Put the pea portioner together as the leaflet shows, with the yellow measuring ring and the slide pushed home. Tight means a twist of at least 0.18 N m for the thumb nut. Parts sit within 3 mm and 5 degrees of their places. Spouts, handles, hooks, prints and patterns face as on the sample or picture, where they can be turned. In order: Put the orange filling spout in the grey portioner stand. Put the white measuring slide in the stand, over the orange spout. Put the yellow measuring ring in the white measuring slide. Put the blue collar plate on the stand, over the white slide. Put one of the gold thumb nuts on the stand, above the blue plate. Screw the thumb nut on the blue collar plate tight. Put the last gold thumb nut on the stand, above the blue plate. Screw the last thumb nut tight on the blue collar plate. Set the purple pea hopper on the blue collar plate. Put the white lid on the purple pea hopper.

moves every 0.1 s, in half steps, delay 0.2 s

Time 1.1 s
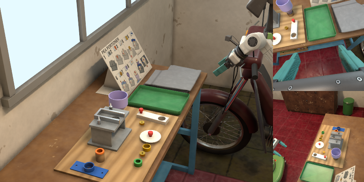C529 R598712687439574528540499592094e686715625

hold
B502500500
B508501501
B516503503
B524504504
B530504505
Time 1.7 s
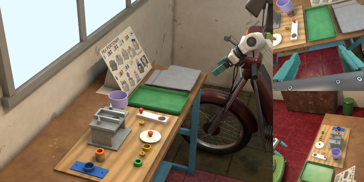C529 R594712686438574528540499592094e682715625

B535505506
B538506507
B540506507
B540506507
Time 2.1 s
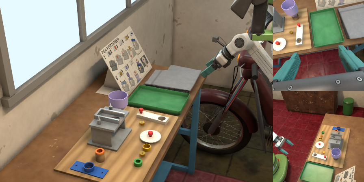C529 R577712683438574527538499592094e667715623

B538505506
B535505506
B530505505
B524504504
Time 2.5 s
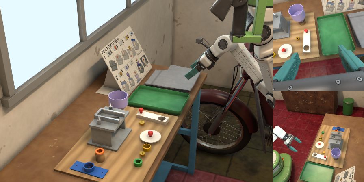C529 R559712679437574525536499593094e650715621

B517502503
B510501502
hold
hold
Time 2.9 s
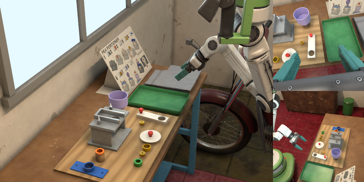C529 R550713677437574525535499593094e642715620

hold
hold
R494500494499498498460
R484498486499494498500
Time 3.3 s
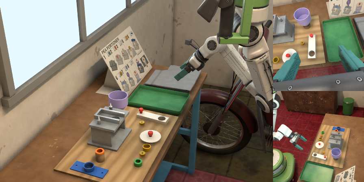C529 R550712677437574525535499594094e642715620

R465498465499484494500
R446498446497476488500
R427500432498468485500
R419500426498466485500
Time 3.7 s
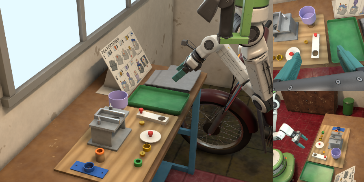C529 R543712670439577517525499597078e635717624

R422500426498466485500
R429502431499468484500
R448504445499476487500e383514452
R470502467499486491500e440504476
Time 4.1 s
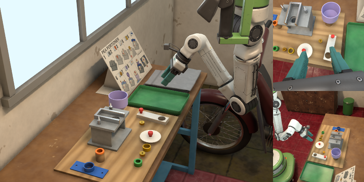C529 R527713655445584502501498600054e609722623

R484500482500492496500e485498509
R485500488501492497500
R484500486501492497500
R484500486501494497500
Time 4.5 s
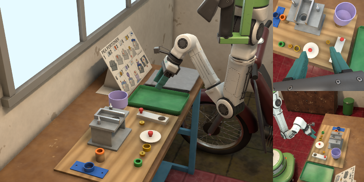C529 R521713650450586497492499600054e601723623

R484500486499494498500
R485500488499494498500e504492537
R487500487501494497500e503490538
R486500485501494497500e501490537
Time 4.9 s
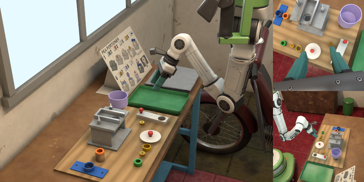C529 R518713647452587494487499599054e603721632

R484500486501492497500e498490534
R470502471501486494500e487476567
R447506448503474489500e462454610
R427510432503466486500e430430630
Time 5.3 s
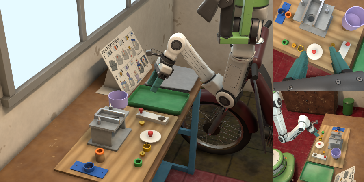C529 R514714643455589492481499598054e602717642

R422510426505464485500e404416618
R420514425507464484500e386406596
R420518425507462484500e376404569
R422520426508464486500e376422527
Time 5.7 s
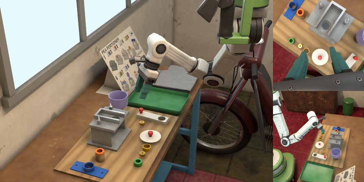C529 R498716628468594486457499590054e583701667

R423522428509464488500e380444489
R424528430509462488500e386458464
R423534432510462489500e395468445
R426542433513462490500e402472433
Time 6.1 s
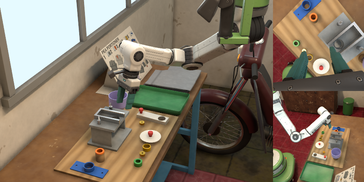C529 R481721613483597485434500575054e557687667

R430552435513462490500e408470427
R434562442513464490500e419470426
R442574451514464492500e432476420
R456580464515466493500e449486426
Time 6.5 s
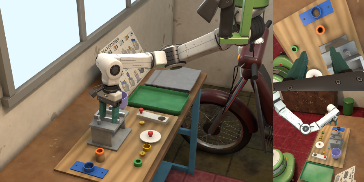C529 R464733599496600492415500553054e537680653

R474578481513470494500e468496440
R489560493510478496500
R497536499504488500500
R500516500
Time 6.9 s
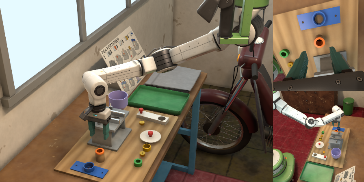C529 R459746595500600499407501537054e529678639

hold
hold
R501500502
hold
hold
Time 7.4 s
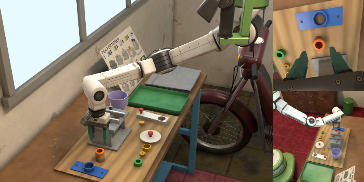C529 R459748595500600500406500535054e529679639

R500506500
R500516500
R500534500500498500500
R498550501
R500556500
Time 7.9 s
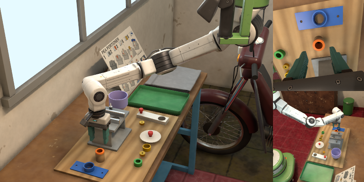C529 R459751595500600500406500535054e529679638

R500550500e505518478
R501534502
R500520500
hold
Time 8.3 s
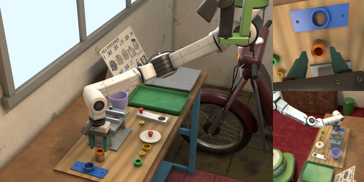C529 R459762595500600500406500534054e529682634

hold
hold
R500498500500500500460
R500498500500500500460
R500500500500500500460
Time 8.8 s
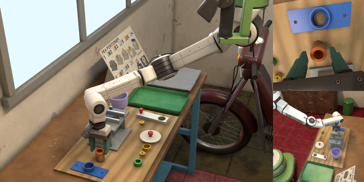C529 R459763595500600500406500534054e529683633

hold
hold
R500498500500500500460
R501498502500500500461
hold
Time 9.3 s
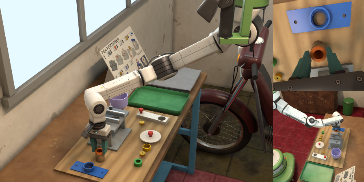C529 R459764595500600500406500534038e529683633

hold
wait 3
R500492500
R500482500
R500464500
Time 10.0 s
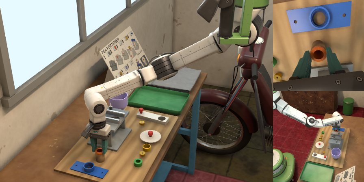C529 R459763595500600500406500534038e529682633

R502446499
R501432502e499484524
R503424508e499482529
R509414523e505480542
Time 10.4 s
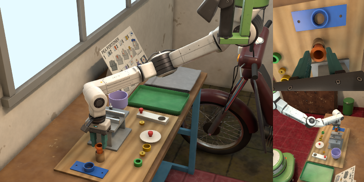C529 R459753595500600500406500534038e529680638

R516410542502502499500e513478555
R524418562
R530432575500502500500
R535448587500502500500e541492574
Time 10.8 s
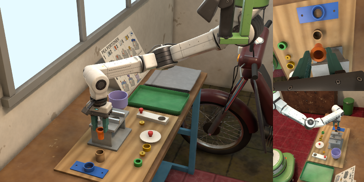C529 R462735603500600500406499535038e532675649

R538462592499502498500e548500567
R538480596501504497500e555504562
R537496595e554504556
R530520571e545512538
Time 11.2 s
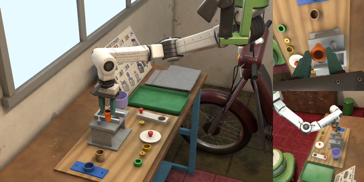C529 R470726622500600500407500537038e542675664

R518536545
R507542519500500500500
R501540506
R500530500
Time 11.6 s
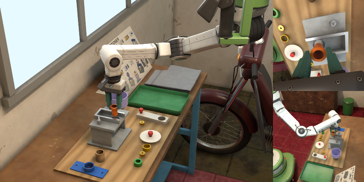C529 R474733633500600500407500537038e549677669

R500516500
R502506499
hold
hold
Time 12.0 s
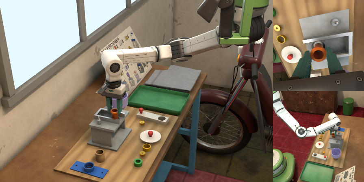C529 R475737633500600500407500537038e550679668

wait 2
R498502501
R498506501
R500512500
R502518499e505512492
R500524500e505516490
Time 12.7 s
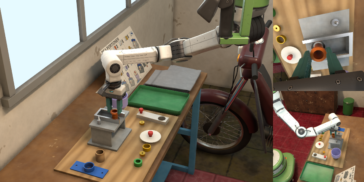C529 R474738633500600500407500537038e550679668

R500528500
R500526500
R502522499
R502516499
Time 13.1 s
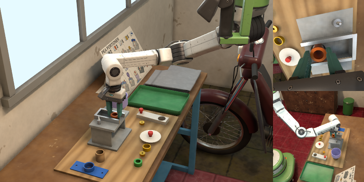C529 R474743633500600500407500537038e550682666

R500510500
hold
R500502500
hold
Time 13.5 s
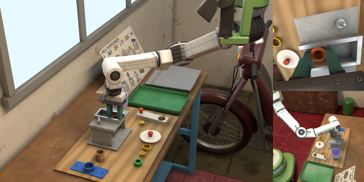C529 R474746633500600500407500537038e550682666

hold
hold
R500498500500500500510
R500498500500500500508
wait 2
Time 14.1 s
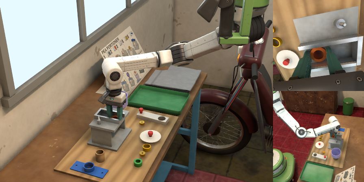C529 R474747633500600500407500537038e550682666

hold
hold
R500496500
R500490500
R501474502
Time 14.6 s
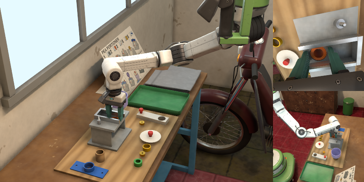C529 R474747633500600500407500537046e550682666

R504454502500500500497e500488512
R512446516500508500500e510488520
R523452537500518500500e525492529
R533466557500528500500e543498535
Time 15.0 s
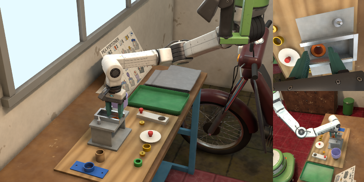C529 R475740634500600500407500538046e551680668

R541482566499534498500e550508532
R543496570499536498500e556512529
R543504570500536500500e558516525
R543510570500538500500e558516521
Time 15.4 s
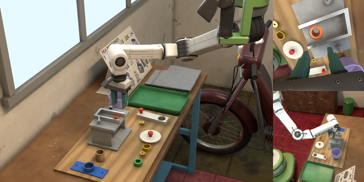C529 R482734646500600500417500556043e561681675

R543518570500538500500e556518515
R542522568502536499500e554518511
R541526566502536499500e551518506
R539532563500538500500e549520503
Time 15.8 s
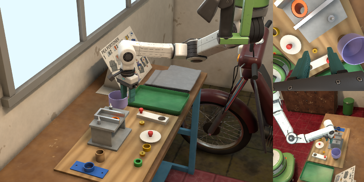C529 R491737660500600500436500577043e574685679

R538536561500538500500e547520499
R535544556500536500500e541522494
R533552553500536500500e534524491
R525556541500534500500e525524487
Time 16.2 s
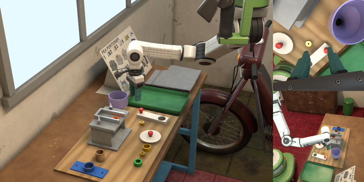C529 R500744674500600500459500591043e584689678

R516550526502528499500e514520484
R506536510502518499500
R502520503500510500500
R501508502
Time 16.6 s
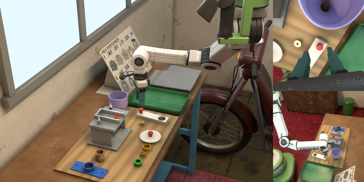C529 R504755681500600500480500598043e587693675

hold
hold
hold
hold
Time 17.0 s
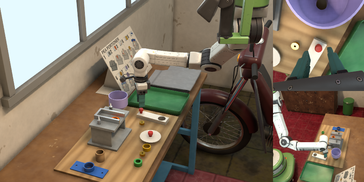C529 R504757681500600500483500599043e587694675

R500510500
R502522499
R502538499
R502550499e498516485
R500542500e498514485
R500526500
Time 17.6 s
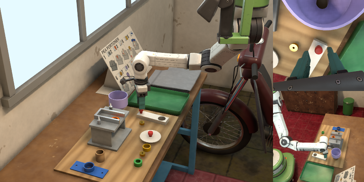C529 R505762681500600500483500599043e587696673

R501510502
hold
hold
R500498500500500500460
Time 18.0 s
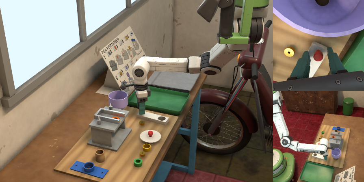C529 R505768681500600500483500599043e586697672

R500500500500500500460
R500500500500500500460
hold
R500498500500500500463
hold
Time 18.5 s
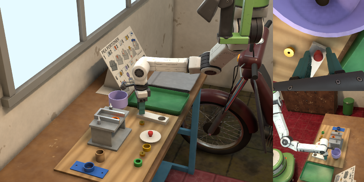C529 R505768681500600500483500599028e586697672

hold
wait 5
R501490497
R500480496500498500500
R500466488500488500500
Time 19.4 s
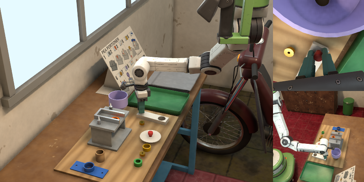C529 R505767681500600500483500599021e586697672

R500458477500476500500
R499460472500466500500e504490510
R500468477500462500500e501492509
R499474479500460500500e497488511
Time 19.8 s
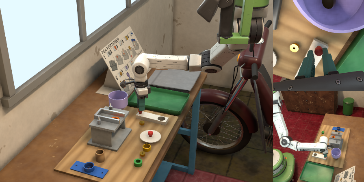C529 R504760678500600500471500596022e587694675

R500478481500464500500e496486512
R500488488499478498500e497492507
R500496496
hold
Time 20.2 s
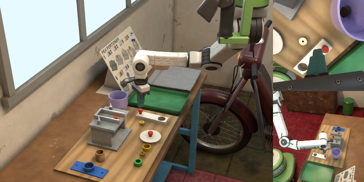C529 R504755674500600501447499585000e587692677

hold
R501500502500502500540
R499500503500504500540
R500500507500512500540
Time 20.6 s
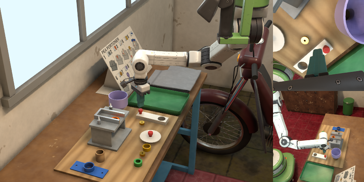C529 R504755674500600500446500584000e587692677

R500500512500522500540
R501500516500528500540
R500502519500532500535
R498502520500534500500e499510491
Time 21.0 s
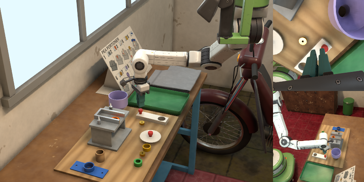C529 R504755676500600500458500591018e587693676

R500504519500534500500
R499504514500528500500
R499504510501520502500
R499504506501512502500
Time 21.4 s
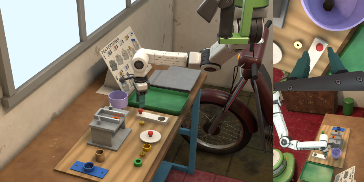C529 R504756680500600500482500598044e587694675

R501502502500506500500
hold
R500500500
hold
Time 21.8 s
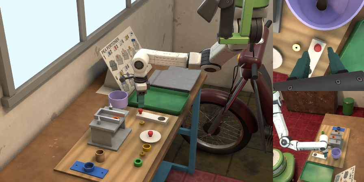C529 R504757680500600500487500599044e587694675

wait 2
R499508498
R501520497500496500500
R501538497
R501550497502496499500e497516483
R501542497
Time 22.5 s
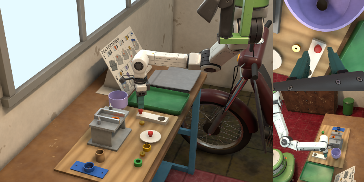C529 R504760680500600500485500599044e586695674

R501526497501498502500
hold
hold
hold
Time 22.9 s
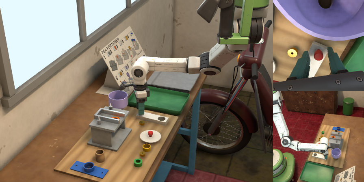C529 R504767680500600501483499599044e586697672

R500500500500500500460
R500500500500500500460
R500500500500500500460
hold
R500498500500500500463
hold
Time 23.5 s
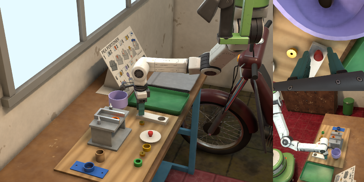C529 R504768680500600501483499599033e586697672

hold
hold
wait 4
R500492500
R501482497500498500500
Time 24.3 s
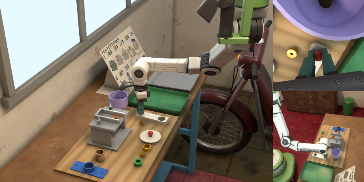C529 R504767680500600501483499599021e586697672

R500466488500488500500
R500456477499476498500
R499458475499468498500e499488510
R500468477500464500500e500490507
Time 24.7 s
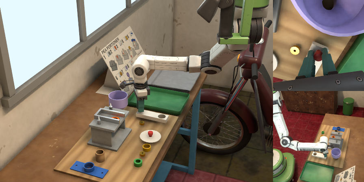C529 R504761677500600501475499597021e587695674

R499474479500462500500e499488510
R500476481499460498500e497486514
R499476479499460498500e497486514
R499476479500460500500e497484514
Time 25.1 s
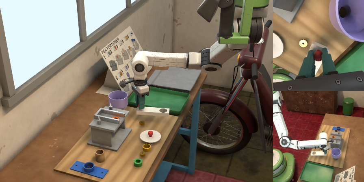C529 R503755673500600500449499586021e586693676

R500476477500460500500e496484512
R501476478500462500500e496484512
R499476479499462498500e493484511
R499478479499460498500
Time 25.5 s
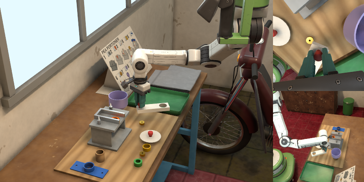C529 R503751668499600501427499568021e586690679

R499478479500460500500
R501478478500462500500
R500478477500462500500e492486510
R500478477499460498500e490488506
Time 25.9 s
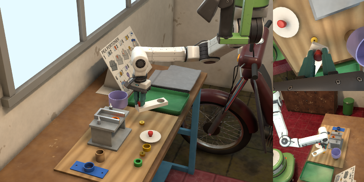C529 R503746664499600500410499544021e584686682

R498478478499460498500
R499478479500462500500
R500480477500462500500
R500478477500460500500e493498500
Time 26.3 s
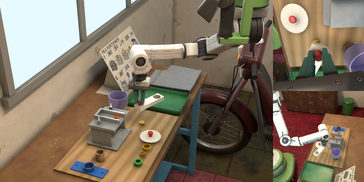C529 R503742659500600500401500516021e582682683

R500478477500460500500e495510491
R500480477500462500500e492502495
R501480478502462499500e488488503
R500480477502460499500e485482507
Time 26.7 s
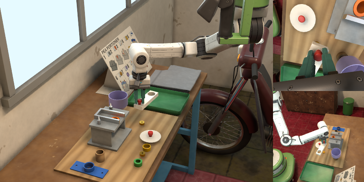C529 R503737654499600500401499484021e581682683

R499480475500460500500e484482508
R499480475500460500500e488496500
R500480477500462500500e490508492
R499482475500462500500e487502494
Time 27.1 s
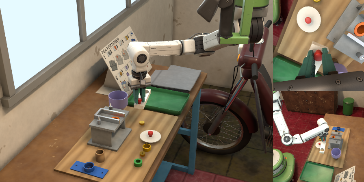C529 R502734649499600500409500459021e578680684

R499482475500460500500e485490502
R500482477500460500500e482482504
R500482477500462500500e482482504
R500482474500462500500e482486502
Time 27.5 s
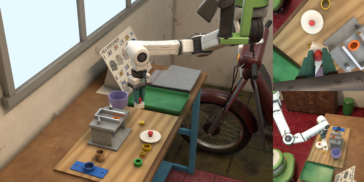C529 R502730644499600500424499435021e575678684

R499482472500460500500e485504491
R499484472500460500500e485508488
R499486472500462500500e484500493
R499486475500462500500e481488500
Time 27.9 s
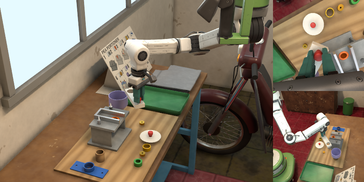C529 R502727638500600499446499416021e571678683

R500486474500460500500e479484501
R499488472500460500500e478484499
R498492471501462502500e481494493
R498494471501462502500e485512483
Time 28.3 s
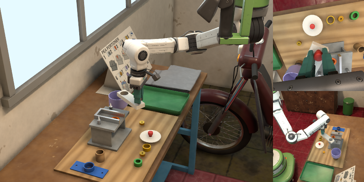C529 R502724633500600499473499404021e567675682

R500498469500460500500e485514483
R500506469500460500500e484504489
R499516472500462500500e483498492
R500528477500466500500e489502493
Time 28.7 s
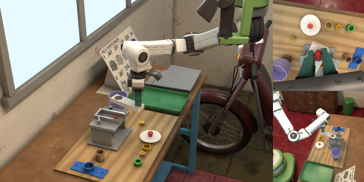C529 R501724626500600499501499400021e564677680

R499536484500474500500e495508491
R499538491501484502500e502512492
R501528497
R500514500
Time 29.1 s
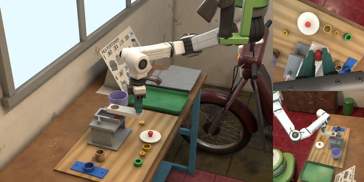C529 R501731622500600499521499402021e562678678

R500504500
hold
R500498500500500500500
hold
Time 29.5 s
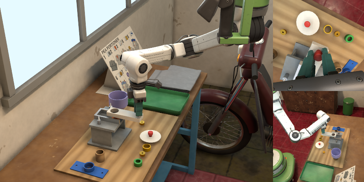C529 R501733622500600500521500402021e563679678

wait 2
R498500501
R495504503
R489506505
R484510505
R473518510
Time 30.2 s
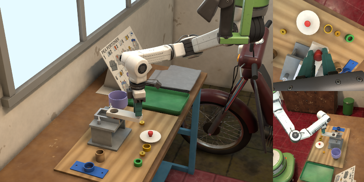C529 R500734623500600499521500402021e562679677

R463524516
R458520516e485504488
R463514516
R474506511
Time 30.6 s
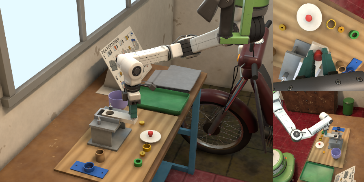C529 R493738626500600499521499402021e559679675

R485502507
R492500503
hold
R498498501
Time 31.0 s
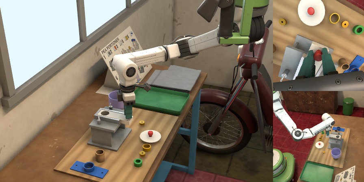C529 R489740627500600499521499402021e557678674

hold
hold
R498500501498500501515
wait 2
R498500501501500502500
hold
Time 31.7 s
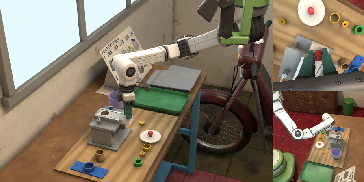C529 R489740627500600499522499402021e558678675

hold
R502498499
hold
R502494499
R500488500
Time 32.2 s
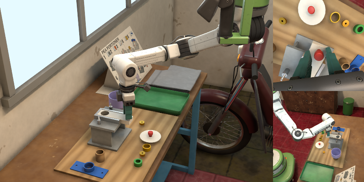C529 R489740627499600499522500402036e558678675

R502472499500502500516
R503450498499504498500e494484509
R508442497501512497500e491484505
R516450492501524494500e491490501
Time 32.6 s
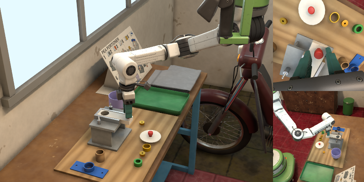C529 R489735627499600499521499402036e557676676

R520464487502534492500e493496497
R522474486501538490500e494504494
R522482486500538488500e497508492
R524486485498538489500e502514492
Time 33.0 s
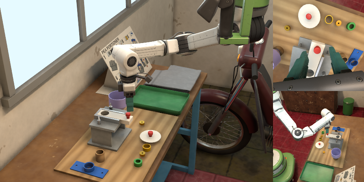C529 R493726625504600500502500400052e555675676

R527490483499538491500e507516493
R527496483499538491500e510520494
R527500483497538492500e512524493
R527506483496538490500e515528491
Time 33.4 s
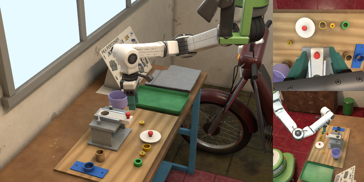C529 R498723622510599497474500403052e556678674

R524510483495538491500e519530488
R523514484495536491500e521530489
R521518485495536491500e521522496
R519520486495538491500e519510505
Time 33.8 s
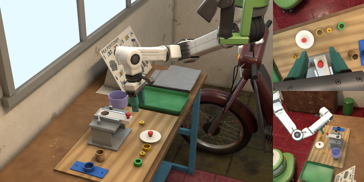C529 R503725618514598490448499415052e560684672

R516524488494538494500
R514524489494538494500
R512524488494538494500e525514503
R510526489492538495500e526510505
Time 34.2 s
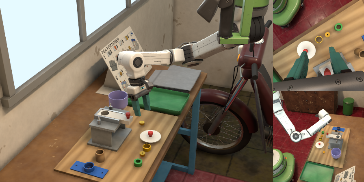C529 R507729615516597482427499432052e565688672

R509526492492536495500e532522499
R508526490492536495500e538534489
R506528491491538496500e540536485
R505528492491538496500e543534483
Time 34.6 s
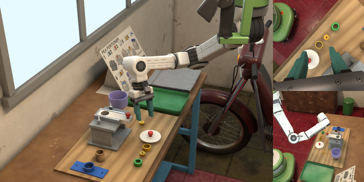C529 R509735613514595473411500454052e572693671

R503528493491538496500e544536480
R503526493492538498500e545536477
R501528494492538498500e546536476
R501528494491538501500e547534473
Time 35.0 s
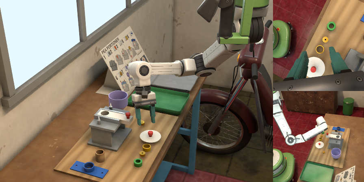C529 R510741612507593464402500481052e581700667

R500528496491536501500e549532470
R501526497491536501500e548532468
R498528497491538501500e549530465
R496528498491538501500e550530462
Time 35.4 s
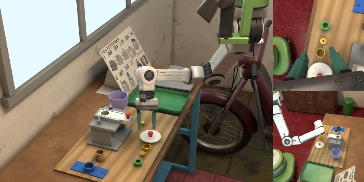C529 R510747611496590457400500509052e591707660

R496528498492538503500
R499528498492538503500
R497528499492538503500
R496528500493538504500
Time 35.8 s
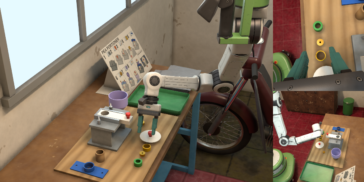C529 R509753610482587454407500536052e601713652

R496526500493534504500
R498520501493528504500
R498514501495520503500
R498508501
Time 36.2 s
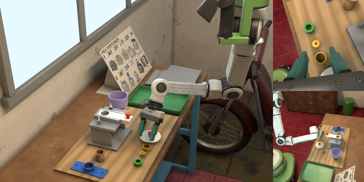C529 R508759610468584456419500559052e610715647

R500504500500504500500
hold
R500500500
R500500500
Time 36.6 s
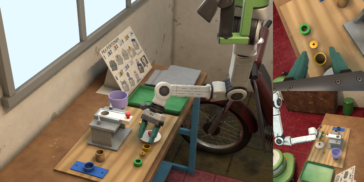C529 R508761610464583457424500565052e611716646

hold
hold
R501506502
R501516502
R503530501
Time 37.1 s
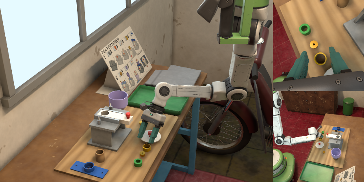C529 R508761610464583457424500565052e611716646

R503540501
R501534502
R500520500
R500508500
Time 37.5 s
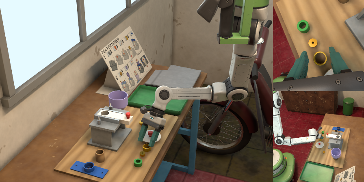C529 R508768610464583457424500565052e612716645

hold
hold
R500498500500500500460
R500500500500500500460
R500500500500500500460
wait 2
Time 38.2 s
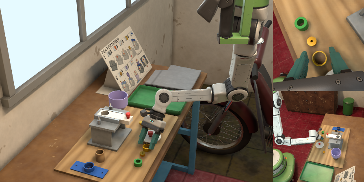C529 R508769610464583457424500565052e612716645

R500498500500500500460
R500498500500500500490
R500500500500500500490
R500500500500500500490e503502493
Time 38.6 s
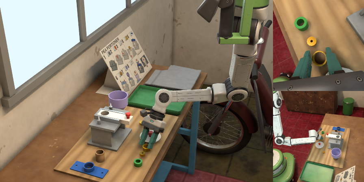C529 R508769610464583457424500565036e612716645

hold
hold
hold
hold
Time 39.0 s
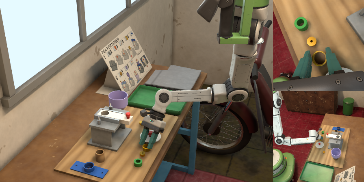C529 R508769610464583457424500565036e612716644

hold
R500492500
R500478500
R498450501500504500500
R495422503500510500500
R488400507500518500500
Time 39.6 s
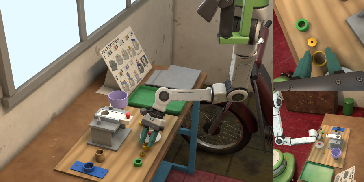C529 R508764610464583458424500565036e612716645

R481390512500526500500
R470388516500530500500e467516466
R460392520500530500500e448522450
R455412523500526500500
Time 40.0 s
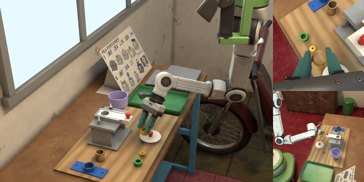C529 R504742613457583465437500577036e609717642

R456434525500522500500e439504486
R451444528500522500500e444482546
R433448539501524502500e433454598
R412452547501528502500
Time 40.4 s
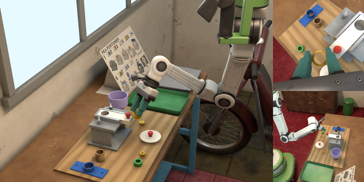C529 R495726618452583473451501587036e595718641

R399470553499530503500
R396494552499530503500e429462534
R402526554501530502500e443474514
R411550550501528502500e455476511
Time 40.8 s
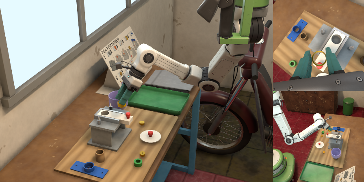C529 R475720629447583483470501595036e579707657

R436564537501520502500e475482513
R464568525501512502500
R484552512
R496530505500502500500
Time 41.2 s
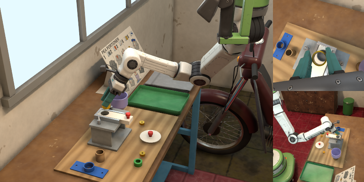C529 R461731637445583491485500599036e572703658

hold
hold
hold
hold
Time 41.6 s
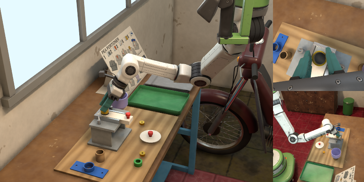C529 R460735638445583492486500599036e573704658

R502504499
R502506499499500498500
R500506500
R500508500
R500512500
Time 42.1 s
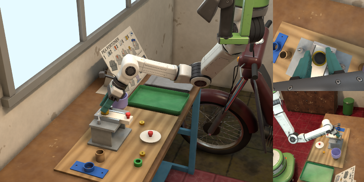C529 R460736637446583492486501599036e572704658

R500514500
R500512500
R502510499
R502506499
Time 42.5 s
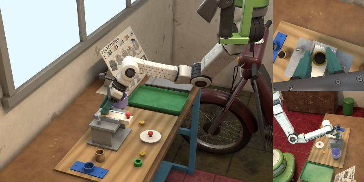C529 R460739638446583492486501599036e573704657

hold
R500500500
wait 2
R500500500500500500510
R500500500500500500509
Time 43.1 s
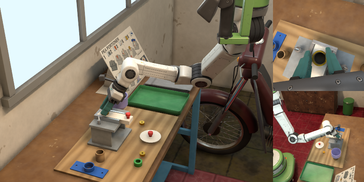C529 R460740637446583492486501599036e573705657

hold
R500498500
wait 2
R500494500
R500488500
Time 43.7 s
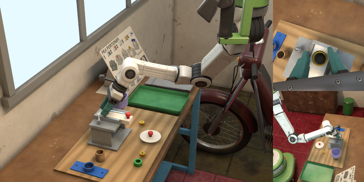C529 R460740637446583492486501599045e573705657

R498472489500500500518e491496501
R495452473500498500500e479490501
R489448444500496500500e467486497
R482462414501494502500e458486489
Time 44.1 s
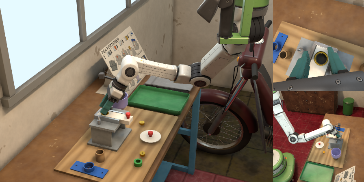C529 R460734635446583491485501599045e571703658

R478482392499492503500e454492475
R475500384499490503500e453496466
R476514385499490503500e452488471
R476528388500490504500e450484477
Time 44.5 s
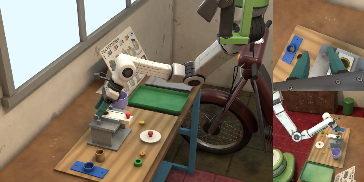C529 R455729614445583488480501598045e561701653

R477540394500490504500e457490468
R481554397499490503500e459492464
R483568407499492503500e464490464
R483584423499492503500e473500460
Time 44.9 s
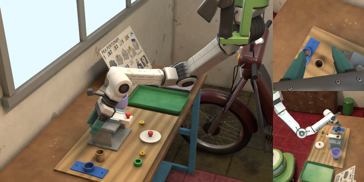C529 R450738591444582484473500596063e551698647

R489588444498492504500e487510461
R493584466498492504500e499514468
R498562485499494503500e504510479
R501538497
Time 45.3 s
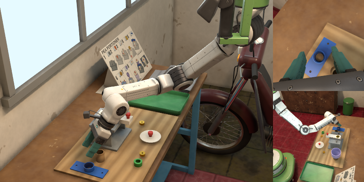C529 R447755579444580481468500595063e547699639

R501516502
R501504502
hold
hold
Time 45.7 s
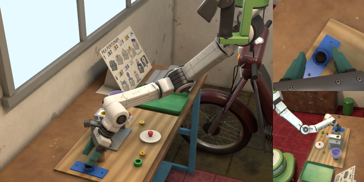C529 R447760578444580480466500594063e548700637

hold
R500508500
R500520500
R500536500
R500548500
R500540500
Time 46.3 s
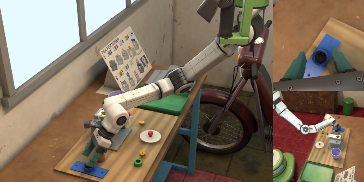C529 R447763578444580480466500594063e547700636

R500524500
R500510500
hold
hold
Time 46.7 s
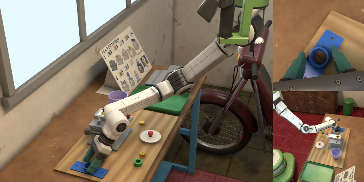C529 R447771578444580480466500594063e547701634

R500498500500498500460
R500498500500498500460
R500498500500500500460
hold
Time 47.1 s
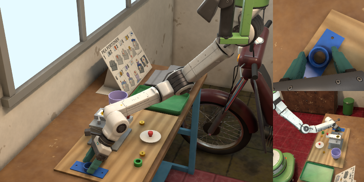C529 R447771578444580480466500594063e547700634

hold
R500500500500500500460
R500500500500500500460
R500500500500500500490
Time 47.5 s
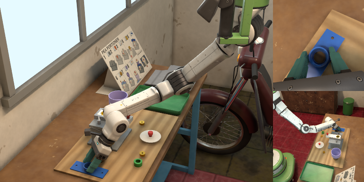C529 R447771578444580480466500594046e547701634

R500500500500500500490
R500500500500500500490
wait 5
R500492500e506506499
R500480500500502500500e507504503
R500454504500508500500e502496515
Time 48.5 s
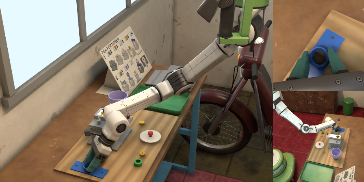C529 R447770578444580480466500594045e547701634

R501432509500516500500e492482529
R501426513500526500500e482472532
R502428518500536500500e476464529
R503432524500540500500e472460527
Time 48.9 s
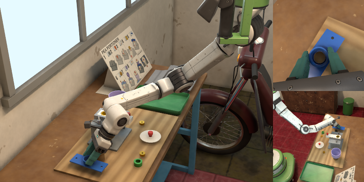C529 R447758579442580486477500597045e546698639

R505434527500538500500e468458524
R506438532500538500500e477470516
R507440538500540500500e488484507
R508444544500540500500
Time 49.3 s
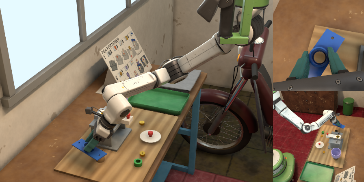C529 R448745585440580503505500600045e541691644

R509446549502538499500e487478513
R511452552502538499500e481468519
R513456555500540500500
R515460559500540500500
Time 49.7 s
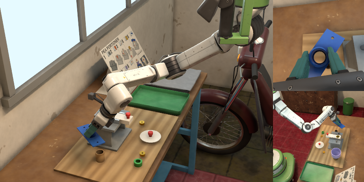C529 R450733595443580520533500595045e538686647

R515464562500538500500
R516470563500538500500
R518476567502538499500e495476522
R519480568502538499500e495474522
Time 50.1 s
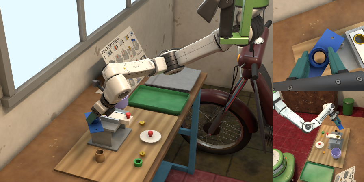C529 R453726608451580534558501582045e538684650

R518484571500540500500e496474524
R520494570499540498500e498476523
R520498570500538500500
R520506570500538500500
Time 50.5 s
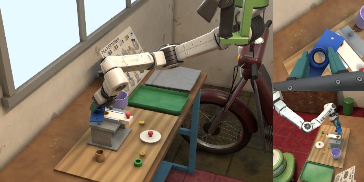C529 R458723623463580547579500562045e538678655

R520518567500536500500e504488518
R517534558500528500500
R512542542500518500500
R506536522
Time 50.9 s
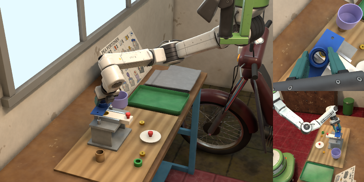C529 R462727637475580555592500540045e539677659

R503520508
R500508500500500500500
hold
hold
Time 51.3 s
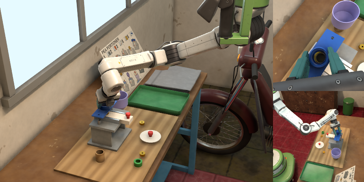C529 R462732640478580556593500537045e541679659

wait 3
R500500500
R500504500
R500508500
R500514500
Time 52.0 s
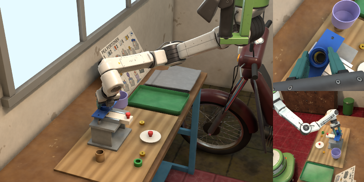C529 R462733639478580556593500537045e541679659

R502520499e496498498
R502520499e494494499
R500516500e493492500
Re496494500
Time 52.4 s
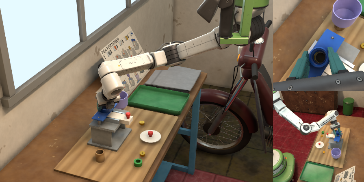C529 R462736639478580556593500537045e540679658

R500502500500500500500
hold
hold
R500500500500500500511
hold
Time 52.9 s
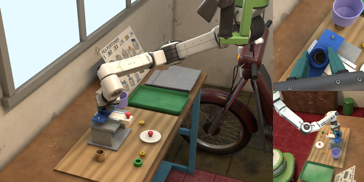C529 R462738639478580556593500537045e540678658

hold
hold
hold
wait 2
R503492501
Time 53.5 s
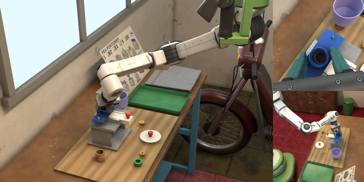C529 R462738639478580556593500537056e540678658

R503482501500500500486
R508466505
R519454512497500499500
R547458530490498495500
R574474544480496491500e574506570
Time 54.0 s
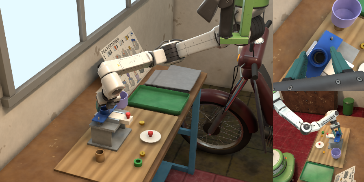C529 R463733640478580556593500537049e541676662

R591496552474494488500e599520573
R595512554471492487500e608524565
R594530553473492486500e612526553
R592546549473494486500e610530538
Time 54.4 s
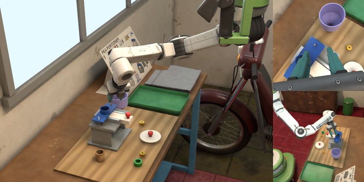C529 R479729649481589542592500540042e560678676

R581564544472494485500e601532522
R571578539472494485500e587534507
R556592526472494485500e565534495
R541600517472492485500e542534484
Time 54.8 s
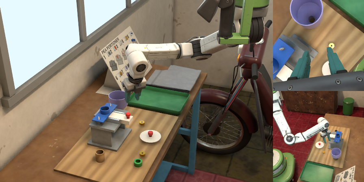C529 R497740659489597522589500545042e581685681

R526590508477494486500
R513572502482496490500
R506544499490498495500
R503522501496498498500
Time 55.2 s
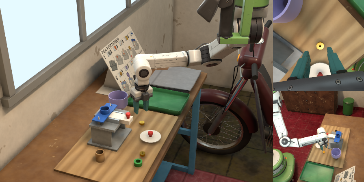C529 R505759662498600504587500549042e586691678

hold
hold
hold
hold
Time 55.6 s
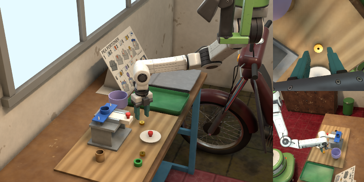C529 R505764662500600501587500550042e586692677

R500502500500502500500
R500508500500504500500
R500520500500510500500
R500532500500514500500
R500538500498516501500
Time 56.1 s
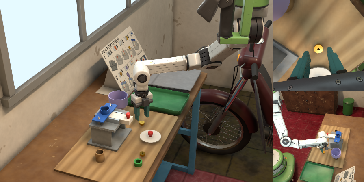C529 R505766662500600501588500547042e586692676

R500538500498516501500e502522480
R500526500500512500500
R502514499
R501504502500502500500
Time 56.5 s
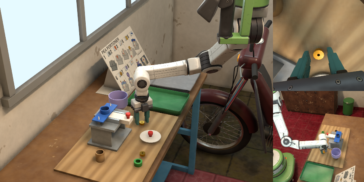C529 R505773662500600500593500537042e586696673

hold
hold
R499498498500500500460
R500498500500500500460
R500498500500500500460
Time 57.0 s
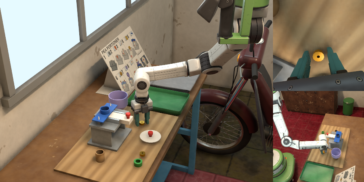C529 R505774662500600500593500536042e586696672

hold
R500500500
R500500500500500500465
hold
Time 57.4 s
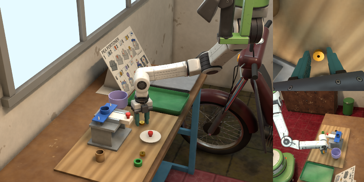C529 R505774662500600500593500536026e586696672

hold
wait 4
R500492500
R500482500
R497456499500504500500
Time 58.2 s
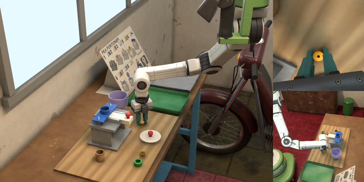C529 R505774662500600500593500536025e586696673

R492430498500510500500
R480408494500518500500e486480516
R469400491500524500500e470478512
R457402487500526500500e451472509
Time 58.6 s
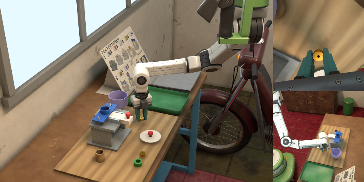C529 R504763662500600500595500531025e585693676

R444406485502526499500e438466506
R432414481500528500500
R424422479500528500500
R417434476500526500500
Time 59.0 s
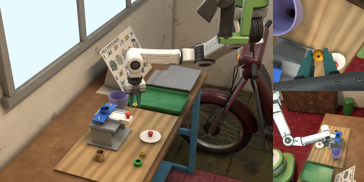C529 R494742659500600500599500513025e572686677

R412446475500526500500e412460475
R420466477500522500500e423468470
R435486482501518502500e440478471
R459500490501512502500
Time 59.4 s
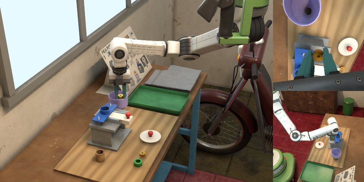C529 R476729654501600500600499493025e554677673

R483506496501498502500
R498506501501458502500
R500502500500418500500e501488509
R501500502500398500500
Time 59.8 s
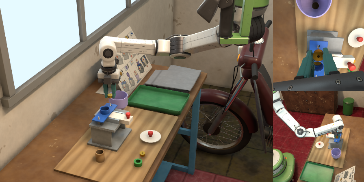C529 R469729652500600500600500492025e549675671

R500500500500394500500e500494504
R500498500500394500500e502500499
R502500499500394500500e500500500
R500498500500394500500e502502499
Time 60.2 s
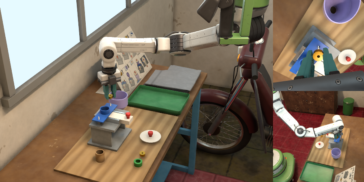C529 R469730652500600500580500560025e549673672

R500498500500394500500e501500502
R502498499500394500500e499504498
R501500502500394500500e500500500
R500500500500394500500e498496501
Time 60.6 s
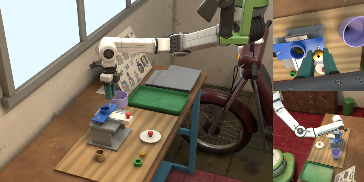C529 R469730652500600500515500599025e549673672

R500500500500400500500e497500499
R502498499500436500500
hold
R500498500
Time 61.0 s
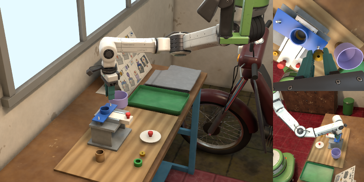C529 R469730652500600500446500584025e549673672

hold
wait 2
R500508500500498500500
R502518499
R502526499e499514491
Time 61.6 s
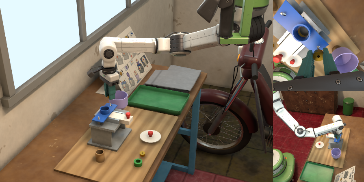C529 R469730652499600500443500582025e549673672

R500526500e501516490
R500522500
R500516500500500500500
R500516500
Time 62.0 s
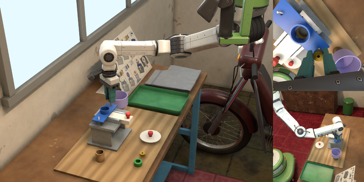C529 R469735652500600500442500581025e550676670

R500516500
R502510499
R500504500
hold
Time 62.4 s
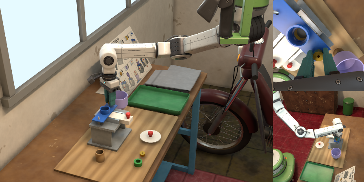C529 R469738652500600500442500581025e550677670

hold
R500502500500542500500e500510493
R500502500500584500500
R500502500500604500500e503520486
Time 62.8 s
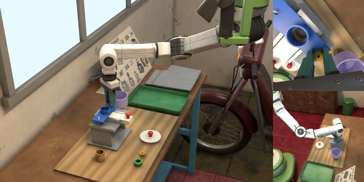C529 R469738652500600500459500591025e550677669

R500502500500604500500
R500502500500604500500e502522485
R500502500500606500500
R500502500500606500500e503522482
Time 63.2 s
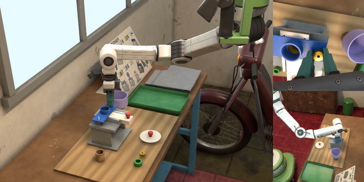C529 R469738652500600500523500597025e550681667

R500502500500606500500
R500502500500606500500e501508494
R500502500500604500500e499498503
R500502500500604500500
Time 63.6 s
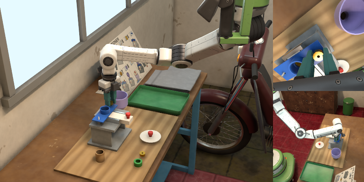C529 R469738652500600500584500555025e551684664

R500502500500606500500e500498500
R500502500500606500500
R500502500500604500500e499498503
R500502500500604500500
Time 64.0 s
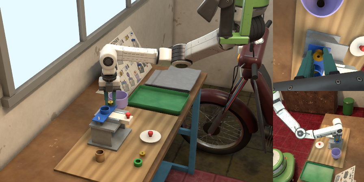C529 R469738652500600500598500483025e551684665

R500502500500606500500
R500502500500606500500
R500502500500598500510e501502497
R499502498500564500509
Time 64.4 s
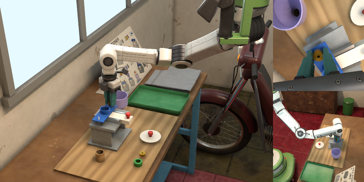C529 R469738652500600500560500420025e551685664

hold
hold
hold
hold
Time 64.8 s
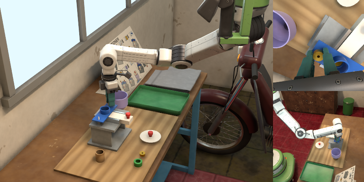C529 R469739652500600500535500406033e551685664

R500498500500492500500
R500498500500454500500
R500500500500414500500
R501500502500392500500e501482516
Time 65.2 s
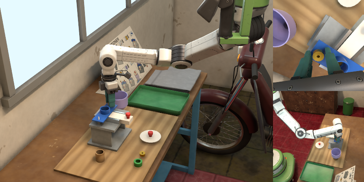C529 R469739652500600500548500412034e550684665

R501500502500388500500
R500498500500388500500e499482514
R500498500500388500500
R502498499500388500500e497482511
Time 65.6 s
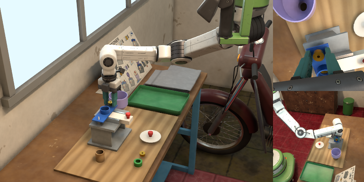C529 R469739652500600500596500473034e550679668

R501498502500386500500
R500500500500386500500e499498503
R500500500500388500500e500502500
R501500497499388498500e501504497
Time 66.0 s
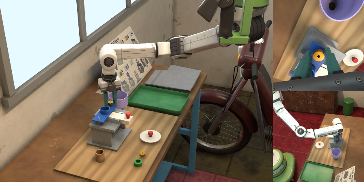C529 R469739652500600501585500552034e549676670

R501498502500388500500e500500500
R500500500500386500500e500500500
R500498500500386500500e502502499
R500500500500388500500
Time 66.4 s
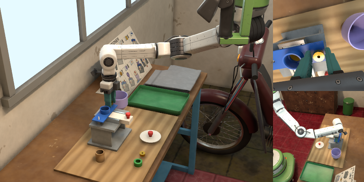C529 R469739652500600500520500598034e549676670

R502500499500388500500e502502499
R501498502500386500500e502502499
R502500499499386498500e501504497
R500500500500388500500e500500500
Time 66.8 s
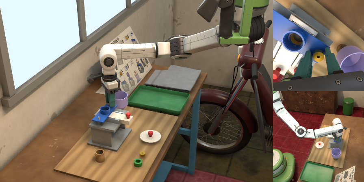C529 R469739652500600500442500581034e550676670

R500500500500388500500e499498503
R500498500500386500500e500500500
R500498500500386500500e498498501
R500498500500388500500e501502497
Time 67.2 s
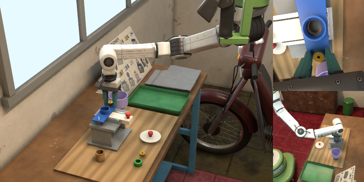C529 R469739652500600500401500513034e549676670

R501500502500388500500e500500500
R502500499500386500500e500500500
R500500500500386500500e498500501
R500500500500388500500e498494504
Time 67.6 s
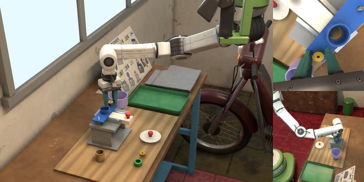C529 R469739652500600500423500436034e550676670

R500500500500396500500
R500498500500432500500
Re498498501
R500500500500496500500
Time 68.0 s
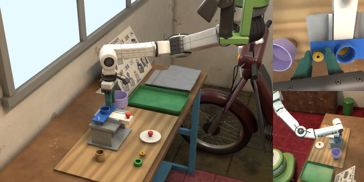C529 R469739652500600500482500402034e549674671

R500500500500500500467
hold
R502498499
hold
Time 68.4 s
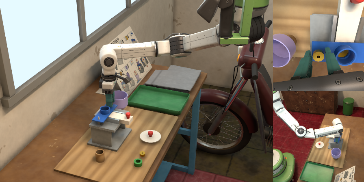C529 R469739652500600500484500401034e549674671

hold
hold
R500500500500508500500
R500500500500546500500
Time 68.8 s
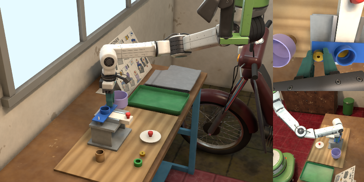C529 R469739652500600500484500401025e549674671

R500500500500586500500e503516489
R500500500500608500500
R500500500500612500500e503522486
R500500500500614500500
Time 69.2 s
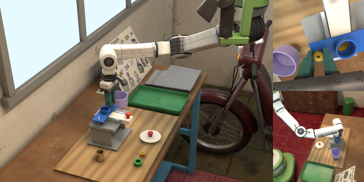C529 R469739652500600500437500422025e550677670

R500500500500614500500e503522486
R500500500500612500500e504524483
R499500498500612500500
R499500498500614500500e503520482
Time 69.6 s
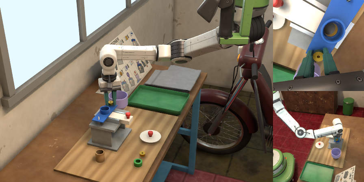C529 R469739652500600500400500493025e550681667

R499500498500614500500
R500500500500612500500
R500500500500612500500e501500502
R500500500500614500500
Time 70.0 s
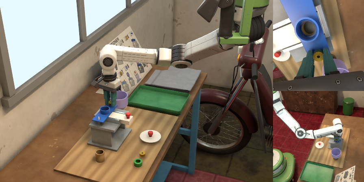C529 R469739652500600500427500569025e551684664

R499500498500614500500e500494504
R499500498500612500500
R500500500500612500500e501498502
R500500500500614500500
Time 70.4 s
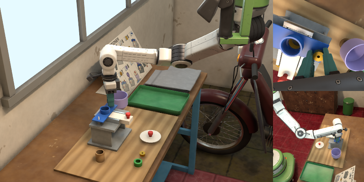C529 R469739652500600500501500600025e551684665

R500500500500614500500e501500502
R500500500500614500500
R500500500500612500500e500498500
R500500500500612500500
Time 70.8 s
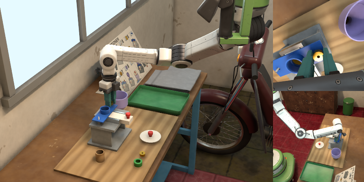C529 R469739652500600500574500567025e551684665

R500500500500614500500e500500500
R500500500500614500500
R500500500500614500500e499498503
R500500500500612500500
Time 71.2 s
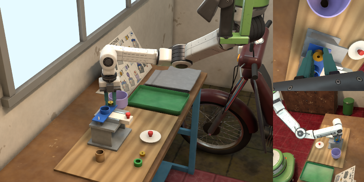C529 R469739652500600500600500491025e551684664

R500500500500612500500e498498501
R500500500500614500500
R500500500500606500500
R500500500500568500500
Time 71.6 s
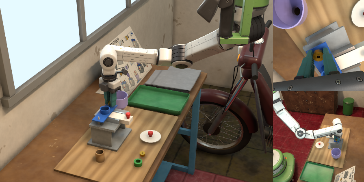C529 R469739652500600500562500421025e551684664

R500500500500526500500
hold
hold
R500500500500500500510
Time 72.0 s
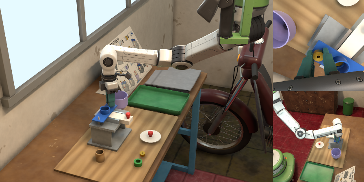C529 R469739652500600500535500406025e551685664

R500500500500500500509
hold
hold
R500500500500492500500
R500498500500454500500e499496503
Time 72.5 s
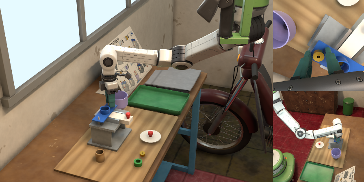C529 R469739652500600500535500406034e551685664

R500498500500414500500
R502500499500392500500e498482515
R501500502500388500500
R500498500500386500500e497482514
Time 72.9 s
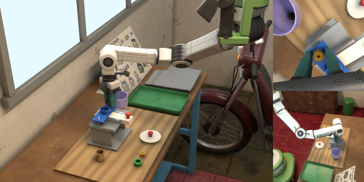C529 R469739652500600500577500436034e551683666

R500498500500386500500
R502500499500388500500e498482513
R501498502500388500500
R502498499500386500500e497482511
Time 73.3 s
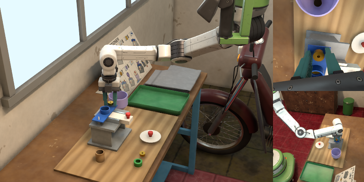C529 R469739652500600500599500513034e550679669

R500498500500386500500e498494504
R500500500500388500500e500502500
R500500500500388500500e501498502
R500498500500388500500e502500499
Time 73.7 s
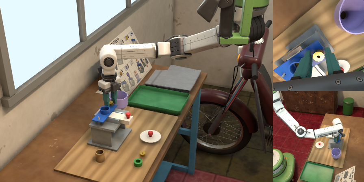C529 R469739652500600500557500582034e549676670

R500498500500386500500e501498502
R502500499500386500500e502504499
R500498500500388500500e500500500
R500498500500388500500e500500500
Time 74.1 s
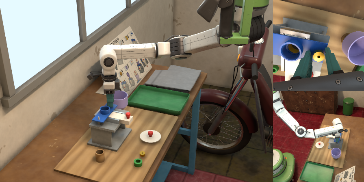C529 R469739652500600500479500598034e550676670

R500500500500386500500e500500500
R500500500500386500500e498498501
R500500500500388500500e499502498
R500498500500388500500e498498501
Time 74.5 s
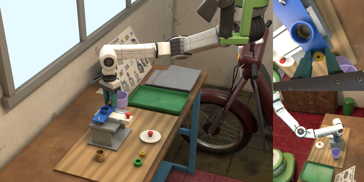C529 R469739652500600500414500551034e549676670

R502498499500386500500e499502498
R501498502500386500500e498498501
R500500500500388500500e499502498
R500500500500388500500e500500500
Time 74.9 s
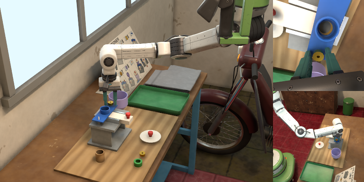C529 R469739652500600500404500472034e550676670

R502500499500386500500e498492504
R501498502500386500500e495484508
R500498500500396500500
R500498500500434500500
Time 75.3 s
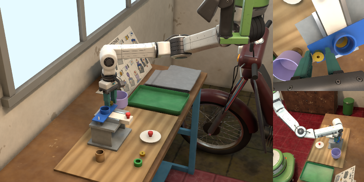C529 R469739652500600500456500410034e549675671

R500500500500474500500
hold
R502500499500500500467
hold
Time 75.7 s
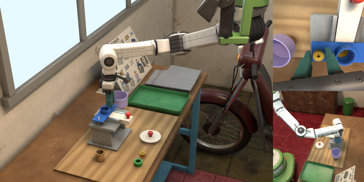C529 R469739652500600500484500401034e549673672

hold
hold
hold
hold
R500498500500508500500e498506497
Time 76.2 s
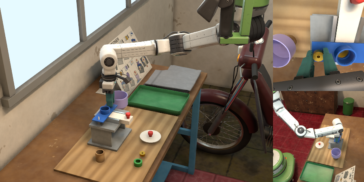C529 R469739652500600500484500401025e549673672

R500498500500546500500e501512494
R500498500500586500500
R500498500500608500500e503518489
R500498500500612500500
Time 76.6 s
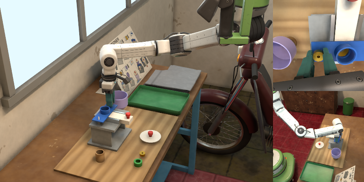C529 R469739652500600500463500407025e549674671

R500498500500614500500e503522486
R500498500500614500500
R500498500500614500500e502522485
R500498500500612500500
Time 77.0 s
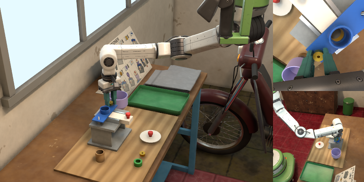C529 R469739652500600500407500464025e550679669

R500498500500612500500e502522485
R500498500500612500500
R500500500500614500500
R500500500500614500500
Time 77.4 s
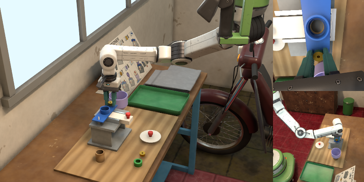C529 R469739652500600500410500543025e551683666

R500500500500614500500
R500500500500612500500e502502499
R500500500500612500500
R500500500500614500500e500498500
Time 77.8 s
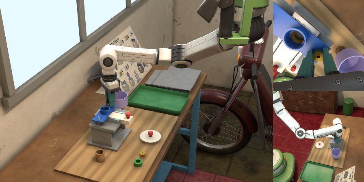C529 R469739652500600500471500596025e551684664

R500500500500614500500
R500500500500612500500e501498502
R500500500500612500500
R500500500500614500500e500500500
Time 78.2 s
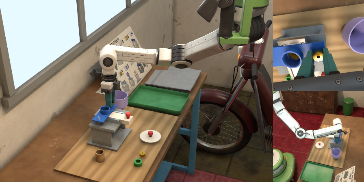C529 R469739652500600500550500586025e551684664

R500500500500614500500e500496504
R500500500500612500500
R500500500500612500500e501498502
R500500500500614500500
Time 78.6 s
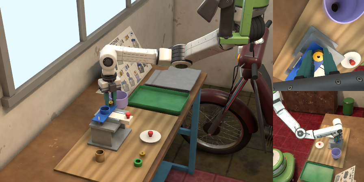C529 R469739652500600500598500522025e551684665

R500500500500614500500e500500500
R500500500500614500500
R500500500500612500500
R500500500500606500500
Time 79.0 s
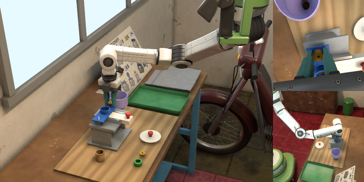C529 R469739652500600500583500444025e551684664

R499500498500568500500
R499500498500526500500
hold
hold
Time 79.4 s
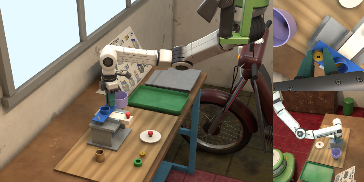C529 R469739652500600500536500407025e551686663

R500500500500498500510
R500500500500498500509
hold
hold
hold
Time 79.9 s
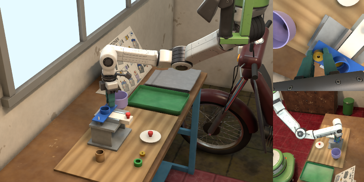C529 R469739652500600500535500406029e551686663

hold
R500498500500494500500
R500498500500456500500
R500498500500412500500e497484514
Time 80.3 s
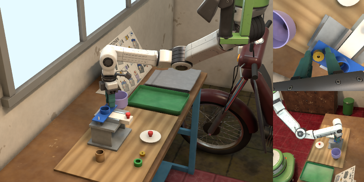C529 R469739652500600500537500407034e551686663

R500500500500390500500
R500500500500388500500e498480515
R501498502500388500500
R503498501500388500500e498482513
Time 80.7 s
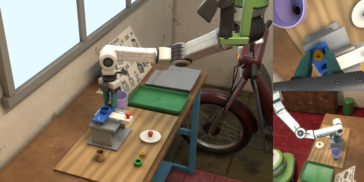C529 R469739652500600500589500454034e550682666

R500500500500388500500
R499500498500386500500e496482512
R500498500500386500500
R502498499500388500500e502496503
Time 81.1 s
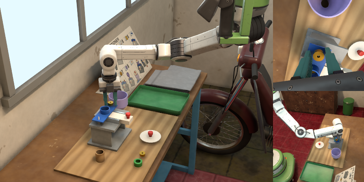C529 R469739652500600500594500534034e550677669

R501498502500388500500e502500499
R500500500498386501500e502504499
R500500500500386500500e500502500
R502500499500388500500e500500500
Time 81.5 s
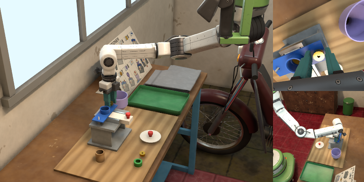C529 R469739652500600500539500592034e550676670

R500498500500388500500e500500500
R501498502500388500500e499496503
R500500500500386500500e499502498
R500498500500386500500e500500500
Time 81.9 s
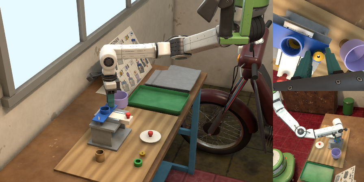C529 R469739652500600500460500592034e549676670

R502500499500388500500e499502498
R500498500500388500500e500500500
R500498500500386500500e498498501
R500500500500386500500e500502500
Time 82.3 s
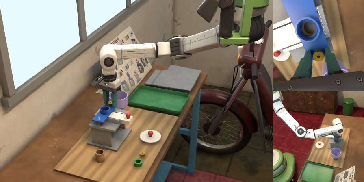C529 R469739652500600500406500533034e550676670

R500500500500388500500e498496501
R500500500500388500500e501502497
R500498500500386500500e500498500
R502500499500386500500e499492506
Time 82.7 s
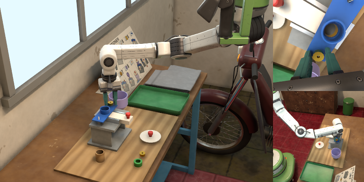C529 R469739652500600500412500453034e550676670

R500498500500388500500
R500498500500396500500e496482509
R500498500500432500500
hold
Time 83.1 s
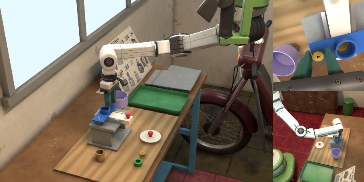C529 R469739652500600500472500404034e549673672

hold
R502500499500500500467
hold
hold
R500498500
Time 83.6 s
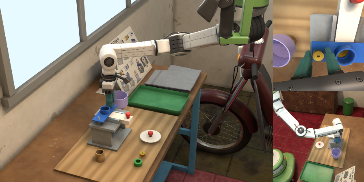C529 R469739652500600500484500401034e549673672

hold
hold
hold
hold
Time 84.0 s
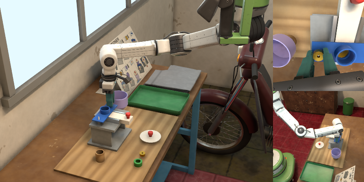C529 R469739652500600500484500401025e549673672

R500498500500508500500
R500498500500546500500e501510494
R500498500500586500500
R500498500500608500500e503518489
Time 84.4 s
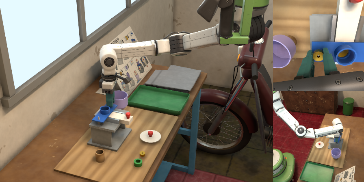C529 R469739652500600500471500404025e549674671

R500498500500612500500
R500498500500614500500e502520487
R500498500500614500500
R500500500500614500500e503522486
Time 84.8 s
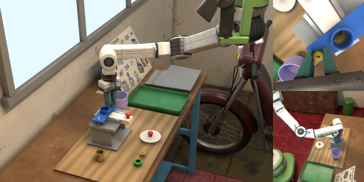C529 R469739652500600500411500454025e550677669

R500500500500612500500
R500500500500612500500e504524483
R500500500500614500500
R500500500500614500500
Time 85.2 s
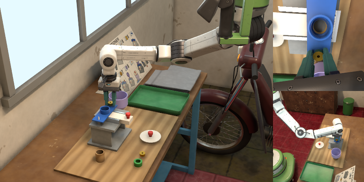C529 R469739652500600500406500534025e550682666

R500500500500612500500
R500500500500612500500
R500500500500614500500
R500500500500614500500e502502499
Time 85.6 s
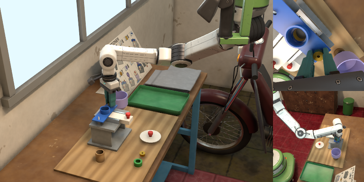C529 R469739652500600500461500592025e551684665

R500500500500614500500
R500500500500612500500e502500499
R500500500500612500500e501498502
R500500500500614500500e500494504
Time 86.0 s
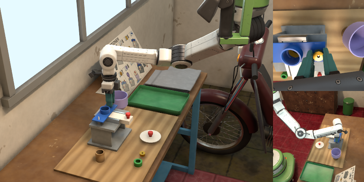C529 R469739652500600500541500591025e551685664

R500500500500614500500
R500500500500612500500e500500500
R500500500500612500500
R500500500500614500500e498498501
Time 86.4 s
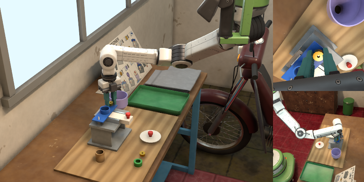C529 R469739652500600500595500532025e551684664

R500500500500614500500
R500500500500614500500e498500501
R500500500500614500500
R500500500500612500500
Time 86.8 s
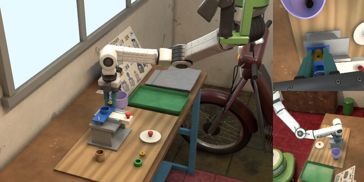C529 R469739652500600500588500452025e551684664

R500500500500604500500
R500500500500568500500
hold
hold
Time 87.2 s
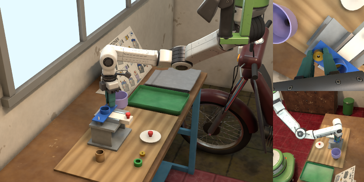C529 R469739652500600500537500407025e551686663

hold
R500500500500500500510
R500500500500500500509
hold
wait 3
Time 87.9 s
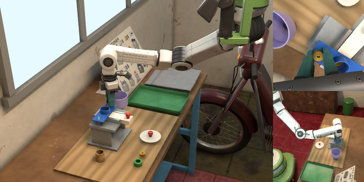C529 R469739652500600500535500406030e551686663

R500498500500476500500e497498499
R500498500500432500500
R500498500500400500500e497482514
R500500500500388500500
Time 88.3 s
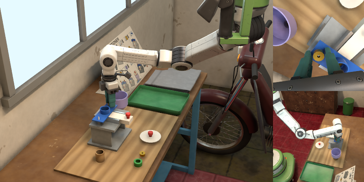C529 R469739652500600500555500416034e551685664

R502500499500386500500e498482515
R501498502500388500500
R500498500500388500500e497482514
R500500500500388500500
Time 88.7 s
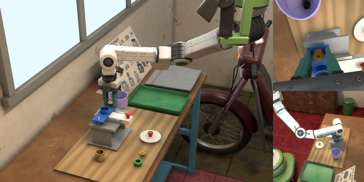C529 R469739652500600500599500483034e550681667

R502500499500386500500e497482511
R500498500500386500500
R500498500500388500500e499494503
R500500500500388500500e500502500
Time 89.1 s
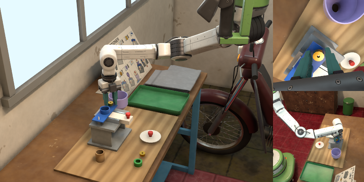C529 R469739652500600500579500561034e549676670

R502500499500388500500e500504500
R500498500500386500500e500502500
R500500500500386500500e501498502
R500500500500388500500e502502499
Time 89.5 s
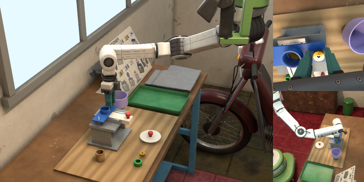C529 R469739652500600500510500600034e550677670

R501498502500388500500e501498502
R502500499499386498500e499502498
R500500500500386500500e500498500
R500500500500388500500e500500500
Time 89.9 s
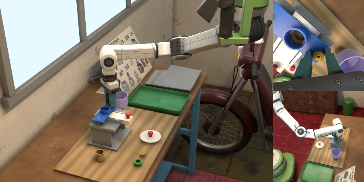C529 R469739652500600500434500575034e549677670

R500498500500388500500e500500500
R500500500500386500500e498498501
R500498500500386500500e502502499
R501498502500388500500e498498501
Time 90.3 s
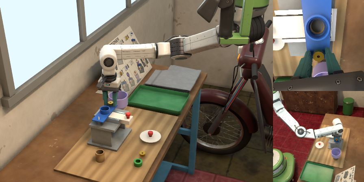C529 R469739652500600500400500502034e549676670

R502500499500388500500e499502498
R500500500500388500500e500500500
R500500500500386500500
R500498500500386500500e495484508
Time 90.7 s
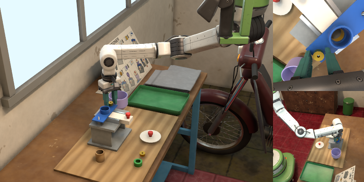C529 R469739652500600500430500429034e550677670

R500498500500412500500
R502500499500456500500
R500500500500488500500
hold
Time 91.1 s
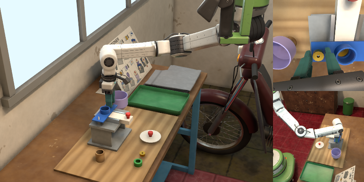C529 R469739652500600500483500401034e549674671

R500498500500500500467
hold
hold
hold
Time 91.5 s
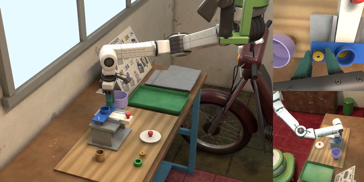C529 R469739652500600500484500401034e549674671

hold
hold
hold
hold
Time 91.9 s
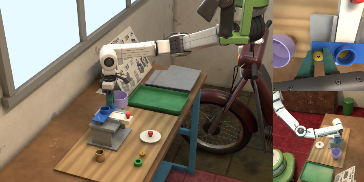C529 R469739652500600500484500401025e549674671

R500500500500524500500
R500500500500566500500e500514493
R500500500500596500500
R500500500500604500500e503520489
R500500500500606500500
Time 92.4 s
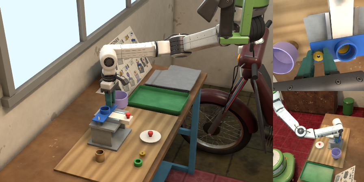C529 R469739652500600500447500415025e549675671

R500500500500608500500e503520486
R500500500500608500500
R500500500500606500500e502522485
R500500500500606500500
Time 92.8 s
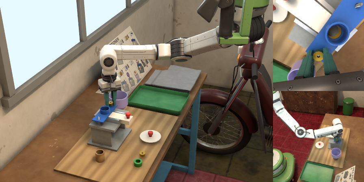C529 R469739652500600500403500477025e550679668

R500500500500608500500e504522483
R500500500500608500500
R500500500500606500500
R500500500500606500500
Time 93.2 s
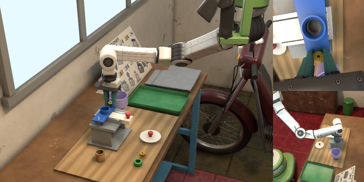C529 R469739652500600500415500552025e551683665

R500500500500606500500e500500500
R500500500500608500500
R500500500500608500500e501498502
R500500500500606500500
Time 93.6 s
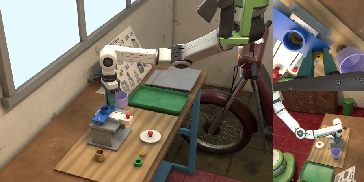C529 R469739652500600500476500597025e551684664

R500500500500606500500e501498502
R500500500500608500500
R500500500500608500500e501498502
R500500500500606500500
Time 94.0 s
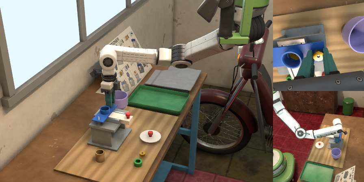C529 R469739652500600500551500586025e551684664

R500500500500606500500e501498502
R500500500500608500500
R500500500500608500500e499498503
R500502500500608500500
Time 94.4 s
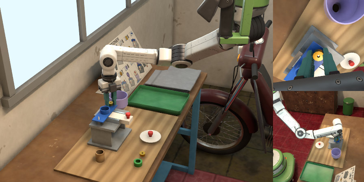C529 R469739652500600500597500526025e551684664

R500502500500608500500e499498503
R500502500500608500500
R500500500500608500500
R499500498500586500500e500498500
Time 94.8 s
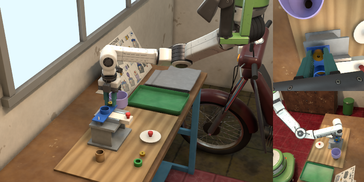C529 R469739652500600500587500451026e551684665

R500500500500544500500
hold
hold
R500500500500500500510
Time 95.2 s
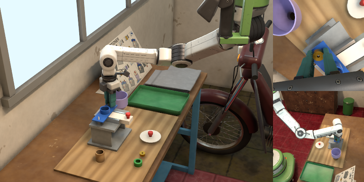C529 R469740652500600500562500422025e551684665

hold
hold
hold
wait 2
R502498499
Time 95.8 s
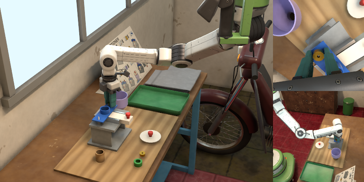C529 R469740652500600500562500422035e551684665

R502490499
R503480498500500500507
R509462488
R522448470500498500500
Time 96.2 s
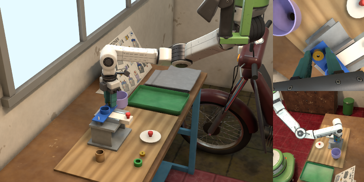C529 R469738652500600500562500422042e551683665

R541446444500492500500
R556458423500488500500e521522499
R566474412501486497500e521532489
R568488409501486497500e520534483
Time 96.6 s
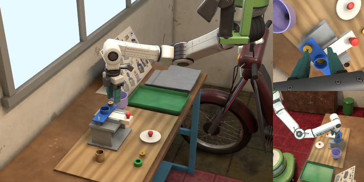C529 R476728641499600500566501425042e554685667

R569504406500484500500e519526488
R567518407500484500500e517520494
R565534411499486498500
R562550417499486498500
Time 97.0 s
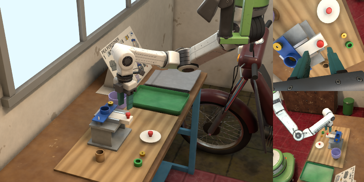C529 R490728622499600501574501433042e558690665

R554570427499484498500
R545584439499484498500
R534598453499486498500e533540470
R524602466500486500500e533536473
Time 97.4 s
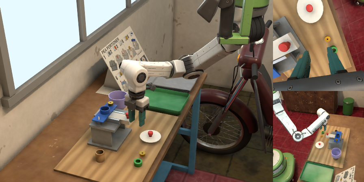C529 R502742606500600500581500441042e563698660

R515592482500488500500
R506574491500490500500
R503546498500494500500
R502522499
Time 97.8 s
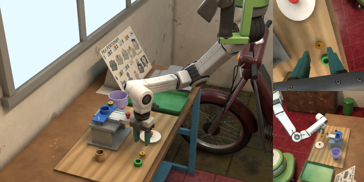C529 R505761601500600500586500448042e568704655

R500506500498498501500
R500502500
hold
hold
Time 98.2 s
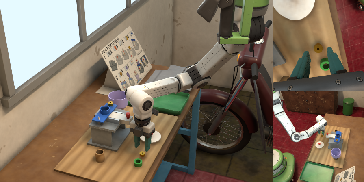C529 R505764601500600500587500450042e569704655

R500506500
R500518500
R500536500
R500546500
R500538500
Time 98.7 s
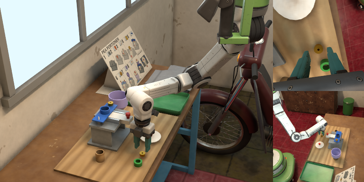C529 R505767601500600500587500450042e570705654

R500522500
R500508500500502500500
R500502500
hold
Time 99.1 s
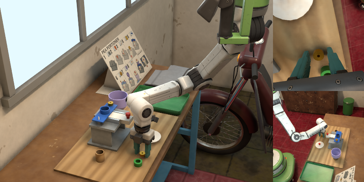C529 R505774601500600500586500450042e570706652

R500500500500500500460
R500500500500500500460
R500498500500500500460
hold
R500500500500500500467
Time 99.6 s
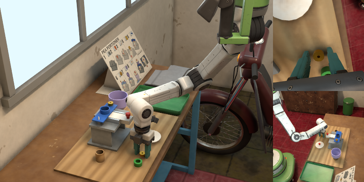C529 R505774601500600500586500449034e570706652

R500500500
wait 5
R500492500
R500482500
R497456502500502500500
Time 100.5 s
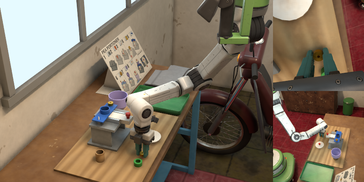C529 R505774601500600500586500449025e570706652

R489430505500506500500
R476412510500512500500
R464404518502518499500e463476509
R447406525502520499500e455470507
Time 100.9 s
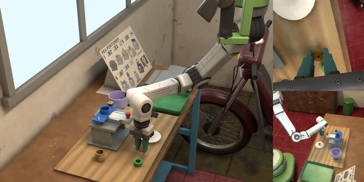C529 R503763602500600500585500447025e567703655

R437414527500520500500
R428424532500520500500
R422432537501520502500
R415440538501520502500
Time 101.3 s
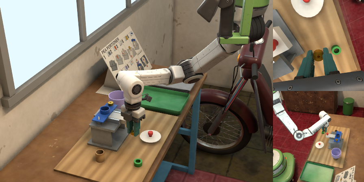C529 R492744607500600500576500435025e556695657

R412448540500520500500e443452495
R409456542500520500500e443452488
R410466541501520502500e445450487
R419480536501516502500e451452486
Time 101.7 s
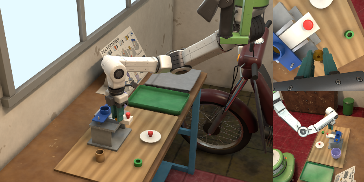C529 R474732616501600500566499425025e543684656

R435494531501512502500e463466483
R460504520501508502500e480482487
R485510509501496502500
R497508502501456502500
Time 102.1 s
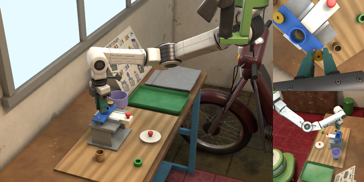C529 R458728623501600500557500418025e535677653

R500504500500414500500e497488511
R501500502500392500500
R501500502500388500500e497484511
R501498502500386500500
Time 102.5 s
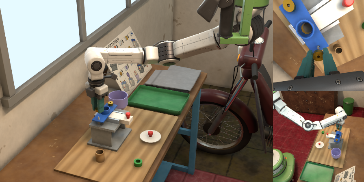C529 R457730623500600501585500447025e534674654

R502500499500386500500e498486508
R500500500500388500500e499492506
R499498498500388500500e500502500
R500498500500386500500
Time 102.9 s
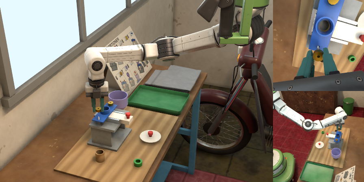C529 R457730624499600501596500527025e534671656

R502500499500386500500e502504499
R501498502500388500500e501504497
R502500499500388500500e497500499
R500498500500386500500e499500498
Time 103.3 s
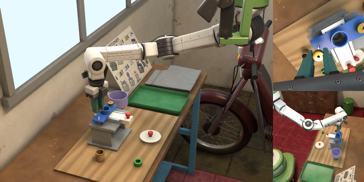C529 R457730623499600500546500589025e534671656

R500500500500386500500e500498500
R500500500500386500500e499500498
R501498502500394500500e499502498
R502500499500432500500
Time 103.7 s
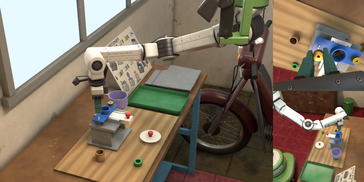C529 R457730623500600500466500594025e534671656

R500498500500474500500
R500498500
hold
hold
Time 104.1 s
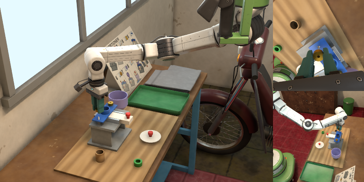C529 R457730624500600500432500573025e534671656

R500508500
R500518500
R499526498
R499526498
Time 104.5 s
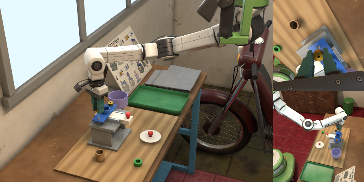C529 R457731623500600500432500573025e534671656

R500522500
R500516500
R500514500e503512493
R502516499
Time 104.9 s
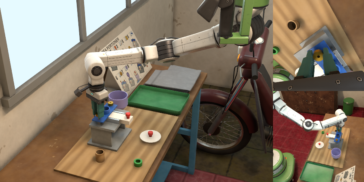C529 R457736623500600500432500573025e534673655

hold
hold
R500500500
hold
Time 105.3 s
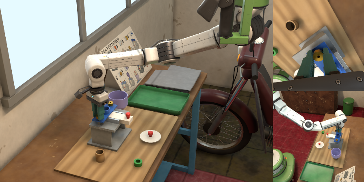C529 R457738623500600500432500573025e534674654

hold
R500500500500540500500
R499500498500582500500e503512493
R499500498500602500500
R499500498500604500500e505518490
R499500498500602500500
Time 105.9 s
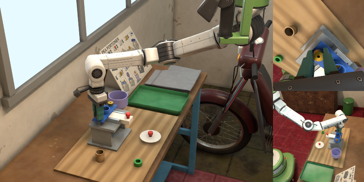C529 R457738623500600500464500593025e535676653

R499500498500602500500e504518488
R499500498500602500500
R501500497500604500500e504516488
R501500497500604500500e501506494
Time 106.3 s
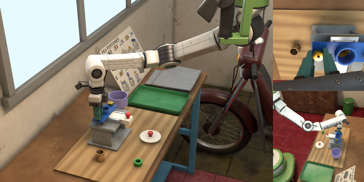C529 R457739623500600500545500589025e535680651

R499500498500602500500
R499500498500602500500
R499502498500604500500e499498498
R499502498500604500500
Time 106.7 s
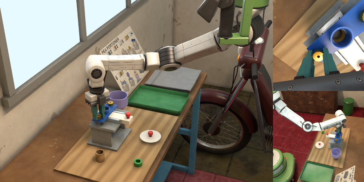C529 R457739623500600500590500543025e536681650

R499502498500602500500e500498500
R499502498500602500500
R499502498500602500500
R499502498500604500500e499500498
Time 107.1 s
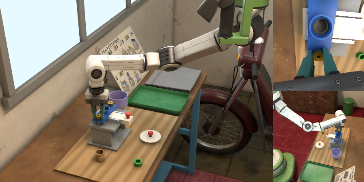C529 R457739623500600500595500470025e536680650

R499502498500596500510
R499502498500562500509
hold
hold
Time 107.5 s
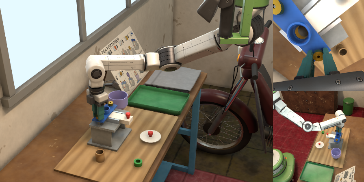C529 R457739623500600500554500416025e536681650

hold
hold
R500498500500492500500
R500498500500454500500e500496504
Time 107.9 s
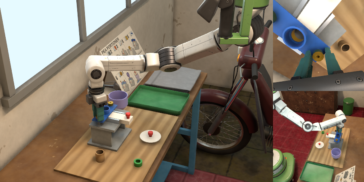C529 R457739623500600500550500414034e536681649

R500498500500414500500
R503498501500392500500e497486511
R501498502500388500500
R500500500498386501500e497486511
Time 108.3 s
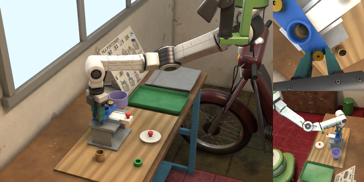C529 R457739623500600501581500441034e535679651

R500500500500386500500
R500500500500388500500e495486508
R500498500500388500500
R500500500500388500500e495488508
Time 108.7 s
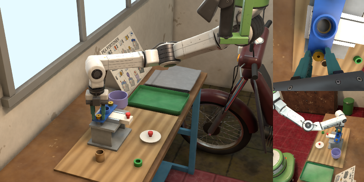C529 R457739623500600501598500520034e534675653

R501498502500386500500e499496503
R502500499500386500500e502504499
R502500499500388500500
R500500500500388500500e500502500
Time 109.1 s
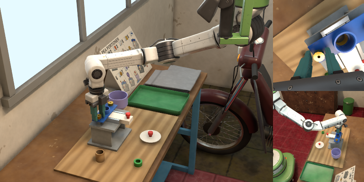C529 R457739623500600500552500585034e534674654

R498498501500388500500e501504497
R501500497500386500500e499500498
R502498499500386500500e500500500
R501498502500388500500e500502500
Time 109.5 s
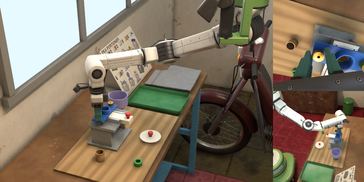C529 R457739623500600500473500596034e534674654

R500500500500388500500e500502500
R500500500500386500500e499500498
R500500500500386500500
R500500500500388500500e499502498
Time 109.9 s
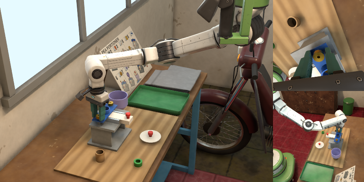C529 R457739623500600500411500546034e534674654

R501498502500388500500e502506499
R502498499500386500500e500502500
R500498500500386500500e499500498
R500500500500388500500
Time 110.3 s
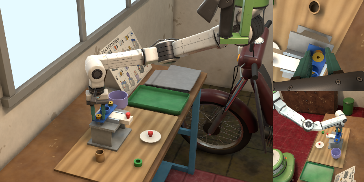C529 R457739623500600500406500466034e534674654

R502500499500388500500e495490503
R501498502500386500500
R500500500500394500500e495490503
R498500501500432500500
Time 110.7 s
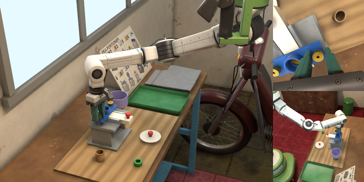C529 R457739623500600500461500408034e533672655

R502500499
hold
R500498500500500500467
hold
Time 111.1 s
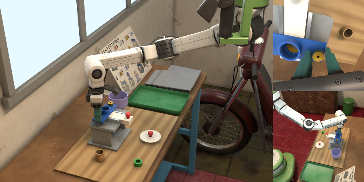C529 R457739623500600500500500400034e533671655

hold
hold
hold
hold
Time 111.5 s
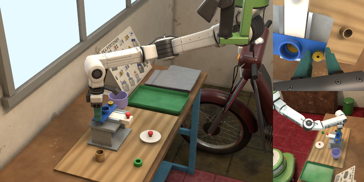C529 R457739623500600500500500400034e533671655

hold
hold
R502500499500508500500
R502500499500546500500
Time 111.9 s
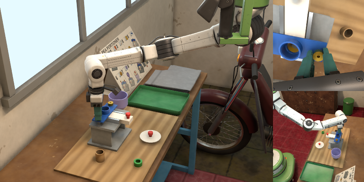C529 R457739623500600500500500400025e533671655

R502500499500588500500e503514493
R502500499500608500500
R501500497500612500500e505518490
R501500497500614500500
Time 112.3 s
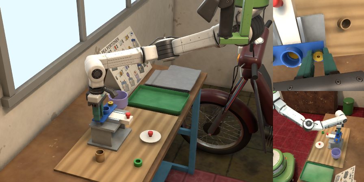C529 R457739623500600500451500413025e533673655

R501500497500614500500e505518490
R501500497500614500500
R501500497500614500500e505520490
R501500497500614500500
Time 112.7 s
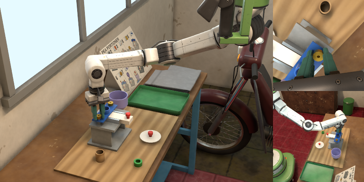C529 R457739624500600500403500477025e535676653

R501500497500614500500e506520487
R499500498500614500500
R499500498498614501500
R499500498498614501500
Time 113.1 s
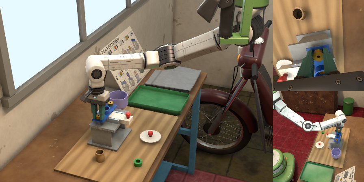C529 R457739624500600500417500556025e535679651

R499500498500614500500
R499500498500614500500
R499500498500614500500
R499500498501614502500e499498503
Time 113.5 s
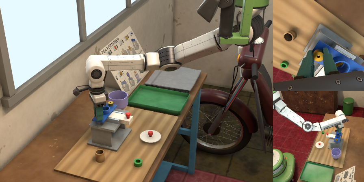C529 R457739623500600500484500599025e536681650

R499500498501614502500
R499500498500614500500e499496503
R499500498500614500500
R499500498500614500500
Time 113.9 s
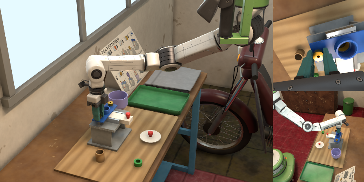C529 R457739623500600500562500579025e536680650

R499500498500614500500e502500499
R500500500500614500500
R500500500500614500500
R500500500500614500500e500500500
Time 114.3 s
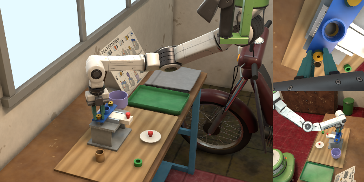C529 R457739623500600500600500508025e536681650

R500500500500614500500
R500500500500614500500
R500500500500606500500
R500500500500568500500
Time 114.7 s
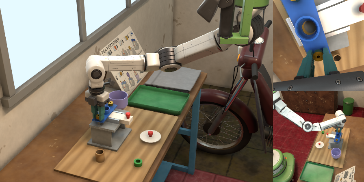C529 R457739623500600500573500432025e536681649

hold
hold
hold
R502500499500500500510
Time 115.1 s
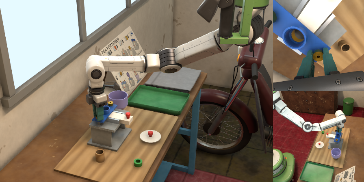C529 R457739623500600500550500413025e536682649

R502500499500500500509
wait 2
R500500500
hold
R500498500500476500500
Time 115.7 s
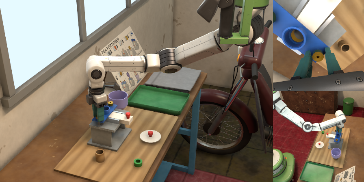C529 R457739623500600500550500413034e536682649

R500498500500432500500
R500500500500400500500e495486510
R501500502500388500500
R500500500500386500500e496486509
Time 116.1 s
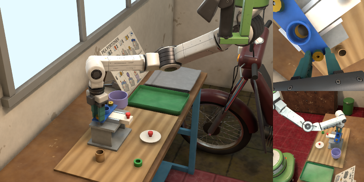C529 R457739623500600500581500441034e535680650

R500496500500388500500
R502498499500388500500e496486509
R501500502500388500500
R500500500500386500500e496484509
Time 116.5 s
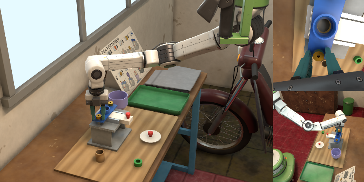C529 R457739623500600500598500519034e534676653

R500500500500386500500
R500498500500388500500e499494503
R500498500500388500500e502504499
R500500500498386501500
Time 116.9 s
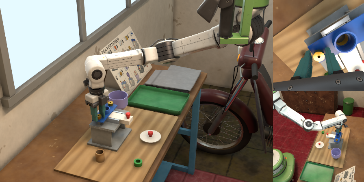C529 R457739623500600500552500585034e534673654

R502500499500386500500e500502500
R501498502500388500500e501504497
R501500497500388500500e499500498
R500500500500388500500e499502498
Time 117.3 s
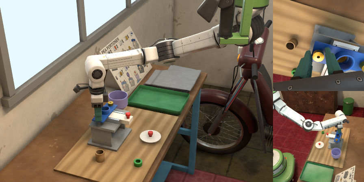C529 R457739623500600500473500596034e534674654

R500500500500386500500e500500500
R500500500500386500500e500500500
R501498502500388500500e502502499
R500498500500388500500
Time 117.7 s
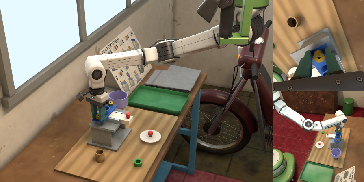C529 R457739623500600500411500546034e534674654

R500498500500386500500e499502498
R501500502500386500500e499504498
R502500499500388500500e500500500
R500498500500388500500e499500498
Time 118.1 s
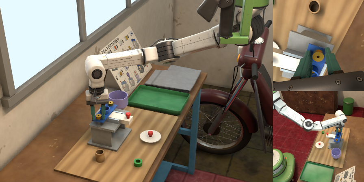C529 R457739623500600500406500466034e534674654

R500500500500386500500e499500498
R502500499500386500500
R500498500500388500500e494486506
R500498500500412500500
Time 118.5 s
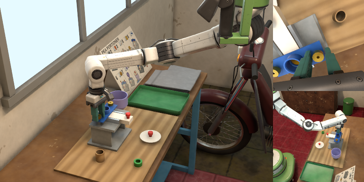C529 R457739623500600500461500408034e534673654

R500500500500454500500
hold
hold
R500498500500502500467
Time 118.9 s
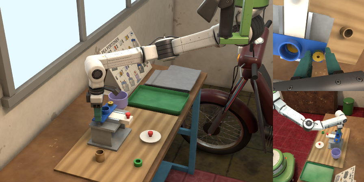C529 R457739623500600500501500400034e533671655

hold
hold
hold
hold
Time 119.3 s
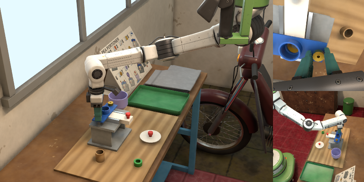C529 R457739623500600500500500400025e533671655

hold
R502500499500524500500
R502500499500568500500e503512493
R502500499500600500500
R501500497500610500500e504518491
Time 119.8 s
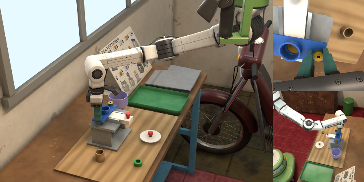C529 R457739623500600500478500402025e533672655

R501500497500612500500
R501500497500614500500e505518490
R502500499500614500500
R501500497500614500500e504520488
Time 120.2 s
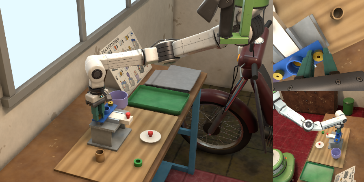C529 R457739623500600500420500440025e534675653

R501500497500612500500
R501500497500612500500e506520487
R499500498500612500500
R499500498498614501500
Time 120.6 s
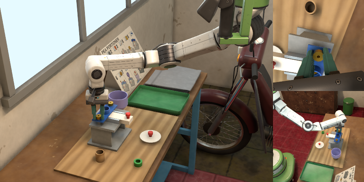C529 R457739624500600500402500518025e535679651

R499500498498614501500
R499500498500614500500
R499500498500612500500
R499500498500612500500
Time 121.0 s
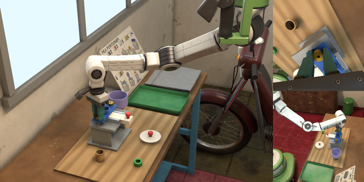C529 R457739623500600500447500585025e536681650

R499500498500612500500e499496503
R499500498500614500500
R499500498501614502500
R499500498501614502500
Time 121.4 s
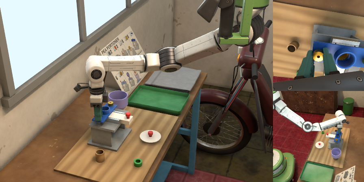C529 R457739623500600500525500597025e536681650

R499500498500612500500e499494503
R499500498500612500500
R500500500500614500500
R500500500500614500500e500500500
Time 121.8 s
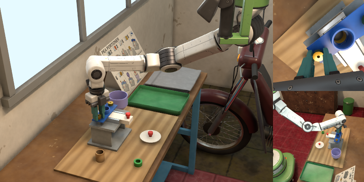C529 R457739623500600500588500547025e536681650

R500500500500612500500
R500500500500612500500e498498501
R500500500500614500500
R500500500500614500500
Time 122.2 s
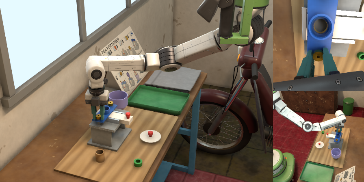C529 R457739623500600500595500468025e536681650

R500500500500588500500e504514488
R500500500500544500500
hold
R502500499500502500500
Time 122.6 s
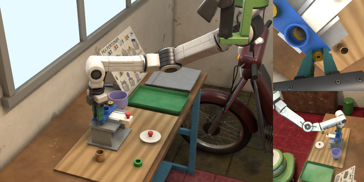C529 R457739623500600500552500415025e536683648

hold
hold
R500500500500500500510
R500500500500500500509
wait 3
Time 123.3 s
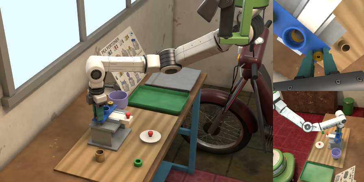C529 R457739623500600500550500413025e536683648

hold
R502500499500492500500
R502500499500454500500
R500498500500412500500e496486512
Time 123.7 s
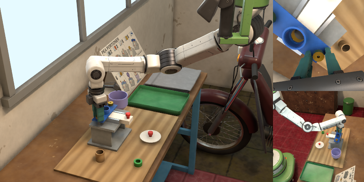C529 R457740623500600500550500414034e536683648

R498498501500392500500
R500498500500388500500e496484512
R501498502500388500500
R500500500500388500500e496486509
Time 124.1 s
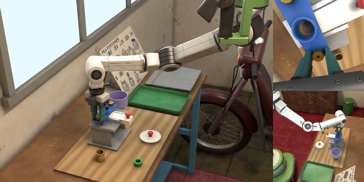C529 R457739623500600500591500459034e535679651

R500500500500388500500
R502500499500386500500e498486508
R501498502500386500500
R500500500500386500500e495486508
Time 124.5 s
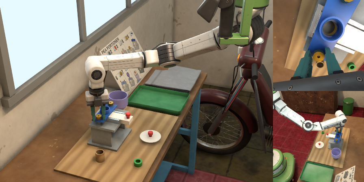C529 R457740623500600501592500539034e534676653

R500498500500388500500e497492507
R500498500500388500500e502504499
R500498500500388500500
R502500499499386498500e500500500
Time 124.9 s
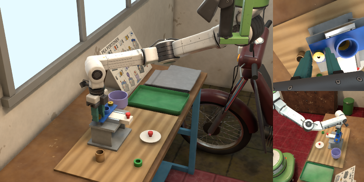C529 R457739623500600500534500594034e534674654

R500498500499386498500e502504499
R500500500500388500500
R500498500500388500500e502502499
R501498502500386500500
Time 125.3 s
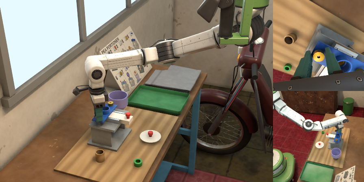C529 R457739623500600500454500589034e533673654

R501500497500386500500e500500500
R500500500500388500500e502504496
R500500500500388500500e501502497
R500498500500386500500e500500500
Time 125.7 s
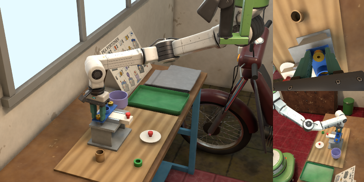C529 R457739623500600500404500527034e534674654

R501498502500386500500e500502500
R502500499499388498500
R500500500500388500500e499502498
R500498500500388500500e502504499
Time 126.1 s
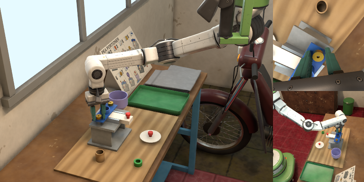C529 R457739623500600500415500447034e534673654

R502498499500386500500
R501498502500394500500e494486506
R499500503500432500500
hold
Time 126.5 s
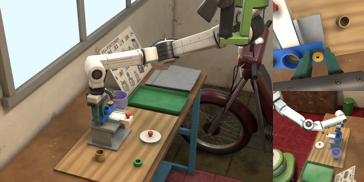C529 R457739623500600500480500402034e533672655

hold
R502498499500500500467
hold
hold
R500500500
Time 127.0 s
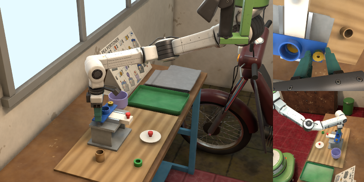C529 R457739623500600500500500400034e533672655

hold
hold
R499500498500508500500
R499500498500546500500e501508494
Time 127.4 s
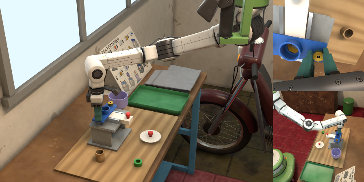C529 R457739623500600500500500400025e533672655

R499500498500588500500
R499500498500608500500e505516492
R499500498500614500500
R499500498500614500500e505518490
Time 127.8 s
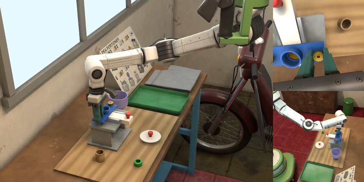C529 R457739623500600500451500413025e534674654

R499500498500614500500
R499500498500614500500e507520489
R499500498500614500500
R499500498500614500500e506518487
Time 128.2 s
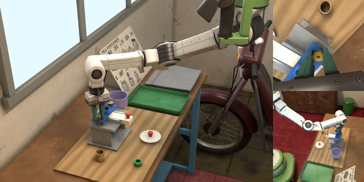C529 R457739623500600500403500477025e535677652

R499500498500616500500
R499500498500616500500
R499500498500614500500
R499500498500614500500
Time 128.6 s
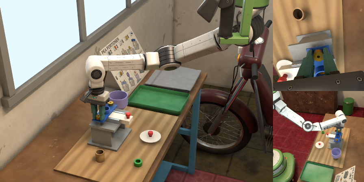C529 R457739623500600500417500556025e536680650

R499500498500614500500
R499500498500614500500
R499500498500614500500e499496503
R499500498500616500500
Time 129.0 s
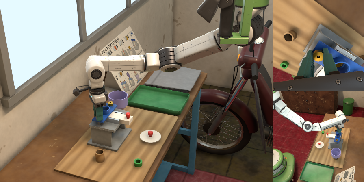C529 R457739623500600500484500599025e536681649

R500500500500616500500
R499500498500614500500
R499500498500614500500e499496503
R499500498500614500500
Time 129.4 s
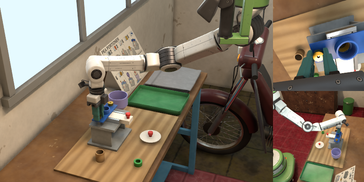C529 R457739623500600500562500579025e536681649

R500500500500614500500
R499500498500614500500e499500498
R499500498500614500500
R499500498500614500500e497496499
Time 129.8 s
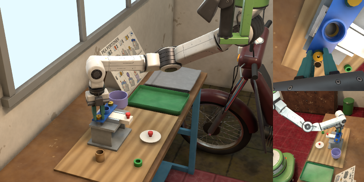C529 R457739623500600500600500508025e536681650

R499500498500614500500
R499500498500614500500
R499500498500606500500
R499500498500568500500
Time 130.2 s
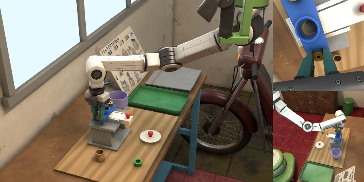C529 R457739623500600500573500432025e536681649

hold
hold
hold
R499500498500500500510
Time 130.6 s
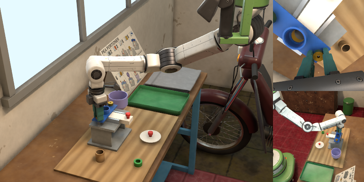C529 R457739623500600500550500413025e536682649

R499500498500500500509
hold
hold
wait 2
R501500502500476500500
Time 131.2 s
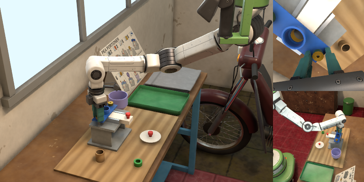C529 R457740623500600500550500413034e536682649

R501500502500432500500
R500500500500400500500
R500498500500388500500e494482513
R502498499500386500500
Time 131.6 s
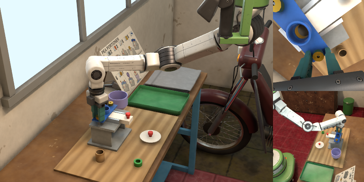C529 R457740623500600500581500441034e535679651

R502498499500386500500e496486509
R500500500500388500500
R500500500500388500500e495486508
R501500502500388500500
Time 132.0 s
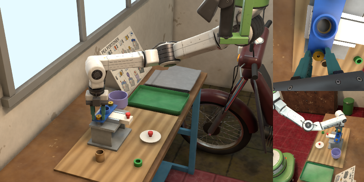C529 R457740623500600500598500520034e534676653

R501498502500386500500e498494504
R500498500500386500500e502504499
R501500497500388500500
R500500500500388500500e500502500
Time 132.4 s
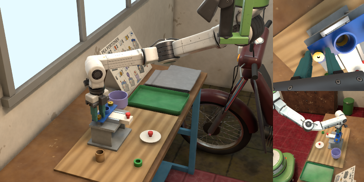C529 R457740623500600500552500585034e534674654

R499498503500388500500e501504497
R502500499500386500500
R502498499500386500500e500500500
R500500500500388500500e501504497
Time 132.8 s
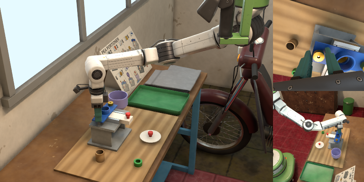C529 R457740623500600500473500596034e534674654

R499500498500388500500e501502497
R500498500500386500500e499502498
R501500502500386500500
R500500500500388500500e500502500
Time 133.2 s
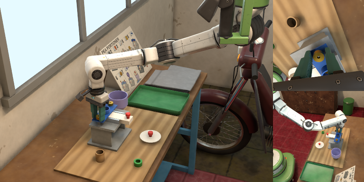C529 R457739623500600500411500546034e534674654

R501498502500388500500e501504497
R502500499500386500500e497498499
R500498500500386500500e499500498
R500498500500388500500e499500498
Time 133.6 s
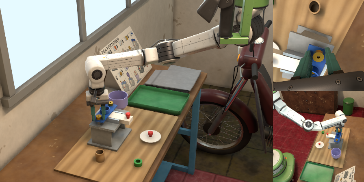C529 R457740623500600500406500466034e534674654

R502500499500388500500
R501500502500386500500e494486506
R501500502500386500500
R499498498500412500500e497492502
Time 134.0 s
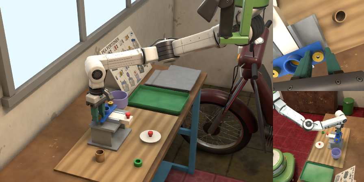C529 R457740623500600500461500408034e533672655

R500498500500456500500
hold
hold
R500498500500500500467
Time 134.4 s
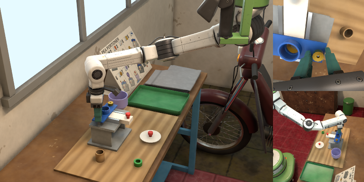C529 R457740623500600500500500400034e533671655

hold
hold
R500500500
hold
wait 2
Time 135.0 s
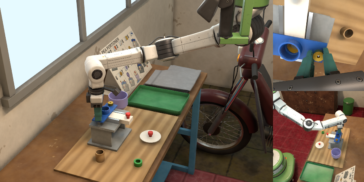C529 R457740623500600500500500400025e533671655

hold
R500500500500524500500
R500500500500566500500
R502500499500596500500e504514495
R502500499500606500500
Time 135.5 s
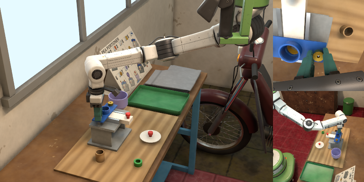C529 R457740623500600500479500402025e533671655

R501500497500606500500e504518491
R501500497500606500500
R501500497500608500500e505516490
R499500498500608500500
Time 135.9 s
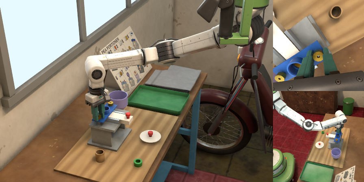C529 R457740623500600500417500444025e534675654

R499500498500608500500e505518490
R499500498500608500500
R499500498500608500500e504518488
R499500498500606500500
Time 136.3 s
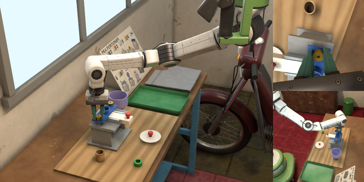C529 R457740623500600500402500520025e535678652

R499500498500606500500e506518487
R499500498500608500500
R499500498500608500500
R499500498500608500500e500494504
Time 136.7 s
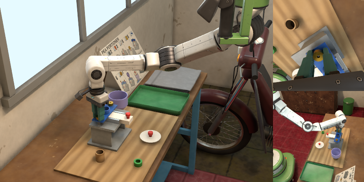C529 R457740623500600500444500583025e536681649

R499500498500608500500
R499500498500608500500
R499500498501606502500e500498500
R499500498501606502500
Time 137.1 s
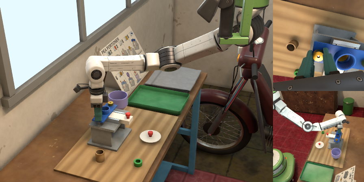C529 R457740623500600500519500598025e536681650

R499500498500608500500
R499500498500608500500
R499500498500608500500e499496503
R500500500500608500500
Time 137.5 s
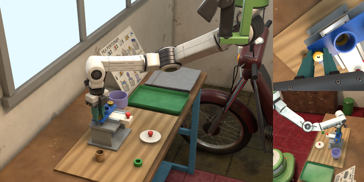C529 R457740623500600500583500556025e536681649

R500500500500608500500
R500500500500608500500e500500500
R500500500500608500500
R501500502500610500500e498498501
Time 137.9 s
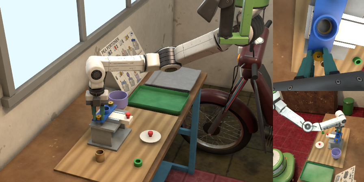C529 R457740623500600500598500482026e536681650

R500500500500586500500
R500500500500544500500
hold
hold
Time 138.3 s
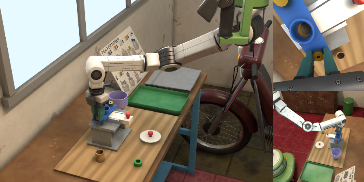C529 R457740623500600500573500432026e536681650

R500500500500502500510
hold
R500500500500500500500
hold
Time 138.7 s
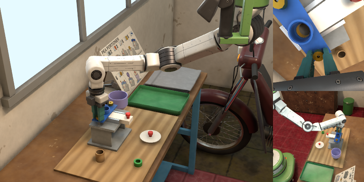C529 R457740623500600500572500431025e536681650

hold
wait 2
R502492499
R502480503500500500495
R508464516502494499500
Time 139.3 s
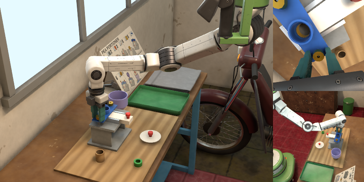C529 R457740623500600500572500431035e536681650

R516456533503488498500
R519464547506476494500
R522476555509466492500
R523486556509462492500e512486530
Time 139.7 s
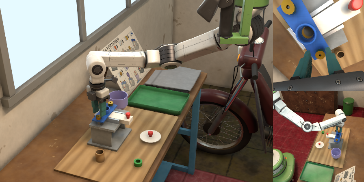C529 R459733628501600502576501435035e537677655

R521488557510462494500e516492530
R521492557511462495500
R522494555511462495500
R520494556512462497500
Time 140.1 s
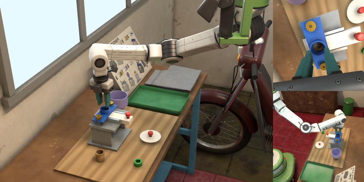C529 R464730640504599510591500459030e540675662

R521496557512462497500
R521498557512462497500e529494532
R519498557513462499500
R519500557513462499500
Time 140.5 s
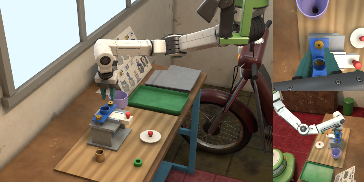C529 R468729652502598519599500486030e546673669

R519500557513462502500
R519500554513462502500
R519500554513462502500e549510531
R518502555511462503500e554522523
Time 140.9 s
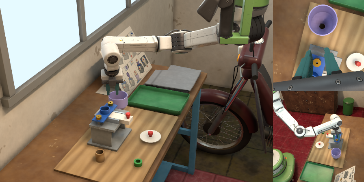C529 R472729664495596528599500514030e554671677

R518506555510462505500e557520524
R516506553512460504500e562522520
R516506553513460506500e564522519
R515508552511462507500e565514521
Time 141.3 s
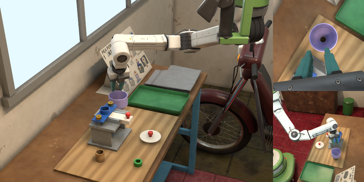C529 R476730675484593534591500541030e566675682

R515510552510462508500e568518515
R514514550508462509500e570528506
R515518547508462509500e567522506
R511522538507468507500e554512507
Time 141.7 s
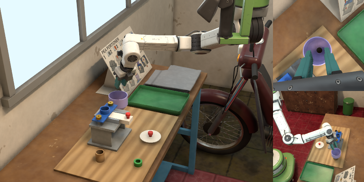C529 R479732686470589535575500566030e580679685

R509522525506474506500e540508504
R504518514503484505500
R500510504502492503500
R500504500
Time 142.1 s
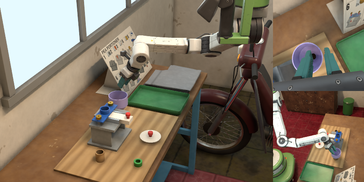C529 R482736693458585531559500580030e589681685

R500500500500498500500
hold
hold
hold
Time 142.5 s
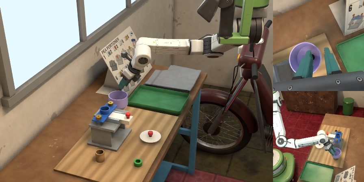C529 R482737694457585530557500582030e590682686

R500504500
R500512500
R499526498
R499538498499502498500
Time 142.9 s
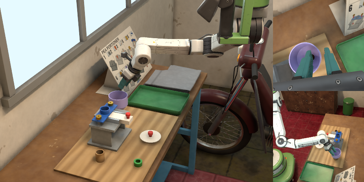C529 R482738694457585530557500582030e590682685

R500544500
R500542500
R500528500
R502514499
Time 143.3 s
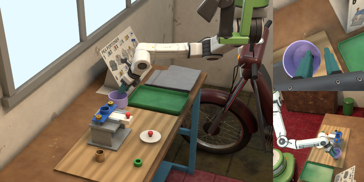C529 R481747694458585530558500581030e588685683

hold
hold
R500500500500500500470
hold
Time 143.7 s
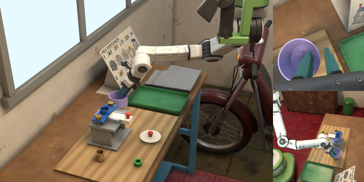C529 R481749694458585530558500581030e588685683

hold
hold
hold
hold
hold
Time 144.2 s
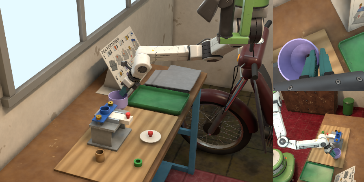C529 R481749694458585530558500581007e588685683

hold
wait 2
R500492500
R500482500
R500462500
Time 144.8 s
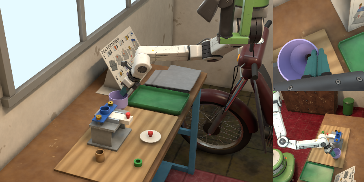C529 R481749694458585530558500581006e588685683

R500444500501498502500e506484513
R497420495500494500500e505478516
R493406485500490500500e501486509
R489400474500484500500e494496501
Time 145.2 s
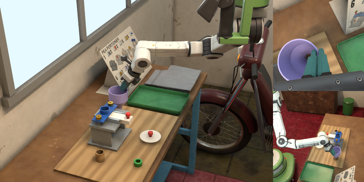C529 R481737693457585530556500583006e589682685

R486402462500482500500e486498499
R481406451500482500500e472496496
R478414441499482498500e462494495
R472426428501480497500e452488494
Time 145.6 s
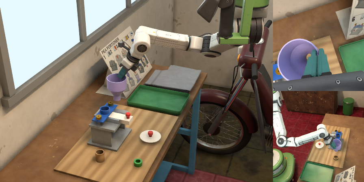C529 R478717686454585524546500589006e586681685

R467436419502480499500e444496485
R464450412500482500500e441498480
R466466406500482500500e442494482
R464484404500482500500e445490483
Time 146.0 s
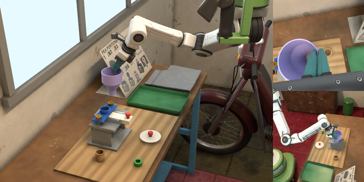C529 R472703669452586518533499594006e575679683

R465504409500484500500e449498478
R474528431500488500500e469510477
R485540460e490520480
R495532484
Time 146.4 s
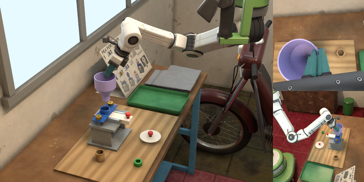C529 R465704651451586513522498597006e565679679

R500518496
R500506500
R500502500
R500500500500498500500
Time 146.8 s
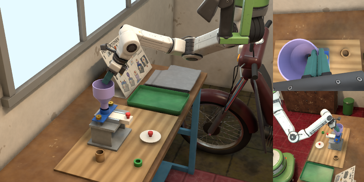C529 R464708649450586512522498598006e565681677

hold
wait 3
R501502497
R501506497
R500508500
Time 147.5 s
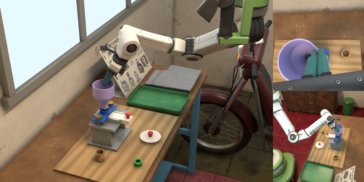C529 R464709649450586512521498598006e565681677

R501510502
R500514500
R502516499
R500516500
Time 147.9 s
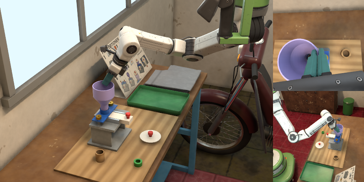C529 R464711649450586512521498598006e565682677

R500514500
R500512500
hold
hold
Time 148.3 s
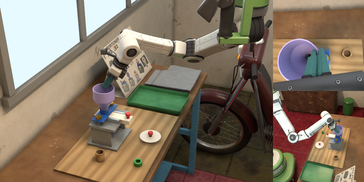C529 R464714649450586512521498598006e566683676

hold
R500500500499500498516
hold
hold
hold
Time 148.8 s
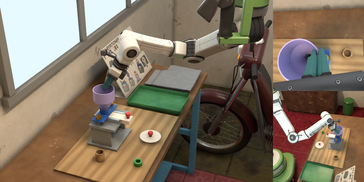C529 R464715649451586512521499598006e566683676

hold
hold
R500496500
R500490500
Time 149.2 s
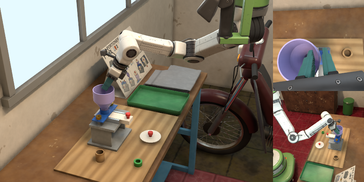C529 R464715649451586512521499598022e566683676

R502474499501500502522e497494502
R503452501e490486506
R512444497e493480511
R531450490500498500500e507486515
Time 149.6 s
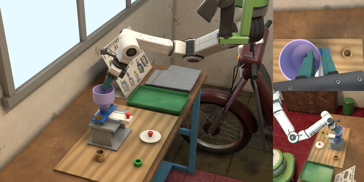C529 R464711649450586512521499598022e565682677

R556474484498494501500e533506512
R578506478498488501500e562530509
R589534473498486501500e583546501
R589552473501486502500e595552493
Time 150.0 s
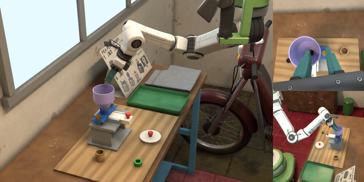C529 R472703647449586510518499598043e572683679

R584562476501484502500e599550486
R581570476498484501500e602548482
R575576477498484501500
R571580477498484501500
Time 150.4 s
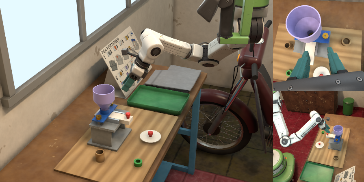C529 R490714641447585505507499600044e593693677

R563584480498486501500
R557588481498486501500
R551594483501486502500
R542598488501484502500
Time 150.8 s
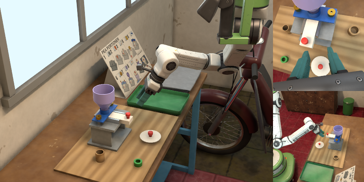C529 R505732636446584498496500600044e613698672

R531592490498486501500
R518576496498490501500e517492504
R510552496498492501500e503492505
R503528498
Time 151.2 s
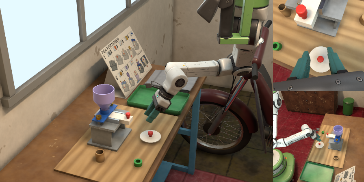C529 R512752634445583492486500599044e621697671

R500512500
hold
hold
hold
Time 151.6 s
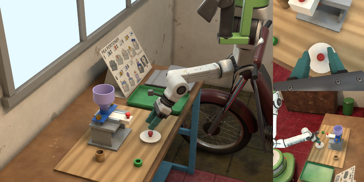C529 R513757633445583490483500599044e622697671

R500504500
R501510502
R503526501
R503538501502500499500
R500544500
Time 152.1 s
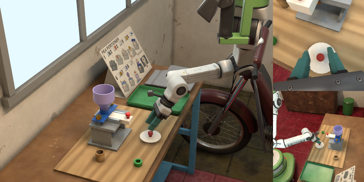C529 R513759634445583490483500599044e622697671

R500540500
R500528500
R500514500
R500506500
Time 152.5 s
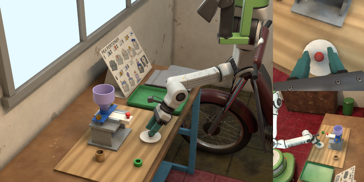C529 R513768634445583491483500599044e621699669

hold
hold
R500498500500500500460
R500498500500500500460
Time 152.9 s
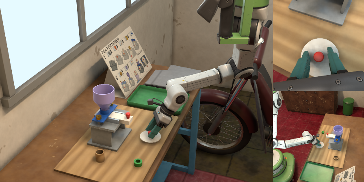C529 R513769634445583491483500599044e621700668

R500500500500500500460
hold
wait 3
R501498502500500500460
hold
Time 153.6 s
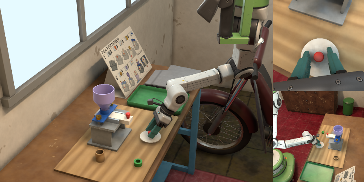C529 R513769634445583491483500599032e621700668

hold
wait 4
R500494500
R500482500
R500456500e501488513
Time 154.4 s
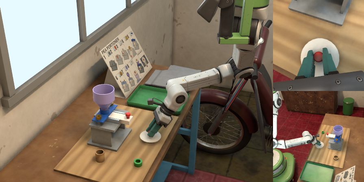C529 R513769634445583491483500599023e621700669

R499432498500502500500e501484516
R496410500500504500500
R491398501500506500500
R488394500500506500500
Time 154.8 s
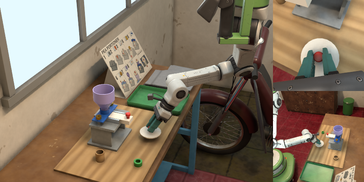C529 R513758634445583491484500599023e621697671

R484394501500506500500e472494512
R478394502500508500500e458494516
R472394503500508500500
R464398503500506500500
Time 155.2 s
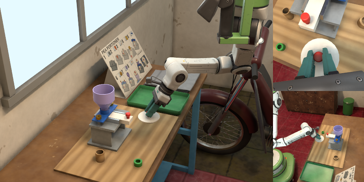C529 R510736634445583494489500599023e616696674

R457402503500506500500
R447408502501508502500
R437414504501508502500
R424424507501508502500
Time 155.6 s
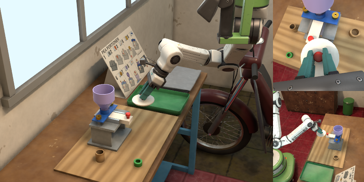C529 R502714635445584496494500600023e599693678

R414438506501508502500
R404458505498506501500
R400478505499506503500e416468493
R414502506501506502500e438484487
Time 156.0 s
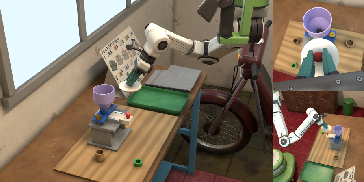C529 R486700636445583500499500600023e577684681

R437518504501506502500e460496485
R465520505
R488516503
hold
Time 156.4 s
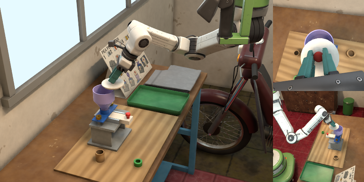C529 R469700637444583502503500600023e567681678

hold
hold
R493500500
R481502500
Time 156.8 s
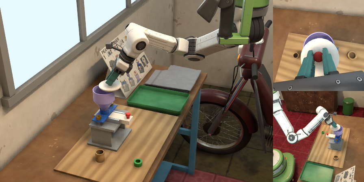C529 R469702637444583502503500600023e567682678

R466504502
R459508502
R472510501
R491512501e497508492
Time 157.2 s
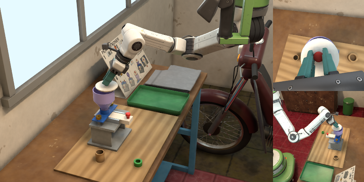C529 R462703638444583502503500600023e563680677

R500514500e505514492
R500516500
hold
hold
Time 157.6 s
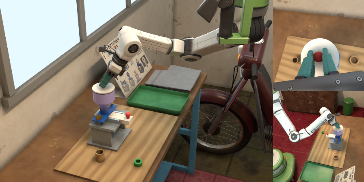C529 R461706638444583502503500600023e563682676

hold
R502500499500500500515
hold
hold
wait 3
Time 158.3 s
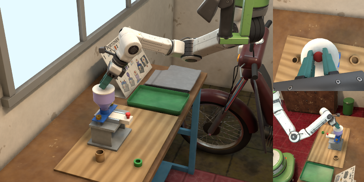C529 R461707638444583502503500600029e563682676

R500496500
R500490500
R501476502500500500533
R503458501
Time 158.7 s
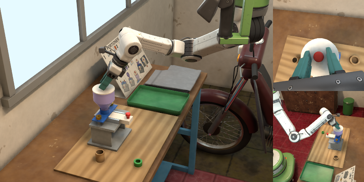C529 R461706638444583502503500600038e563682676

R520446495e496496500
R548446489e510516494
R575460484e531522500
R591474484e543520509
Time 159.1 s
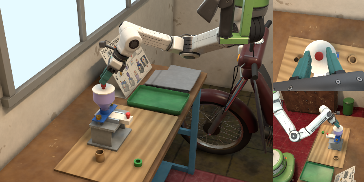C529 R464697637444583502503500600039e563681676

R588492483e547522508
R569506486e543516509
R543514490e531504509
R521514496
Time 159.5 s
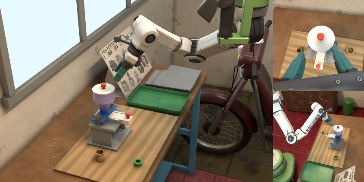C529 R482693633444583502503500600071e572685678

R506508499
R502502499
hold
hold
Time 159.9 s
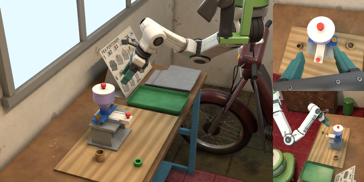C529 R486695633444583502504500600071e575685679

R500500500
hold
hold
hold
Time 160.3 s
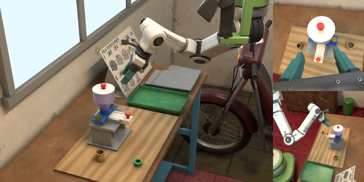C529 R486695633444583502503500600071e575685679

hold
hold
hold
hold
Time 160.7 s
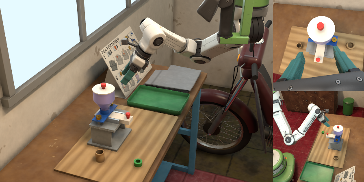C529 R486695633444583502503500600071e575685679

done
